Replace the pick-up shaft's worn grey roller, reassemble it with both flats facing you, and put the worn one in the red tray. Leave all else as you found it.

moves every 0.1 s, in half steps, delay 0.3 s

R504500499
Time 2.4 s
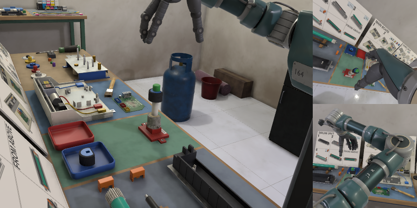C525 R511531395499600500404500470096t515488623i521606624m504606625r487607622l472604602e529503484

hold
Ri501500500r500489501l500498501
Ri502500500m501500500r500458494l502476507
Rm502500500r502436467l506446496
Rm502500500r503448447l507438468
Ri501500500r502476456l504462454
Rl502488462
R501498498l500500484
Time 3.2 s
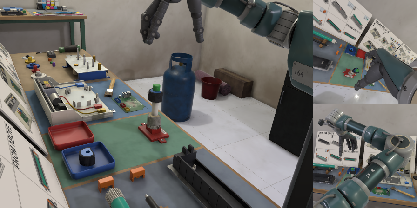C525 R511531395500600500404500470096t515488623i523605624m505606625r488551604l476564606e529504484

Ri500498501r500501495l501500494
R496504501500496500500t500506501i500491501m500494500
R489514507500490500500t500511501i500486501m500488500
R475536515500480500500t500511501i500488500m500488500
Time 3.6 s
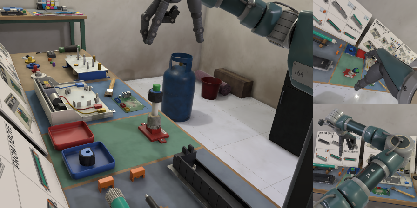C525 R511531395500600500404500471096t515488623i524605624m506606625r490540570l478538561e529503484

R464556520500472500500t500513500i500490499m500488500
R463576518498472500500t500513500i500489500m500488500
R474588513498480500500t500513500i500488500m500488500
R487582505500490500500t500513500i500487500m500488500
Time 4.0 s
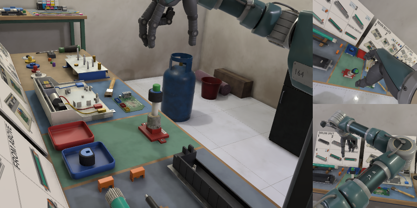C525 R507536397500600501408500462079t515499624i524591625m506595625r490540566l479539559e528509489

R496560501500496500500t500511500i500494500m500488500
R501532498t500509500i500495500m500495500
R504512499t500502500i500497500m500495500
Rt500502500
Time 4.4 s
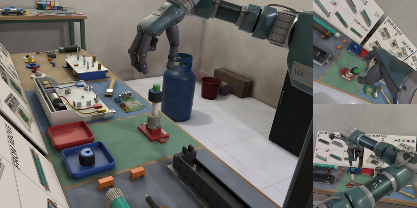C525 R502552400500600500413500451049t515515624i524576625m506580625r490540566l479539559e526519495

Rt500504499i500497499m500496499r500500499
Rt501516497i499492499m500491498r500500497l500501498
Rt500503500i500499500m500498500r500500499l500501500
Rt500496501i500502501m500502501r500500501l500500501
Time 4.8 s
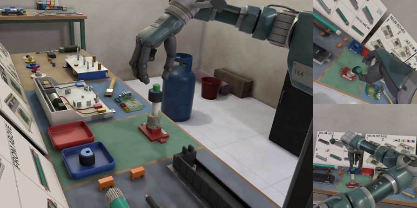C525 R502555400500600500413500450038t515520624i523573625m506573625r490540566l479539559e526520495

hold
hold
hold
hold
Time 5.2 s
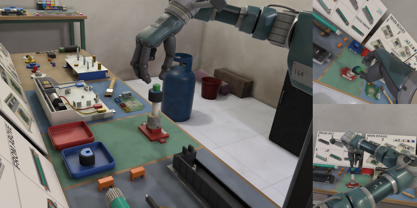C525 R502555400500600500413500450034t515523624i523571625m506572625r490540566l479539559e526520495

hold
R505498497
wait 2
R502500500
hold
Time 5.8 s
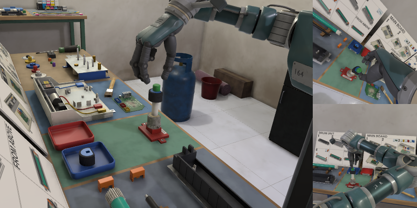C525 R503555400500600500413500450036t515521624i523572626m506572625r490540566l479539560e526520495

R502504500t500501500
R504514499
R506530499500498502500
R504544499
R504552499
R502544500
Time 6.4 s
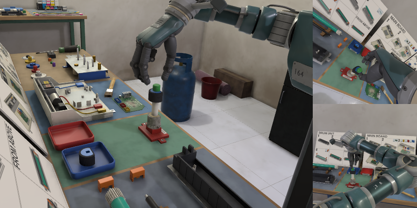C525 R503557400500600500413500450035t515522624i523572626m506572625r490540566l479539560e526521496

R504530499
R502514500
hold
hold
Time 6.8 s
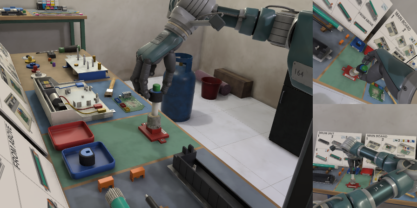C525 R503566400500600500414500449035t515522624i523572626m506572625r490540566l479539560e526526496

hold
R504500499
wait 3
Rt500503500i500496500m500496500
R501498498500502500500t500505500i500494500m500495500
Rt500505500m500495500
Rt500505500i500494500m500495500
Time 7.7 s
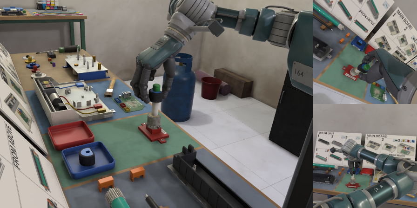C525 R503567400500600500414500449034t515523624i523571626m506572625r490540566l479539560e526526496

Rt500504500i500494500m500495500
Rt500499500i500499500m500495500
Ri500500499
Rt501518495i499489497m500493497r500500498l500500499
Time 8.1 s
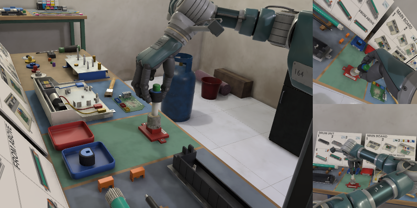C525 R503567400500600500413500450024t515527625i524566626m506566626r490540566l479539560e526526496

Rt503535487i498481494m500486493r500500497l501500497
R504498499t503535486
R504492499i497482494m499485493r500500497l501501497
R504486499t505533487r500500497l501501497
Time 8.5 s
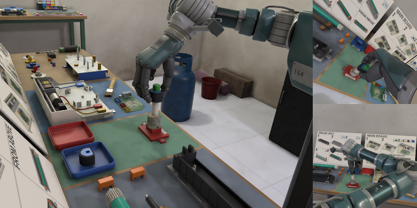C525 R503567400500600500413500450021t515527624i524564626m506563626r490540565l478539559e526526496

R504480499t505532487i496481493
R504476499500500500500t506536484i496479492m499483491r500500497l500500498
Rt506540480i496477490m499481490l500500498
Rr500501497l500500498
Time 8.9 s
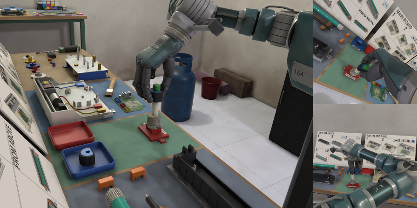C525 R503567400500600500413500450020t514529624i525564626m506563625r490540562l479540555e526525496

R504508499t507543477i494475489m500480489r500501497l500501498
R503514497m502481490
R501518498i492474489m503483492r500501498l500501499
R501518498t507542478i494473488l500501499
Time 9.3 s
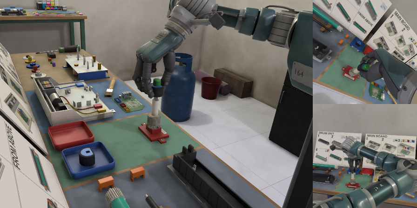C525 R503564400500600500413500450017t514530624i528563626m503561624r490541559l479540553e526524496

R505516495
Ri488475488r499501499
hold
hold
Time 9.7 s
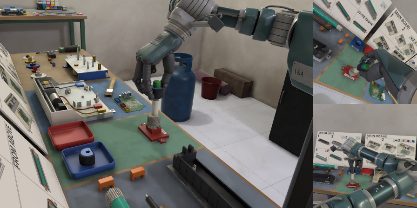C525 R503565400499600499413499451016t516530624i531562625m503560624r490542556l478541551e526525496

hold
R502496500
Rt508543477i491473488m503483491r500501500
hold
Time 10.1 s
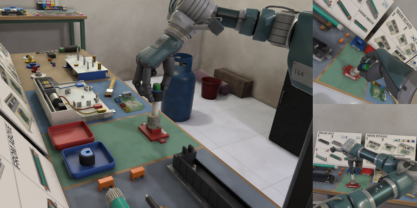C525 R503567400500600500413500450017t515530624i528563625m502560624r490542556l478542551e526526496

R503498497i491472487
hold
hold
R505500495500498500500t504536484i493475490m500486494
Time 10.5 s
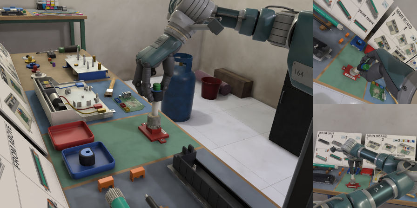C525 R503566401500600500413500450017t516530624i528563626m506561624r490543556l478542551e526526496

R505502495t501515496i497491497m500494498
R505504495t500499500i499501500m499500500
Ri498502500m500501500
Rt500499500i499502500m500502500
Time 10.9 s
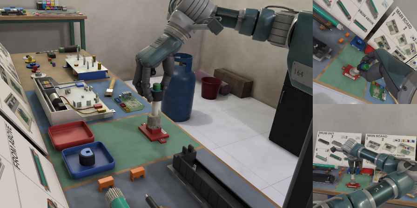C525 R502566401500600500413500450017t517530624i530563626m506561625r490543556l478542551e526526496

R505498497t501499500i500502500m501502500
R505482497t501496500i499505500m500505500r500499501l500500501
R506466499t500495500i498505500m501508500r500498503l500498504
R507464502t499497500i497503500m500508500r500497504l500499503
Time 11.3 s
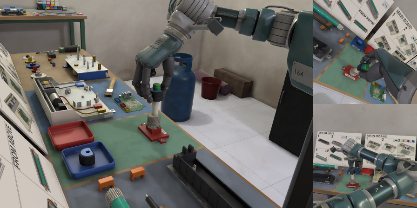C525 R503567400500600500414500450023t516526625i528565626m506563625r490543556l478542551e526526496

R507474504t499500500i497501500m500503500r500499506l501498505
R507486502m500499500l501500503
Rr500500503l500500503
Rr500500502l500500502
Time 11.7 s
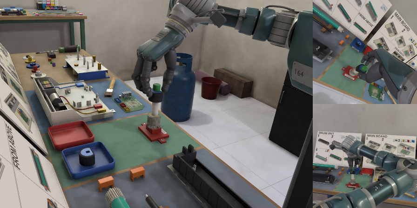C525 R504561400500600500414500450034t516522625i526570626m506572625r490540560l478540554e526523496

Ri499499500r500500502
Rr500500502l501500501
Rt499506500i500493500m500495500r500500502l501499502
hold
Rt500506500i500493500m500495500
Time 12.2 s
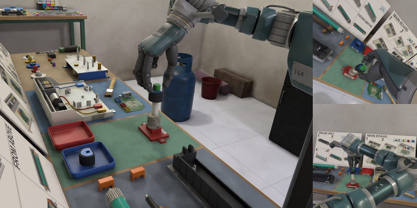C525 R504560400500600500414500450032t516523625i524570626m506570625r490541564l478540558e526523496

Rt500505500i500493500m500495500
Rt500505500i500493500m500495500
Rt500505499i500493499m500495500
Rt500503500i499498499m500495500
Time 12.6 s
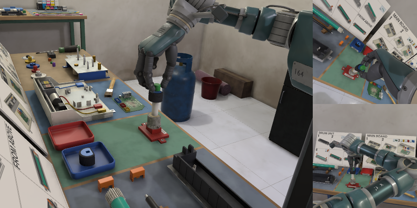C525 R504560400500600500414500450019t515530625i524563626m506565625r490540566l479539560e526523496

Rt500500499i499499499m500495500
Rt501501500i499497499m500499500
Rt501506498i499494499m500499499r500500499l500500499
R504490499t501511497i499493498m500498498r500500497l501500497
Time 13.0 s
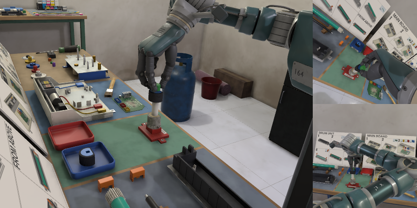C525 R504560400500600500414500450012t514532625i524559626m506559626r490540566l479539560e526523496

R504472499
R501460489500504500500t501509498r500500497
R495460470500508500500m500497499r500500497l501500497
R490484453500512500500m500496499
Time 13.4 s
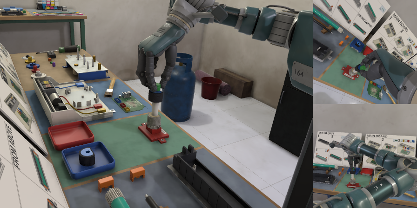C525 R504559400500600500414500450010t514533624i524558626m506559625r490540564l479539558e526522496

R485520442500516500500r500500497
R484554438500518500500t502509497i499494498m500496498r500500497l500500498
R483572434500520500500t502508498i499495499l500500498
R483576432500520500500m500497499r500501497l500501498
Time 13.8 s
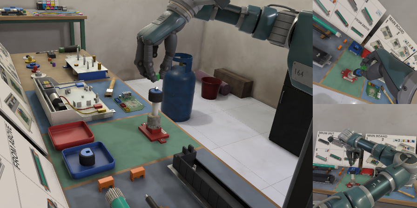C525 R502554394500600500411500455010t514534624i524557626m506559625r490540561l480539555e525519487

R483580432500520502500
R485580442500516502500t501509498i498494498m500497499l500501499
R492584459500510502500t501510497m500496498r500501499l500501499
R497580478500506500500t501511496i498493497m500495497
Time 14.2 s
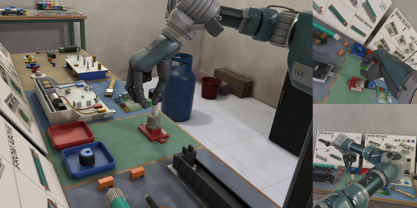C525 R498568381501600500405501468010t515534624i525558626m506559625r490540558l479539553e523525472

R500570494t501508498i499495498m500497499r499501499l500501499
R501550498r499501499
R502534500l500501500
R503516497t502508498r500501500
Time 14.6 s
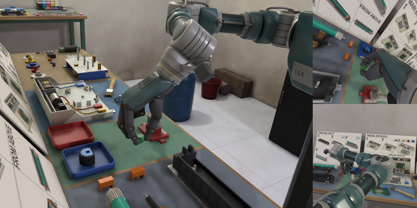C525 R496584374500600501403500474009t514534624i524557626m507558625r490541557l479541552e523532465

R504506499
hold
Rt502510497i499494498m499496498
Rt502511497m499495498
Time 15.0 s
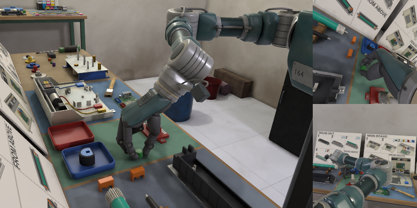C525 R496590374500600500403500474010t514534624i524557626m507559625r490542556l478542551e523535465

Ri498493498r500501499
hold
Rt501508497i499495498m500497498
Rt500503499i500498499m500499499r500499500
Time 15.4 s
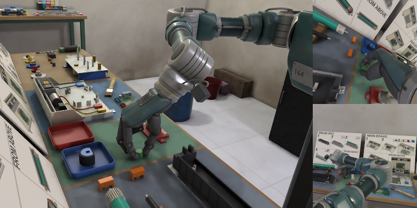C525 R496590374500600500403500474009t514534624i525557626m506558625r490543557l478542551e523535465

R502500500500498500500t500499500i501500500m500501500
Rt500499500i500502500m500502500
R504500499500500500500t500498500i500503500m500502500
R504498499t501498500i500504500m500503500
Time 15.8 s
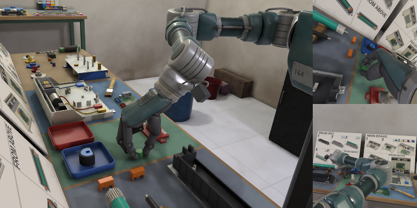C525 R496590374500600500403500474010t514533624i525557625m506558625r490543556l478542551e523535465

R502494500t501494500i500508500m500506500r500500502l500499501
R502478500t501488500i500515500m500511501l500500503
R502458501t500492500i499511500r500498506l501498505
R506430509500498500500i499505500r500499504l500499503
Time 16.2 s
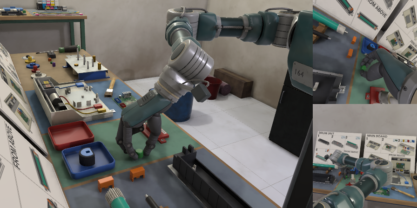C525 R496590374500600500404500474015t514531624i525560625m506561625r490542556l478542551e523535465

R509412520500494500500l501498504
R512404538500488500500r500500502
R516406554500484500500r500500502l501499503
R519412567500480500500r500500502
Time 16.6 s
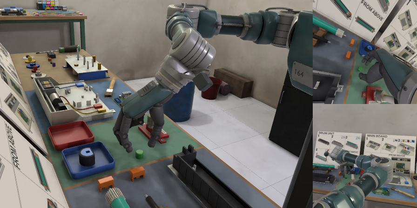C525 R496580375500600500404500473035t515522624i524572625m506571626r490541562l478540556e523528468

R522418571500480500500r500500502
R523428566500480500500m501500500r500500502
R521440557502482500500
R516472546502484500500r500499501
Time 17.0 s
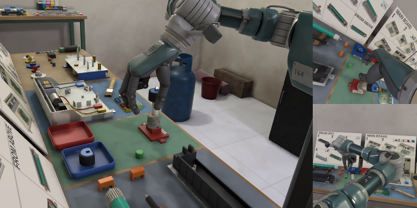C525 R499562387500600500407500462035t515522624i524571625m506572626r490541564l479539559e524520482

R511508536502488500500
R508544523
R504560509500498500500
R502556500
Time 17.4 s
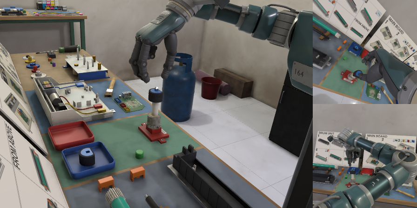C525 R503553398500600500413500451035t515522624i524571625m507572626r490540566l479539559e526519494

R501538498
R501518498
R504508499
hold
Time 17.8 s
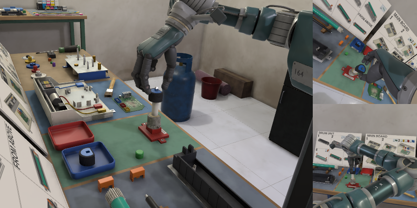C525 R503564400500600500414500450035t515522624i524571625m507572626r490540566l479539559e526524496

hold
hold
Rt500505500i500495500m500494500
R501498498500498500500
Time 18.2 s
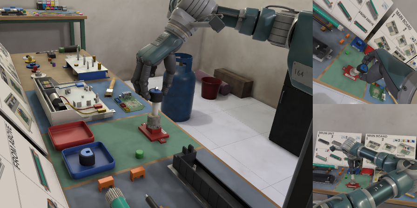C525 R503565400500600500413500450035t515522624i524571625m507572626r490540566l479539559e526525496

Rt500505500i500495500m500494500
R502498500500500500500t500505500i500495500m500494500
R504500499500502500500i500495500m500494500
Rt500502500i500498500m499498499
Rt501508498i499496499m499496498r500501499l500501499
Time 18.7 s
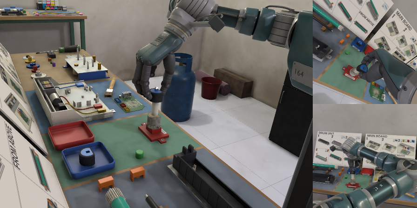C525 R503565400500600500414500449024t515527625i524566626m507565626r490540566l479539559e526525496

R504496499t501513496i499494498m499494496r500500497l501500497
R504478499t501514496i499493498m500493497
R504456499t501515496i499491498m500491497r500500497l501500497
R504430499i499491497r500500497l500500497
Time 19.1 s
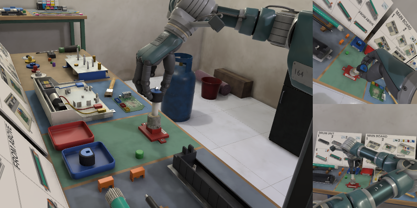C525 R503565400500600500413500450022t515528624i524565626m506564625r490540564l479539557e526524496

R500418498r500500497
R481436499r500500497l500500498
R459476500
R444528500r500501497l500501498
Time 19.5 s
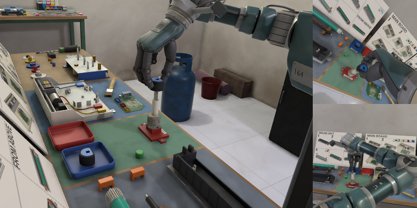C525 R503553400500600500413500450021t515528624i524564625m506564626r491540561l479539554e526519495

R440566501
R440590499
R438596499r499501499l500501499
R446600499
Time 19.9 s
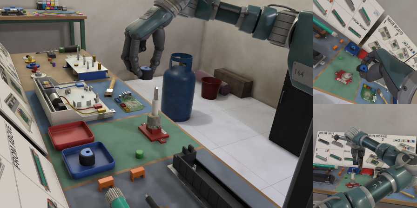C525 R493556400501600500413501450021t515528624i524564625m506564626r491541558l479540552e526521494

R457600501
R477592500r500501499l500501499
R492580500
R502556500
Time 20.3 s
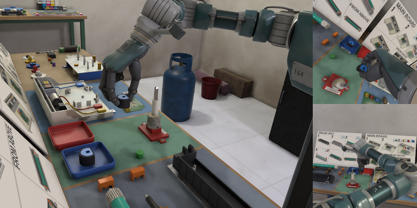C525 R482576400501600500414501450021t515528624i524564625m506564626r490541557l478541551e525531494

R502534500
R502514500
hold
hold
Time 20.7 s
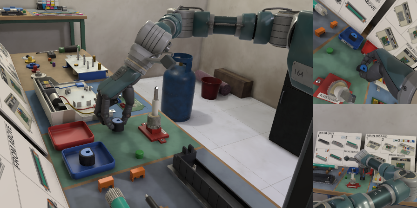C525 R480588400500600500414500450021t515528624i524564625m506564626r490542556l478542551e525537494

Rt501512497i499494499m500494498r500501500
Rt500504499i500498499m500498499
Rt500499500i500501500m500501500r500499500
Rt500499500i500501500m500501500r500499500
Rt500498500i500502500m500502500
R503496497t500498500i500502500m500502500
R503478497t500495500i500505500m500507500r500500501l500499501
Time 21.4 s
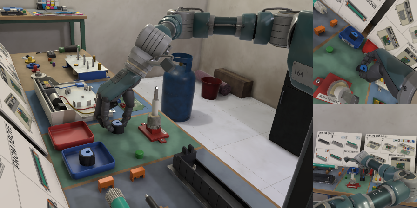C525 R480589400500600500414500450024t515526625i524566625m506565626r490542556l478542550e525538494

R503456497t500497500m500505500r500498503l500499503
R506428499r500499506l501498506
R512410499i499501500r500499504
R529398499m500500499r500500503l500499502
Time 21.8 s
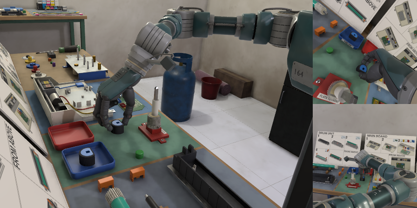C525 R480585400500600500414500450033t515523625i524570625m506571626r490541557l478541552e525536494

R549402498r500500502l500500502
R568412499r500500502
R578428499r500500502
R578446499r500500502l500500502
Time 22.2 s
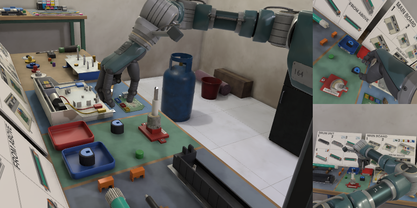C525 R485566400500600500413500450034t515522625i523571625m506571625r490540562l478539556e525527494

R572470498r500500502
R553510499r500500502
R533550500l501500501
R514576498
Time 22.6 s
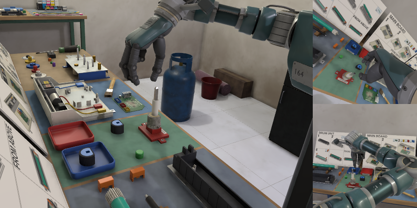C525 R500555400500600500413500450034t515522625i523571625m506571625r490540565l478539559e526521495

R506578499
R504562499
R502542500
R502520500
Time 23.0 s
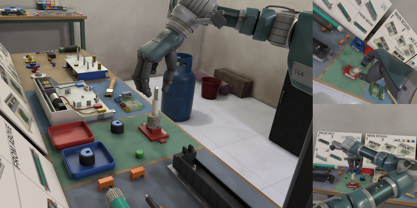C525 R504567400500600500413500450034t515522625i523571625m506571625r490540566l479539560e526527496

hold
hold
Rt500504500i500497500m500498500
R501498498500498500500t500506500i500495500m500496500
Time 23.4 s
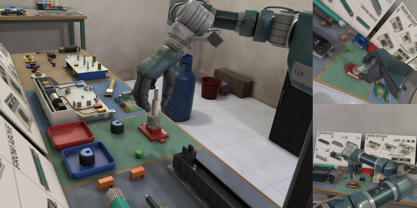C525 R504573400500600500413500450034t515522625i523571625m506571625r490540566l479539560e526529497

Ri500495500m500496500
R502498500500502502500t500505500i500495500m500496500
Rt500505500i500495500m500496500
Ri500495500m500496500
R503500497t500505500i500494500m500496500
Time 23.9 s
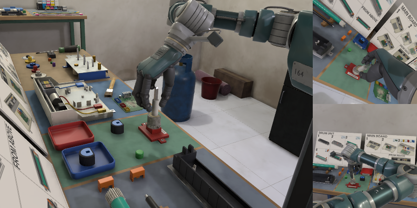C525 R504573400500600500414500449024t515528625i523566626m506567625r490540566l479539560e526529497

Rt500505500i500494500m500496500
Rt500505500i500494500m500496500
Rt500500499i500499499m500495500
Rm500495500
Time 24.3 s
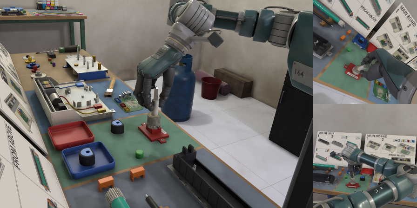C525 R504573400500600500413500450013t515533625i524560626m506562625r490540566l479539560e526529497

R502496500t501500499i500500499m500495500
R504480499m500495500
R504458499t501505499i500498499m500500499
R503432497t501510498i499496499m500499498r500500497l500500498
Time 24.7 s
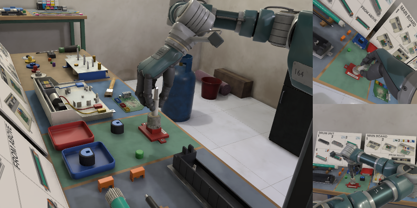C525 R504573400500600500413500450011t514532624i524559625m506557625r490540566l479539560e526529497

R503412497m500498498
R505404497500498500500t500508498l501500497
R506414492i499496499m499496499r500500497l501500497
R510452475
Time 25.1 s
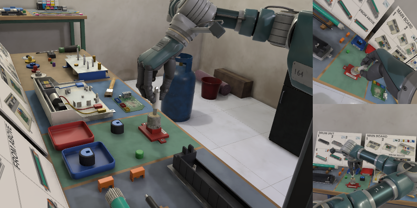C525 R504563400500600500413500450009t515534624i524559625m507557625r490540564l479539559e526524496

R515496455r500500497l500500498
R519540444i499495498r500500497l500500498e490508451
R518566442l500500498e490518451
R518582442
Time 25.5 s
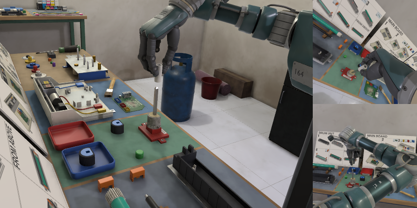C525 R505550397500600500414500450009t514534624i524559626m506556625r491540561l479539555e526518491

R518588442i499496499r499501498l500501498
R516592450500502500500
R514594465
R508584482r500502499l500501499
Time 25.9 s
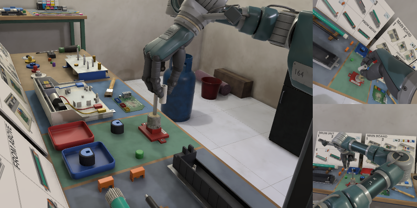C525 R508565384500600500414500450009t514534624i524559625m506556625r490540558l479540553e523523480

R505572495
R502548500
R502530500
R501512498
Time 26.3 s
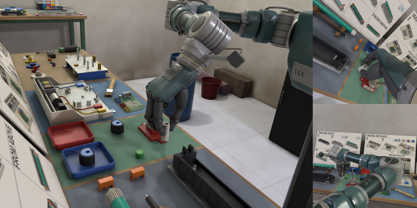C525 R510581380500600500413500450009t514534624i523559625m506556625r490542557l478541552e523531476

hold
hold
R504502499500498500500t500504499i500498499m500499499
Rt501500500i500500501m500499500
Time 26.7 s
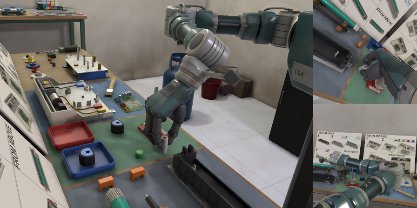C525 R510586380500600500413500450008t514534624i523559625m506556625r490542557l478541551e523534476

Rt500499500i500501500m500501500
Rt500498500i500502500m500502500
R502500500t500498500i500503499m500503500
R502494500t500497500i500503500m500503500
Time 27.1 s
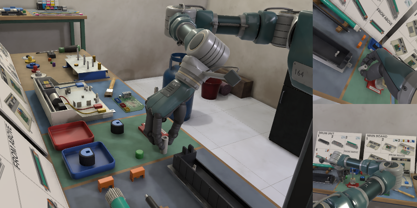C525 R510586380500600500414500450010t514533624i524559626m506556625r490542557l478541551e523534476

R502478500500502500500t500492500i500508500m500511500r500499502l500500502
R502456500t501491500i500509500m500512500r500498506l500499503
R501430504500500500500l501497504
R498412515i500504500l501498505
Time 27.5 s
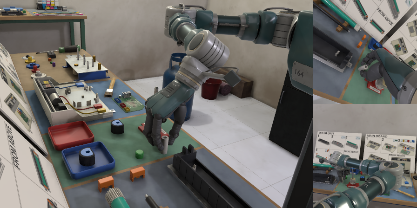C525 R510586380500600500414500449016t514530624i524562625m506560625r490542557l478541551e523533476

R491412537m501502500r500500502l500500503
R482426560r500500502l500500503
R478450574r500500502
R476474574r500500502l500500502
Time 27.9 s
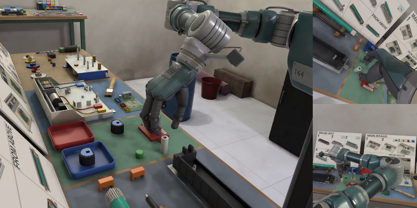C525 R509572382500600500413500450034t515522624i524571625m506571625r490540562l479539556e523525480

R482514558r500500502
R487546538
R494572518
R500576506
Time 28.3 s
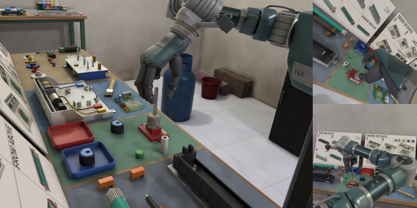C525 R504563396500600500413500450035t515522624i524571625m507572625r490540565l478539559e525524494

R502564500
R504542499
R502520500
hold
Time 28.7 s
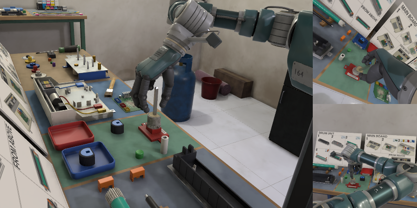C525 R503577400500600500414500450035t515522624i524571625m507572625r490540566l478539559e526531497

R501498498
hold
hold
Rt500505500i500495500m500495500
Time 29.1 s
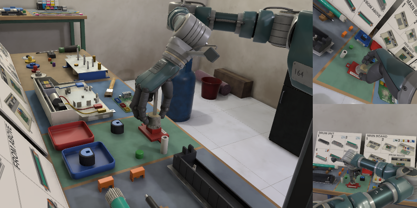C525 R503581400500600500413500450035t515522624i524571625m507572625r490540566l478539559e526532497

R502500500500498500500
Rt500505500i500495500m500495500
R502500500500500500500t500504500i500495500m500495500
R504498499500502502500t500504500i500495500m500495500
Rt500499500i500500499m500495500
Rt500504499i500498499m500499499
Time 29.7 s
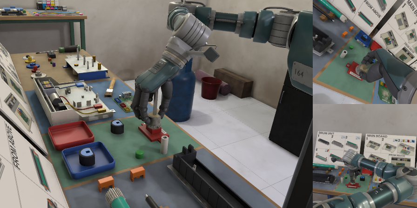C525 R503581400500600500414500449025t515527624i524566626m507566625r490540566l478539559e526532497

R504496499t501510497i499495498m499497498r500500498l501500498
R504478499t501514496i499493498m499495497r500500497
R503454497t501510498i499494499m500496498l501501497
R501424498m500495498r500500497
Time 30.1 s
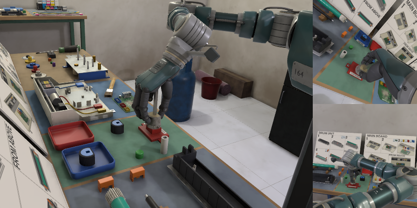C525 R503581400500600500413500450024t515527624i524566625m507565626r490540566l478539559e526532497

R504402499t501510498r500500497l501500498
R504386499l500500498
R501388498t501511497r500500497l500500498
R490400494i499493498l500500498
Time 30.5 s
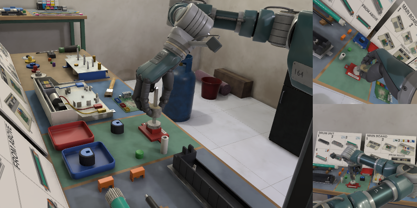C525 R503571400500600500413500450022t515528624i524565625m506564625r490540562l479540556e526526496

R473422492r500501497l500501498
R449470488t501511497l500501498
R432520484t501512497r500501498l500501498
R417556482m500494498r499501498
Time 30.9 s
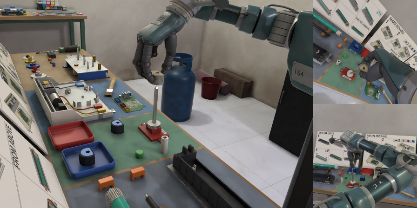C525 R501550399500600500413500450022t515528624i524565625m506564625r490540559l479540554e527516494

R413568481t502513496i499492498l500501499
R413572481498500500500t502514496r499501499
R412574479r500502499
R410572480
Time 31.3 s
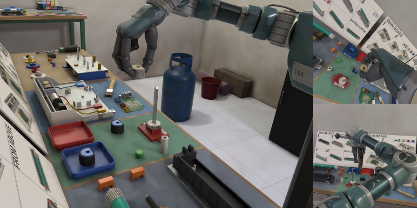C525 R487554396500600501413501450022t515528624i524565625m506564625r490541557l478541552e525521489

R412572479
R416570480
R423566482
R439550487
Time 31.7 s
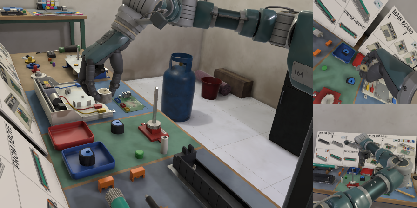C525 R469568393501600500414501450021t515528624i524565625m506564625r490543556l478542551e523529481

R460534490
R482516494
hold
R502498500
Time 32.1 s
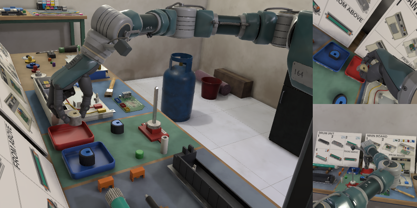C525 R454580390501600500414501450021t515528624i524565625m506564625r490543556l478542551e523534471

hold
hold
R501514498
R501528498
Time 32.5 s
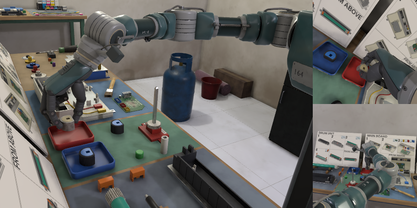C525 R453581390500600500414500450021t515528624i524565625m506564625r490543556l478542551e523535470

R504534499
R504524499
hold
R502502500
hold
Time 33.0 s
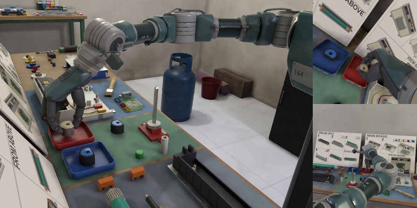C525 R453587389500600500414500450021t515528624i524565625m506564625r490543556l478542551e523538470

R504500499
hold
hold
hold
hold
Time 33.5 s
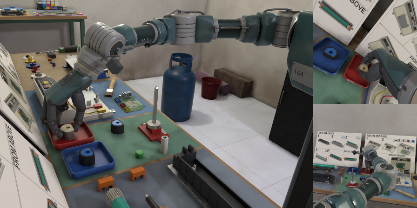C525 R453588389500600500414500450021t515528624i524565625m506564625r490543556l478542551e523538470

hold
R502498501
hold
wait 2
Rt502510497i498494498m500495498
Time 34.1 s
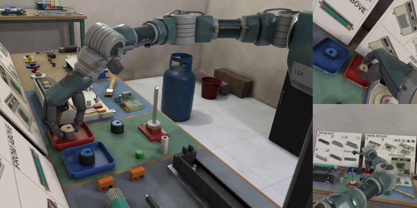C525 R453588390500600500414500450021t515528624i524565625m506564625r490543556l478542551e523538470

Rt501503499i499498499m500498499
Rt500499500i500501500m500501500
Rt500499500m500502500
Rt500499500i501502500m500502500
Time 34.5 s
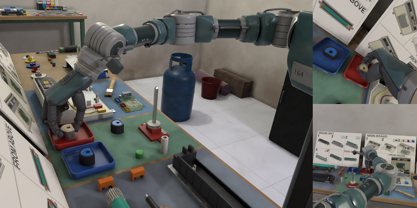C525 R453587390500600500414500450022t515528624i524565625m507564625r490543556l478542551e523538470

R504494499t500498500i500503500m500503500
R504476499t500496500i500506500m500505500r500499501l500499501
R505454497i500504500r500499502l500500503
R513434484500502500500i500502500r500498506l500499504
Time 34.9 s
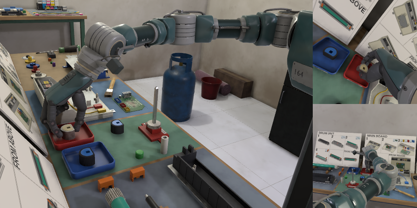C525 R453587390500600500414500450027t515526624i524567625m507567625r490543556l478542551e523538470

R523432469500504500500r500499504l501497504
R538458447500506500500r500499507l501498505
R550496429500506500500r500499505
R558524419502508500500r500499504
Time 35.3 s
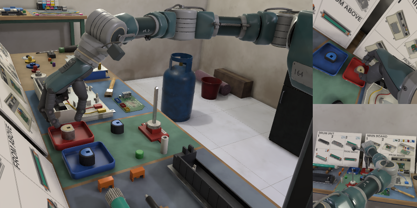C525 R455576387500600500413500451034t515522624i524571625m507571625r490541560l478540555e523532469

R556534420502508500500l500500502
R546528437500508500500r500500501
R532520457
R517508479
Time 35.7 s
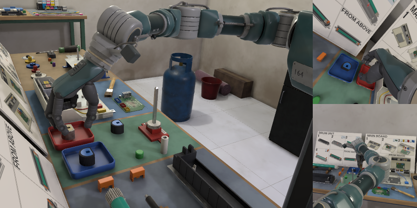C525 R464579372500600500410500455034t515522624i524571625m507571625r490540565l479539559e524532459

hold
hold
hold
hold
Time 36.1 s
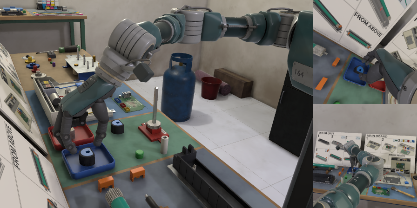C525 R468581366500600500410500457034t515522624i524571625m507571625r490540566l478539560e525533454

R504498499500496502500
R504498499500490502500
R506500500500486500500
R506504500500488500500
R504514501500492500500
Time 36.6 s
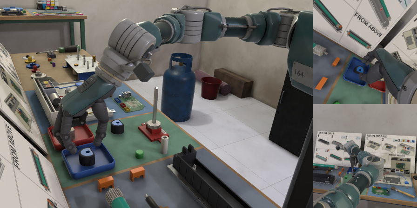C525 R469581366499600500411500455034t515522624i524571625m507571625r490540566l478539560e525533455

R504526499
R502530500
R501526498
R502514500
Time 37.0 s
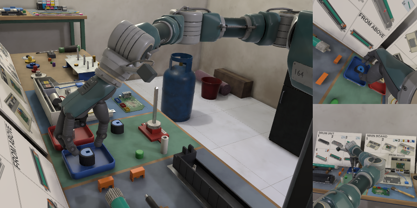C525 R469584367500600500414500449034t515522624i524571625m507571625r490540566l478539560e524535456

R504506499
hold
hold
hold
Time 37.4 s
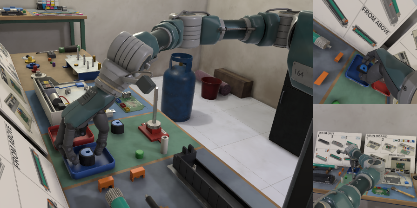C525 R469588367500600500414500449034t515522624i524571625m507571625r490540566l478539560e524536456

R504498499500498500500t500504500i499495500m500495500
hold
R502498500t500504500i500495500m500495500
Rt500504500i500495500m500495500
R502500500500502500500i500495500m500495500
Rt500499500i500499500m500495500
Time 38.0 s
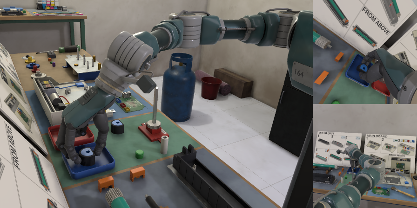C525 R469587367500600500414500448026t515526624i524567626m507566625r490540566l478539560e524536456

Rt501505499i500498499m500499499l501500499
R504496499t501511497i499496498m500498498r500500497l501500497
R504480499t501514497i499494498m499497498
R504458499t501510498i499495499m499497499r500500497
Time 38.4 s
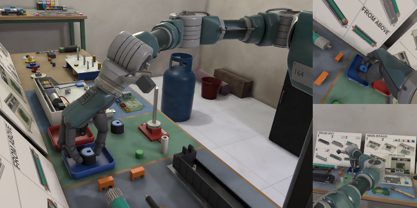C525 R469587367500600500414500449024t515525624i524564626m507563626r490540566l479539560e524536456

R510430506i499494499m500496499r500500497l501500497
R522414515t501509498r500500497
R540414535i499493498m500495498r500500497
R555426552t501510498r500500497l500500498
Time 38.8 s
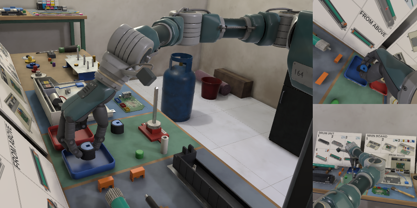C525 R469580367500600500414500449022t515528624i524565626m506564625r490540562l479539556e524533457

R566440564t501512497i499493498l500500498
R573448568502500500500t501513497i499493498m500494498r500501497l500500498
R576452570t502514496l500501498
R576452570
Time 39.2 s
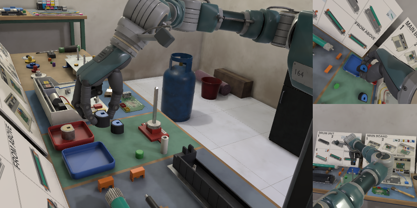C525 R479565376500600499414499449022t515527624i524564625m506564625r491540559l479539553e523525470

R573456568r499501499
R570460565
R559470555i499492498r499502499l500501499
R548484543
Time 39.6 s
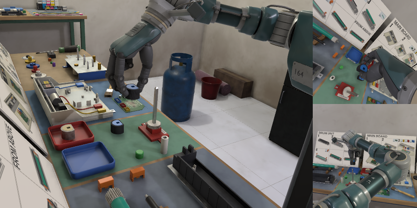C525 R493556390499600500414499450021t515528624i524564625m506564625r490541557l479540552e525519485

R532506527
R518522512
R507522502
hold
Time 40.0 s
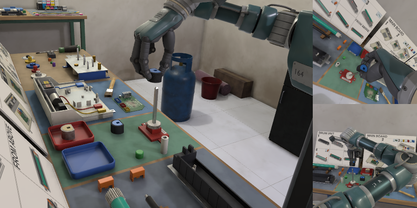C525 R503552399500600500414500450021t515528624i524564626m507564625r490542556l478541551e527518495

hold
hold
hold
R502500500500502500500
R502502500500506502500
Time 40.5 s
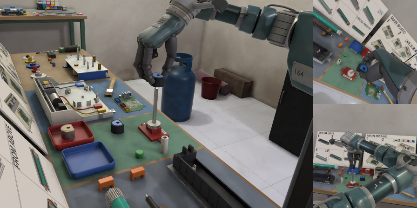C525 R503555400500600500414500450021t515528624i524564626m507564625r490543556l478541551e527519495

R500506500500508502500
R501508498500506500500
R501510498
R501510498
R502510500
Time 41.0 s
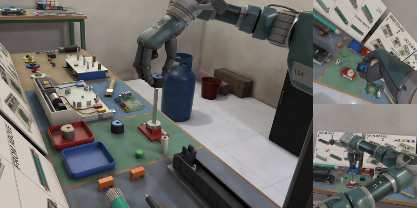C525 R503556400500600500412500453021t515528624i524564626m507564625r490543556l478541551e526519495

hold
R504504499
hold
hold
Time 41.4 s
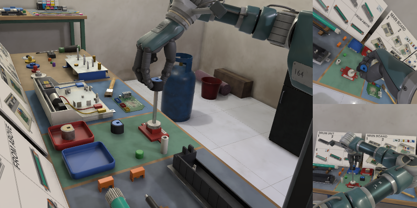C525 R503558400500600500412500453021t515528624i524564626m507564625r490543556l478541551e526520495

hold
R502516500
R502536500
R502558500
R502568500
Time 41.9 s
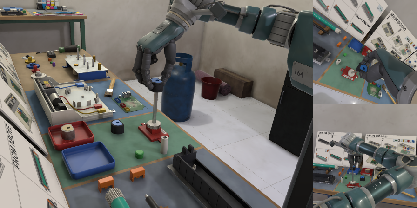C525 R503559400500600500412500453021t515528624i524564626m507564625r490543556l478541551e526521495

R502574500
R502572500
R502556500
R500538500
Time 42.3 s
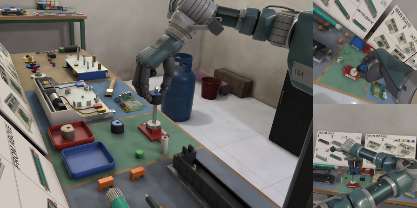C525 R503570400500600500412500453021t515528624i524564626m507564625r490543556l478541551e526527496

R502518500
R502508500
hold
hold
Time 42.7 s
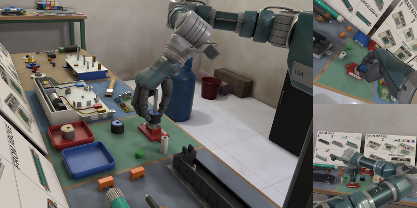C525 R503581400500600500412500453021t515528624i524564626m507564625r490543556l478541551e525532496

Rt500507499i499496499m500497499
Rt499500500i500499500m500499500
Rt500499500i500501500m500501500
Rt500499500i500502500m500502500
R502500500t500499500i500503500m500503500
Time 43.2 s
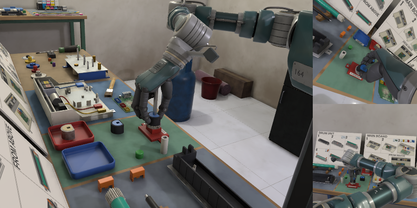C525 R503581400500600500412500453022t515527624i524564626m507564625r490543556l478541551e525532496

R502494500t500498500i500503500m500503500
R504476499t500496500i500503500m500504500
R503454497t500498500i500504500m500504500r500499502l500499501
R505428495r500499504l500499503
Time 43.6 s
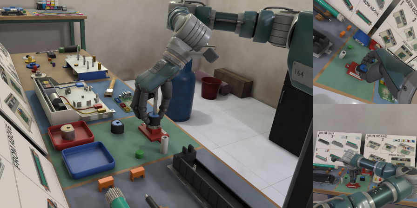C525 R503581400500600500412500453027t515525624i524567626m507567625r490543556l478541551e525532496

R507416486r501497505l501498507
R516426465r500499506
R526450440500496500500l500500503
R531486420r500501503l500500502
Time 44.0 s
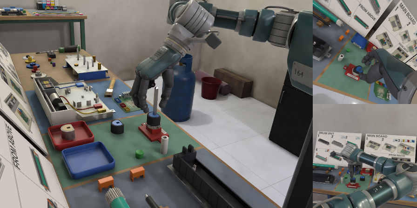C525 R503569399500600500412500453033t515523624i524571626m507570625r490541560l478540554e526526495

R531518418500496500500r500500502l500500502
R524554434500496500500r500500502
R518572456
R509570479i499499500r500500501
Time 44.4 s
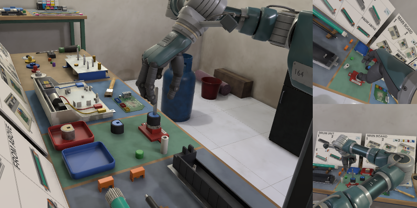C525 R508564385500600500413500451033t515523624i524571626m507571625r490541564l478539558e524522481

R504550493500500502500
R502526500
R504510499
hold
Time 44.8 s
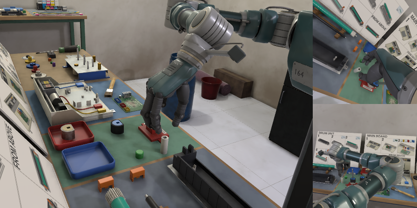C525 R510577380500600500413500450033t515523624i524571626m507571625r490540566l478539559e523529476

hold
hold
R501498498500494500500t500501500i500498500m500499500
R503498497500490500500t500506499i500496499m500497499r500500499l501500499
R503502497500490500500t500502500i500498500m500498500r500500501l501500500
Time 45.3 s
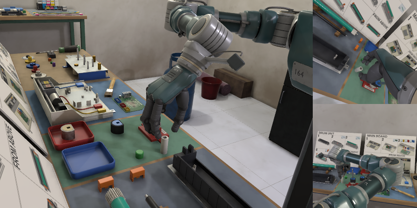C525 R510578380500600500413500450033t515523624i523570626m507571625r490540566l478539559e523529476

R504508499500492500500t500503500i500497500r500500501
R502522500500494500500t500506499i500496499m499497499r500500498l500500499
R502534500t500500501i501500500m500499500r499500500l500500501
R502538500t500498500i500502500r500500501
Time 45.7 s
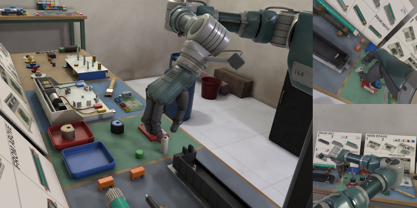C525 R510579379500600500417500445027t515526624i523567626m507569625r490540566l479539559e523530477

R501530498m500501501r500500501l500500501
R501514498
R504506499
hold
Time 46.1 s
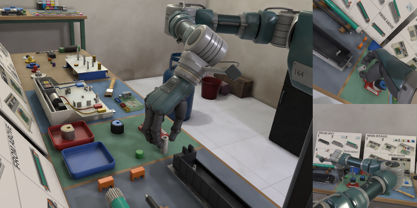C525 R510586379500600500417500444027t515526624i523568625m506568625r490540566l479539560e523533477

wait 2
Rt500504500i500495500m500495500
R502498500500498500500
Ri500495500m500495500
R502498500500500500500t500503500i500495500m500495500
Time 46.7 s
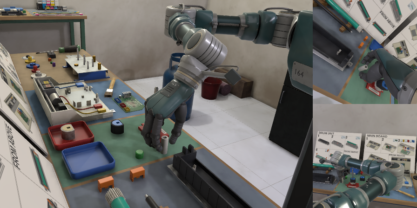C525 R510586379500600500417500444027t515526624i523568625m506568625r490540566l479539560e523534477

R501500498500502500500t500503500i500495500m500495500
Ri500495500m500495500
Rt500503501i500494500m500495500
Rt500503501i500494500m500495500
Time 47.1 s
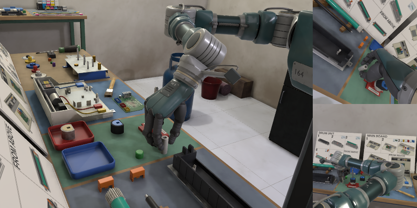C525 R510586380500600500418500443015t515531624i523560626m506560626r490540566l479539560e523534477

Rt500499500i500499500m500497500
R504496499t500505498i500498499m500498499
R504480499t501510497i499497498m500497498r500500497l500500498
R502456501t501514496i499495498m500496497l501500497
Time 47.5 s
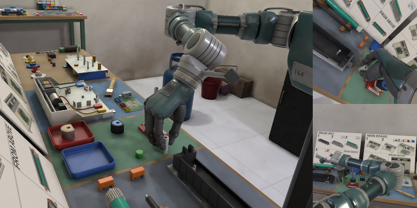C525 R510586379500600500417500444010t515531625i524556626m506556626r490540566l479539560e523534477

R501426510r500500497
R497404521498502500500i499493498m500494498r500500497l501501497
R491396537500504500500m499494498r500500497
R486398551500506500500r500500497l500500498
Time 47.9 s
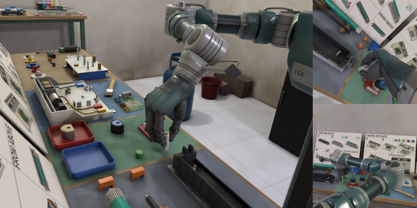C525 R510579380500600500417500444008t515533624i524556626m506556625r490540563l479539557e523530478

R484406560500506500500m499494497r500500497l500500498
R483416562500506500500
R484436558500506500500r500501497l500501498
R488458549
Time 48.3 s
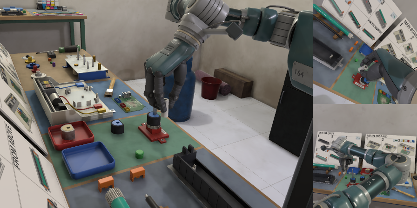C525 R507561388500600500416500446008t515533624i524555626m506556626r490540560l479540555e525520487

R493494531502504500500
R498520515r500501499l500501498
R500524502
R502510500
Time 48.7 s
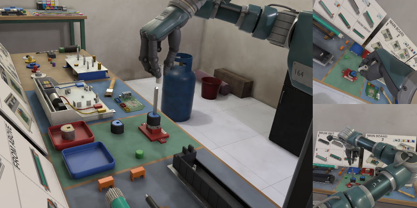C525 R504550399500600499414500449008t515533624i524555626m506555625r490541557l479541552e527517495

Rr499501499
hold
hold
R501500498500498500500
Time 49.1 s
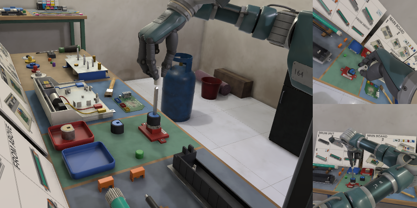C525 R504553400500600500413500450008t515533624i524555626m506555625r490542556l478542551e527518496

R501504496500492502500
R499506496499488502500
R501510498
R502510500500496500500
R503512497
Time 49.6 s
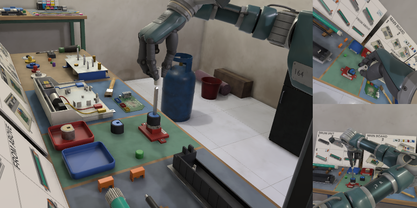C525 R504553400500600500415500447008t515533624i524555626m506555625r490542556l478542551e527519496

R501510498
R503508497
hold
hold
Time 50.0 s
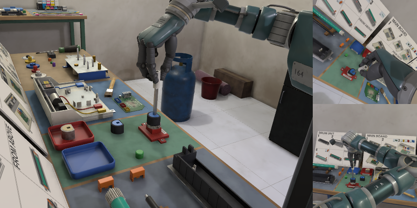C525 R503556400500600500417500445008t515533624i524555626m506555625r490542556l478542551e527521497

R502498500
Ri498493497r500501500
R502508500
R502528500
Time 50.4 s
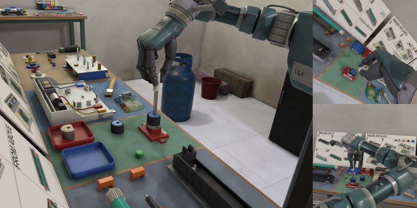C525 R503556400500600500417500445008t515533624i524555626m506555625r490542556l478542551e527521497

R502552500
R501570498
R501568498
R502556500
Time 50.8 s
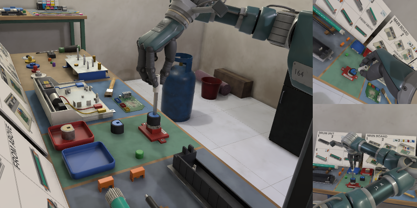C525 R503560400500600500417500445008t515533624i524555625m506555625r490543556l478542551e526523497

R502532500
hold
hold
R500500500
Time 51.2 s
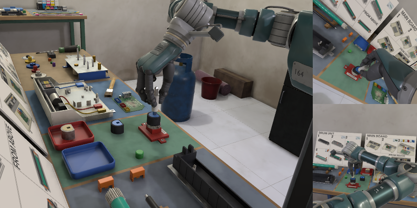C525 R503572400500600500417500445008t515532624i524555625m506555625r490543556l478542551e526529498

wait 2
Rt501506498i499497499m500498499
Rt499500500i500499500m500500501
Rt500499500i500501500m500501500
Rt500499500i500502500m500502500
Rt500498500i500503500m500503500
R503494497t500498500i500503500m500503500
R503478497t500492500i500511500m500511500r500498503l500499503
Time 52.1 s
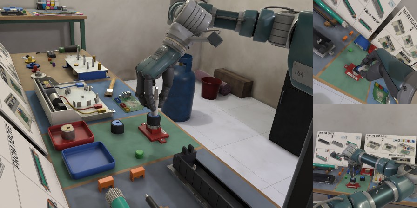C525 R503573400500600500417500445011t515530625i524556625m506556626r490543556l478542551e526529498

R503456497t500491500i500513500m500513500r500497504
R504432499t500494500r500498506l501498506
R498418499t500499500i499505500l500499504
R477426500500502500500l500500503
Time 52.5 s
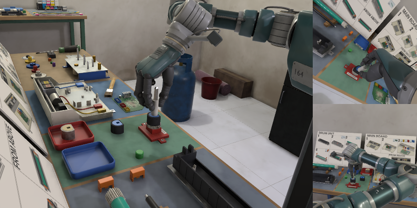C525 R503569400500600500417500445028t515523625i524566625m506566625r490541559l478541553e526527498

R452450500500504500500r500500502l500500502
R432492499500506500500r500500502
R423530499500506500500m501500500r500500502
R424564501500506500500r500500502l501500501
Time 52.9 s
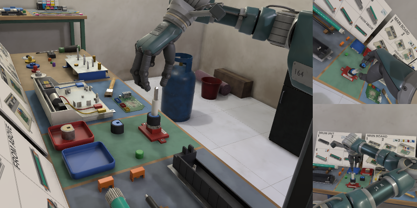C525 R500556400500600500416500446034t515522625i524571625m506571626r490541563l478540557e526521496

R434582500
R457594501500504502500l501500501
R479592499
R496574499l500499501
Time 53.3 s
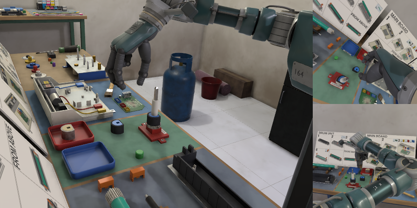C525 R485564400501600500414500449034t515522625i523571625m507571626r490540565l478540558e525527494

R500550498
R502524500
hold
R504498499
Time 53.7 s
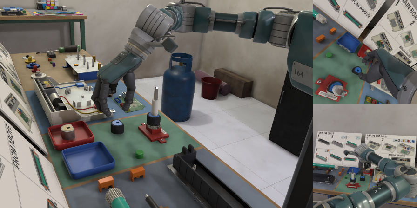C525 R480581400500600500414500450034t515522625i523571625m507571626r490540566l479539560e525534494

hold
hold
R504498499500494500500
R506500499500490500500
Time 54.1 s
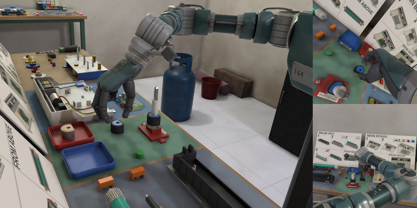C525 R480582400500600500413500450034t515522625i523571625m507571626r490540566l478539560e525535494

R506510499500490500500
R506520499500494500500
R504530499
R502530500
R502520500
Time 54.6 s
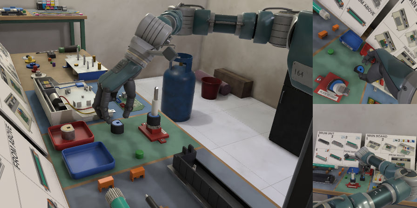C525 R481583400500600500416500445034t515522625i523571625m507571626r490540566l478539560e525536495

hold
hold
hold
hold
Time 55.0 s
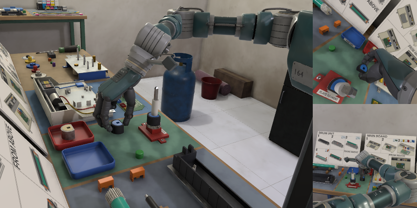C525 R481588400500600500417500445034t515522625i523571625m507571626r490540566l478539560e525538495

R502500500500498500500t500506500i500495500m500494500
hold
Rt500506500i500495500m500494500
R503498497500502500500t500505500i500495500m500494500
Rt500500499i500494500m500499500
Rt500506498i500498499m499497498
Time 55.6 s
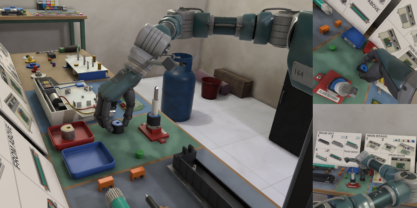C525 R481588400500600500417500444025t515527625i523567626m507566626r490540566l478539560e525538495

R502500500t501513496i499497498m499495497r500500497l501501498
R502496500t502518495i499495498m499493497
R502478500t501516496r500500497l501500497e501486504
R506454499t501514496i499493498r500500497l501500497e499472502
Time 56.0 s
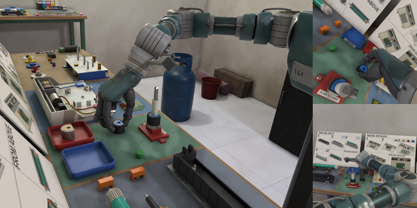C525 R481588400500600500417500445023t515527624i524565626m506564625r490540566l478539560e525538495

R514424498
R529408499500502500500r500500497l500500498
R545394499r500501497l500500498
R560400499500504500500
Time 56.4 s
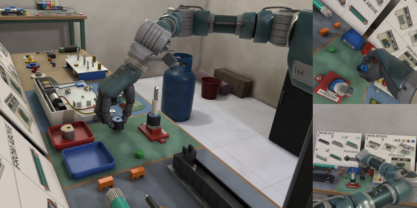C525 R481583400500600500417500445021t515529624i524565625m506565625r490540562l479539556e525533495

R567406497500504500500r500501497l500501498
R569414497502506500500
R567436497502506500500
R559460497r500501499l500501498
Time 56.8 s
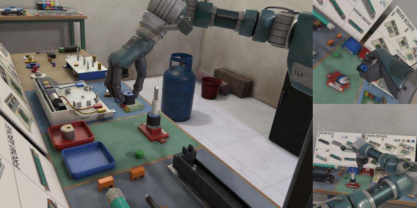C525 R492561400500600499415499447021t515529624i523565625m506565625r490541558l479540553e526523496

R537496499
R518520499
R506524499t500514496r499501499
hold
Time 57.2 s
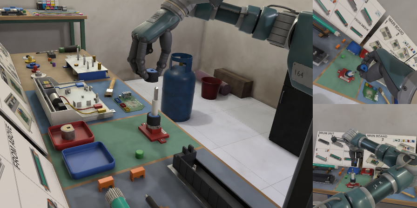C525 R502552400499600500414499449021t515529624i523565625m506565625r490542557l478541552e527518496

hold
R504500499
hold
R502500500500502500500
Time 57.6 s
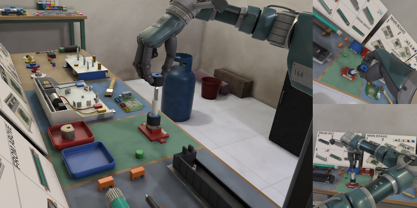C525 R503555400500600500414500449021t515529624i523565625m506565625r490543556l478541551e527519496

hold
hold
R503500497500498500500
R503502497500496500500
R501506498500492500500
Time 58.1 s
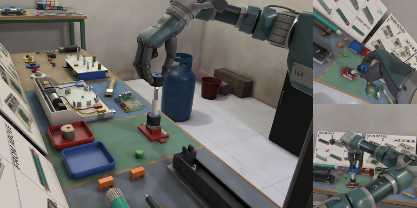C525 R503555400500600500413500450021t515529624i523565625m506565625r489543556l478541551e527519496

R502508500
R502510500
R503510497
R503510497
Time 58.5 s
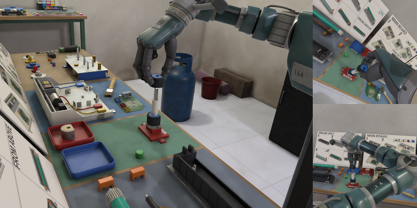C525 R503556400500600500415500447021t515529624i523565625m506565625r489543556l478541551e527520496

hold
R502502500
hold
hold
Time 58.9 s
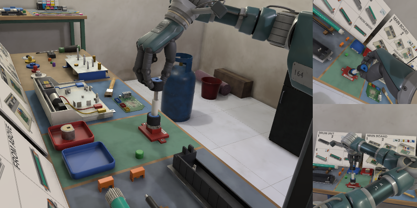C525 R503558400500600500415500447021t515529624i523565625m506565625r489543556l478541551e527521496

R502514500
R502530500
R502536500
R502530500
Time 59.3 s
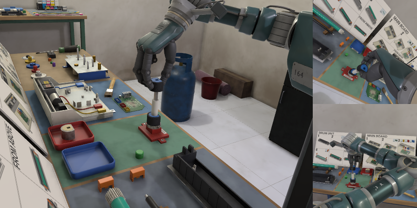C525 R503560400500600500415500447021t515529624i523565625m506565625r489543556l478541551e527522497

R502516500
hold
hold
Rt500510498i499494499m500495498
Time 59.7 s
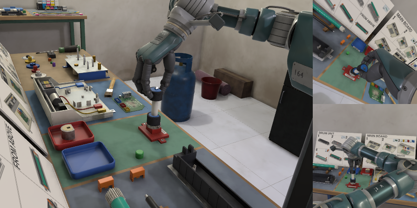C525 R503565400500600500415500447021t515529624i523565625m506565625r489543556l478541551e526525497

R502500500500498500500t500503499i500498499m500498499
Rt500499500i500501500m500501500
R502500500500500500500t500499500m500501500
Rt500499500i500502500m500502500
R504494499t500498500i500503500m500503500
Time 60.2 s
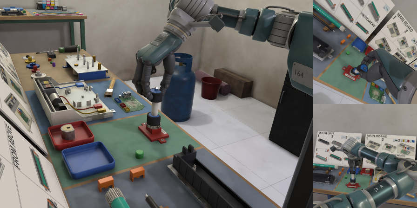C525 R503565400500600500416500446023t515527624i524566625m506565625r489543556l478541551e526525497

R504476499t500497500i500504500m500504500
R503454497i500502500m500504500r500500501l500500501
R502432493500502502500i500501500r500500503l500500503
R500424484500504500500t500499500r500499503l500499503
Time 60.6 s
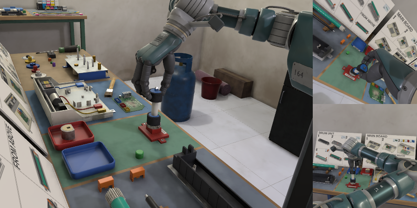C525 R503564400500600500416500446029t515525624i524569625m506568625r489543556l478541551e526524497

R494454462500512500500t500499500r500498507l501498505
R487498439502520500500r500499504l501499503
R485542423502526500500r500500504
R482564420500526500500r500500502l500500502
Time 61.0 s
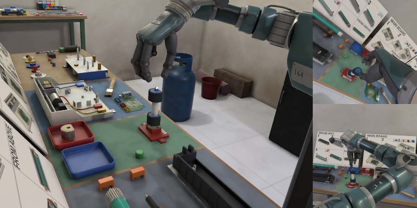C525 R502551397500600499414500450032t515524624i524570625m506571625r490541560l478540554e526518492

R483582424500524500500r500500502
R485590432500522502500r500500502
R491596449500518502500l501500502
R494594467499512502500r500499501
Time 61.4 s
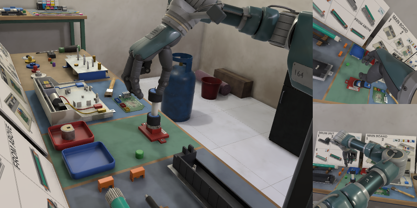C525 R498563382501600500406501465033t515523624i524570625m506571625r490541564l478539558e524521475

R498576484498506500500
R500552494
R502526500
hold
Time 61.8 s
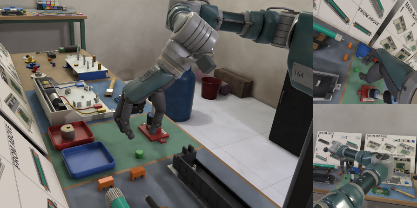C525 R496581374500600500404500474033t515523624i524570625m506571625r490540566l479539559e523529465

hold
hold
hold
R502508500
R504518501t500505499i500498499m500497499l500500499
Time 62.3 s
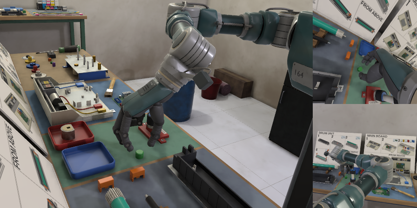C525 R496584374500600500404500474033t515523624i524570625m506571625r490540566l479539559e523531465

R504528501t500502500i500498500m501498500l500499500
R502526500t500502500i500499500
R502518500t501506499i500497500m500497499r500500499l501500499
Rt500499500i500501500m500499500r500500501l501500500
Rt500504500i500498500m500497500r500500499
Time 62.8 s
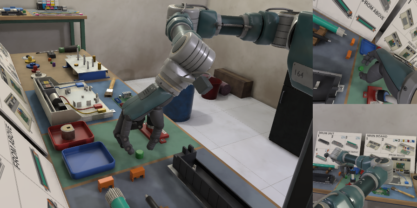C525 R497588374500600500404500473028t515526624i524569625m506569625r490540566l478539559e523533465

Rt499498501i500500501m500500501r500500501l500500501
Rt500503500i500498500m500499500r500501500
Rt500498500i500500501m500501500r500500501
Rt500498500i500500499
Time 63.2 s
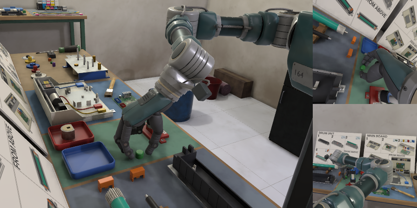C525 R496590374500600500404500473024t515528624i524567625m506567625r490540566l479539559e523534465

Ri500501500
hold
Rt500504500i500496500m500495500
hold
Rt500504500i500495500m500495500
Rt500504500i500496500m500495500
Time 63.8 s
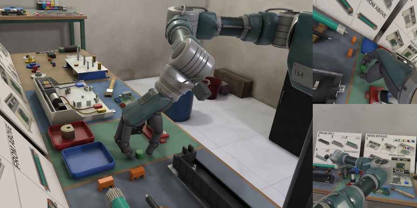C525 R496589374500600500404500474025t515527624i524567625m506567625r490540566l479539560e523534465

Ri500496500m500495500
Rt500503500i500495500m500495500
Rt500499500i500495500m500495500
Rt500502500i500499500m500499500
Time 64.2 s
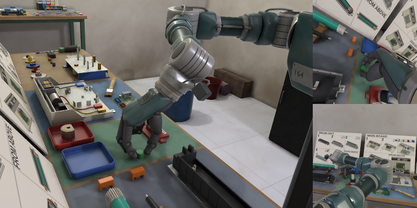C525 R496589374500600500404500474014t515532624i524561625m506560625r490540566l479539560e523534465

R502488500t501507498i499499499m500498499r500500498l500500499
R502468500t501513496i499498498m500498497r500500497l501500497
R504438507500498500500i499496498m499496497
R509414518500494502500t501511497i499494498m499494498r500500497l501501497
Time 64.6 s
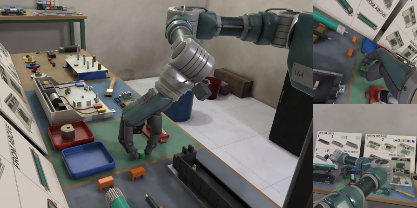C525 R496589374500600500404500473013t515531625i524559626m507558626r490540566l479539560e523533465

R516402539500490502500i499493498r500500497l501501497
R521402559502484500500
R523410573502480500500r500500497l500500498
R524418578500476500500
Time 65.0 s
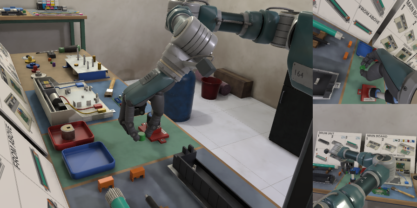C525 R498574378499600500405499470010t515534624i524560625m506558625r490540562l479540556e523525470

R525430574500478500500r500501497l500500498
R523442564500482500500
R518470545502486500500
R509502529r500501498l500501499
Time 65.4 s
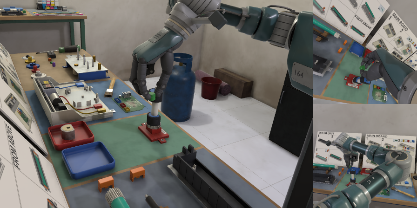C525 R502557393499600500410499457010t515533624i524559625m506557625r490540559l479540553e525518488

R505520513501496498500
R503516503
Rt500511497r499501499l500501499
hold
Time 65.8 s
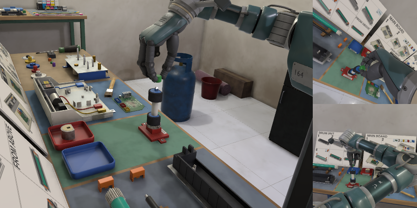C525 R504556400500600500413500451010t515533624i524559625m506557625r490541557l478541552e527519496

hold
hold
R501500498
R500504498
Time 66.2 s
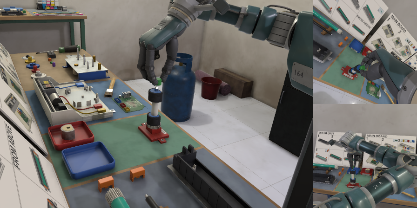C525 R504556400500600500413501451010t515533624i524559625m506557626r490542556l478542551e527519496

R500508500499500502500
R500512500
R502512500
R501512498
R504510499
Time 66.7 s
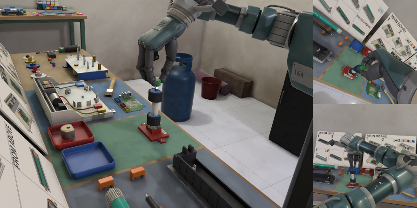C525 R504557400500600500413500451010t515533624i524559625m506557626r490542556l478542551e527520496

R504508499
R502502500
hold
hold
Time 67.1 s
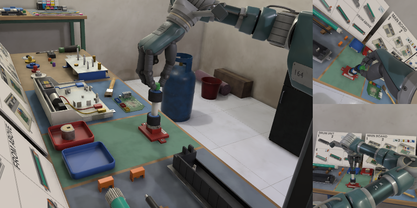C525 R504560400499600500413499451010t515533624i524559625m506557625r490542556l478542551e527521497

Rt501507498i499496499m500497498r500501500
R502500500500498500500t500502500i500499500m500499500r500501500
Rt500499500i500501500m500501500r500499500
R502500500500500500500t500499500i500501500m500501500r500499500
Rt500498500i500502500m500502500
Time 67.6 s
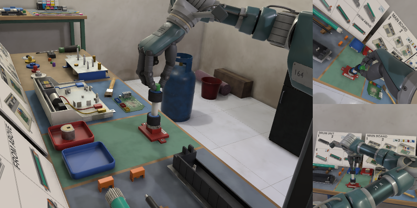C525 R504560400499600500413499450011t515533624i524560625m506557625r490543556l478542551e527521497

R504498499t500498500i500503500m500503500
R504484499497500497500t500494500i500506500m500509500r500500502l500499501
R501468498493500496500t500494500i500507500m500510500r500500504l500499504
R495464497491500496500r500499503l500499503
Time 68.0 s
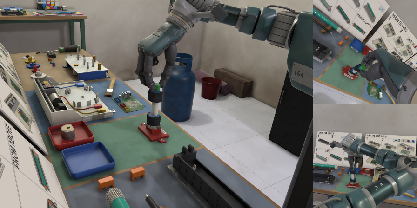C525 R503560401500600500413500450015t515531624i524562625m506559625r490542556l478542551e527521497

R490474492493500496500r500499506l501499505
R480486487
R475498482r500500504l500500503
R482510486r500500502l500500502
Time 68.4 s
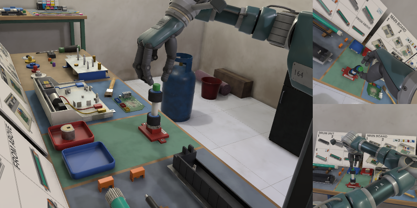C525 R503555400502600495413500450029t515525624i524569625m506569626r490541560l478540554e527520498

R492518492r500500502
R500520498
R502520500l501500501
R502520500r500500501
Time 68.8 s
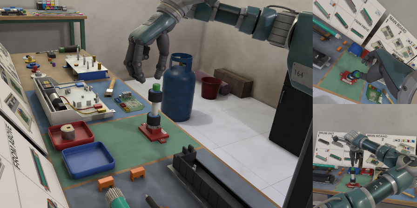C525 R498555398504600494413500450030t515525624i524569625m506569626r490540564l478540558e526521495

R502524500l501499501
R501524498500500500500
hold
Rt501499501
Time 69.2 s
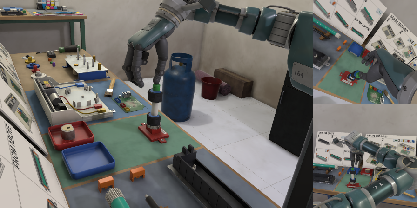C525 R498557398503600494413500450029t515525624i524569625m506569626r490540566l479540559e526522495

Rt501499501
R502524500
Rt501499501
hold
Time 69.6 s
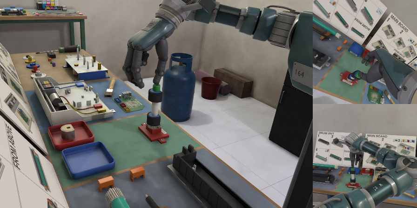C525 R498557397504600494413500450029t515525624i524569625m506569626r490540566l479539560e526522495

R502514500t501492501i500506500m500506500
R502500500t501484501i500512500m500511500
R503478503t501476500i500516500m500516500
R509454510t501471499i500515500m500515500
R513440526t500486499
R515450542t499499500
R514464556t499506500
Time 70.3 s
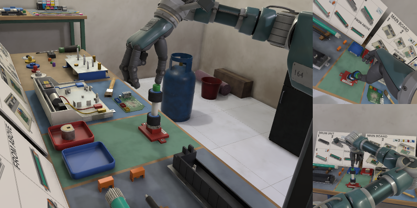C525 R498555398504600494413501450060t516508625i524583626m506582626r490540566l479539560e527520496

R517472566
R515478560t500503500
R513484544
R508490525
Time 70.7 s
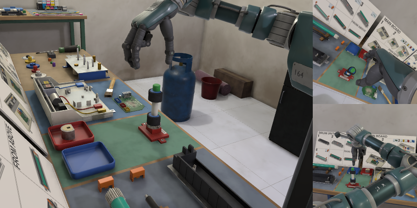C525 R500546407503600494413500450072t515502624i524589626m506589626r490540566l479539560e530518505

hold
R504500501
hold
hold
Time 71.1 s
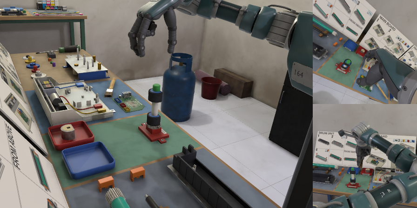C525 R502543415503600494413500450070t515504624i524589626m506589626r490540566l479539560e533518511

hold
hold
hold
hold
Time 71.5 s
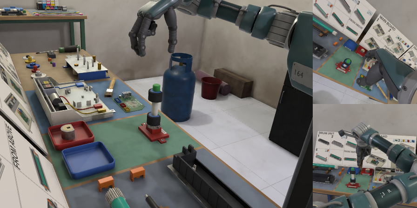C525 R502543415503600494413500450070t515504624i524589626m506589626r490540566l479539560e533518511

hold
hold
hold
hold
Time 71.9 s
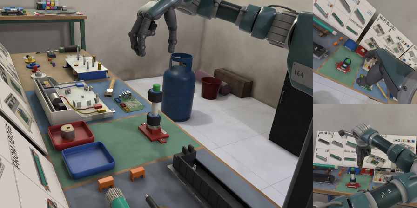C525 R502543415503600494413500450070t515504624i524589626m506589626r490540566l479539560e533518511

done
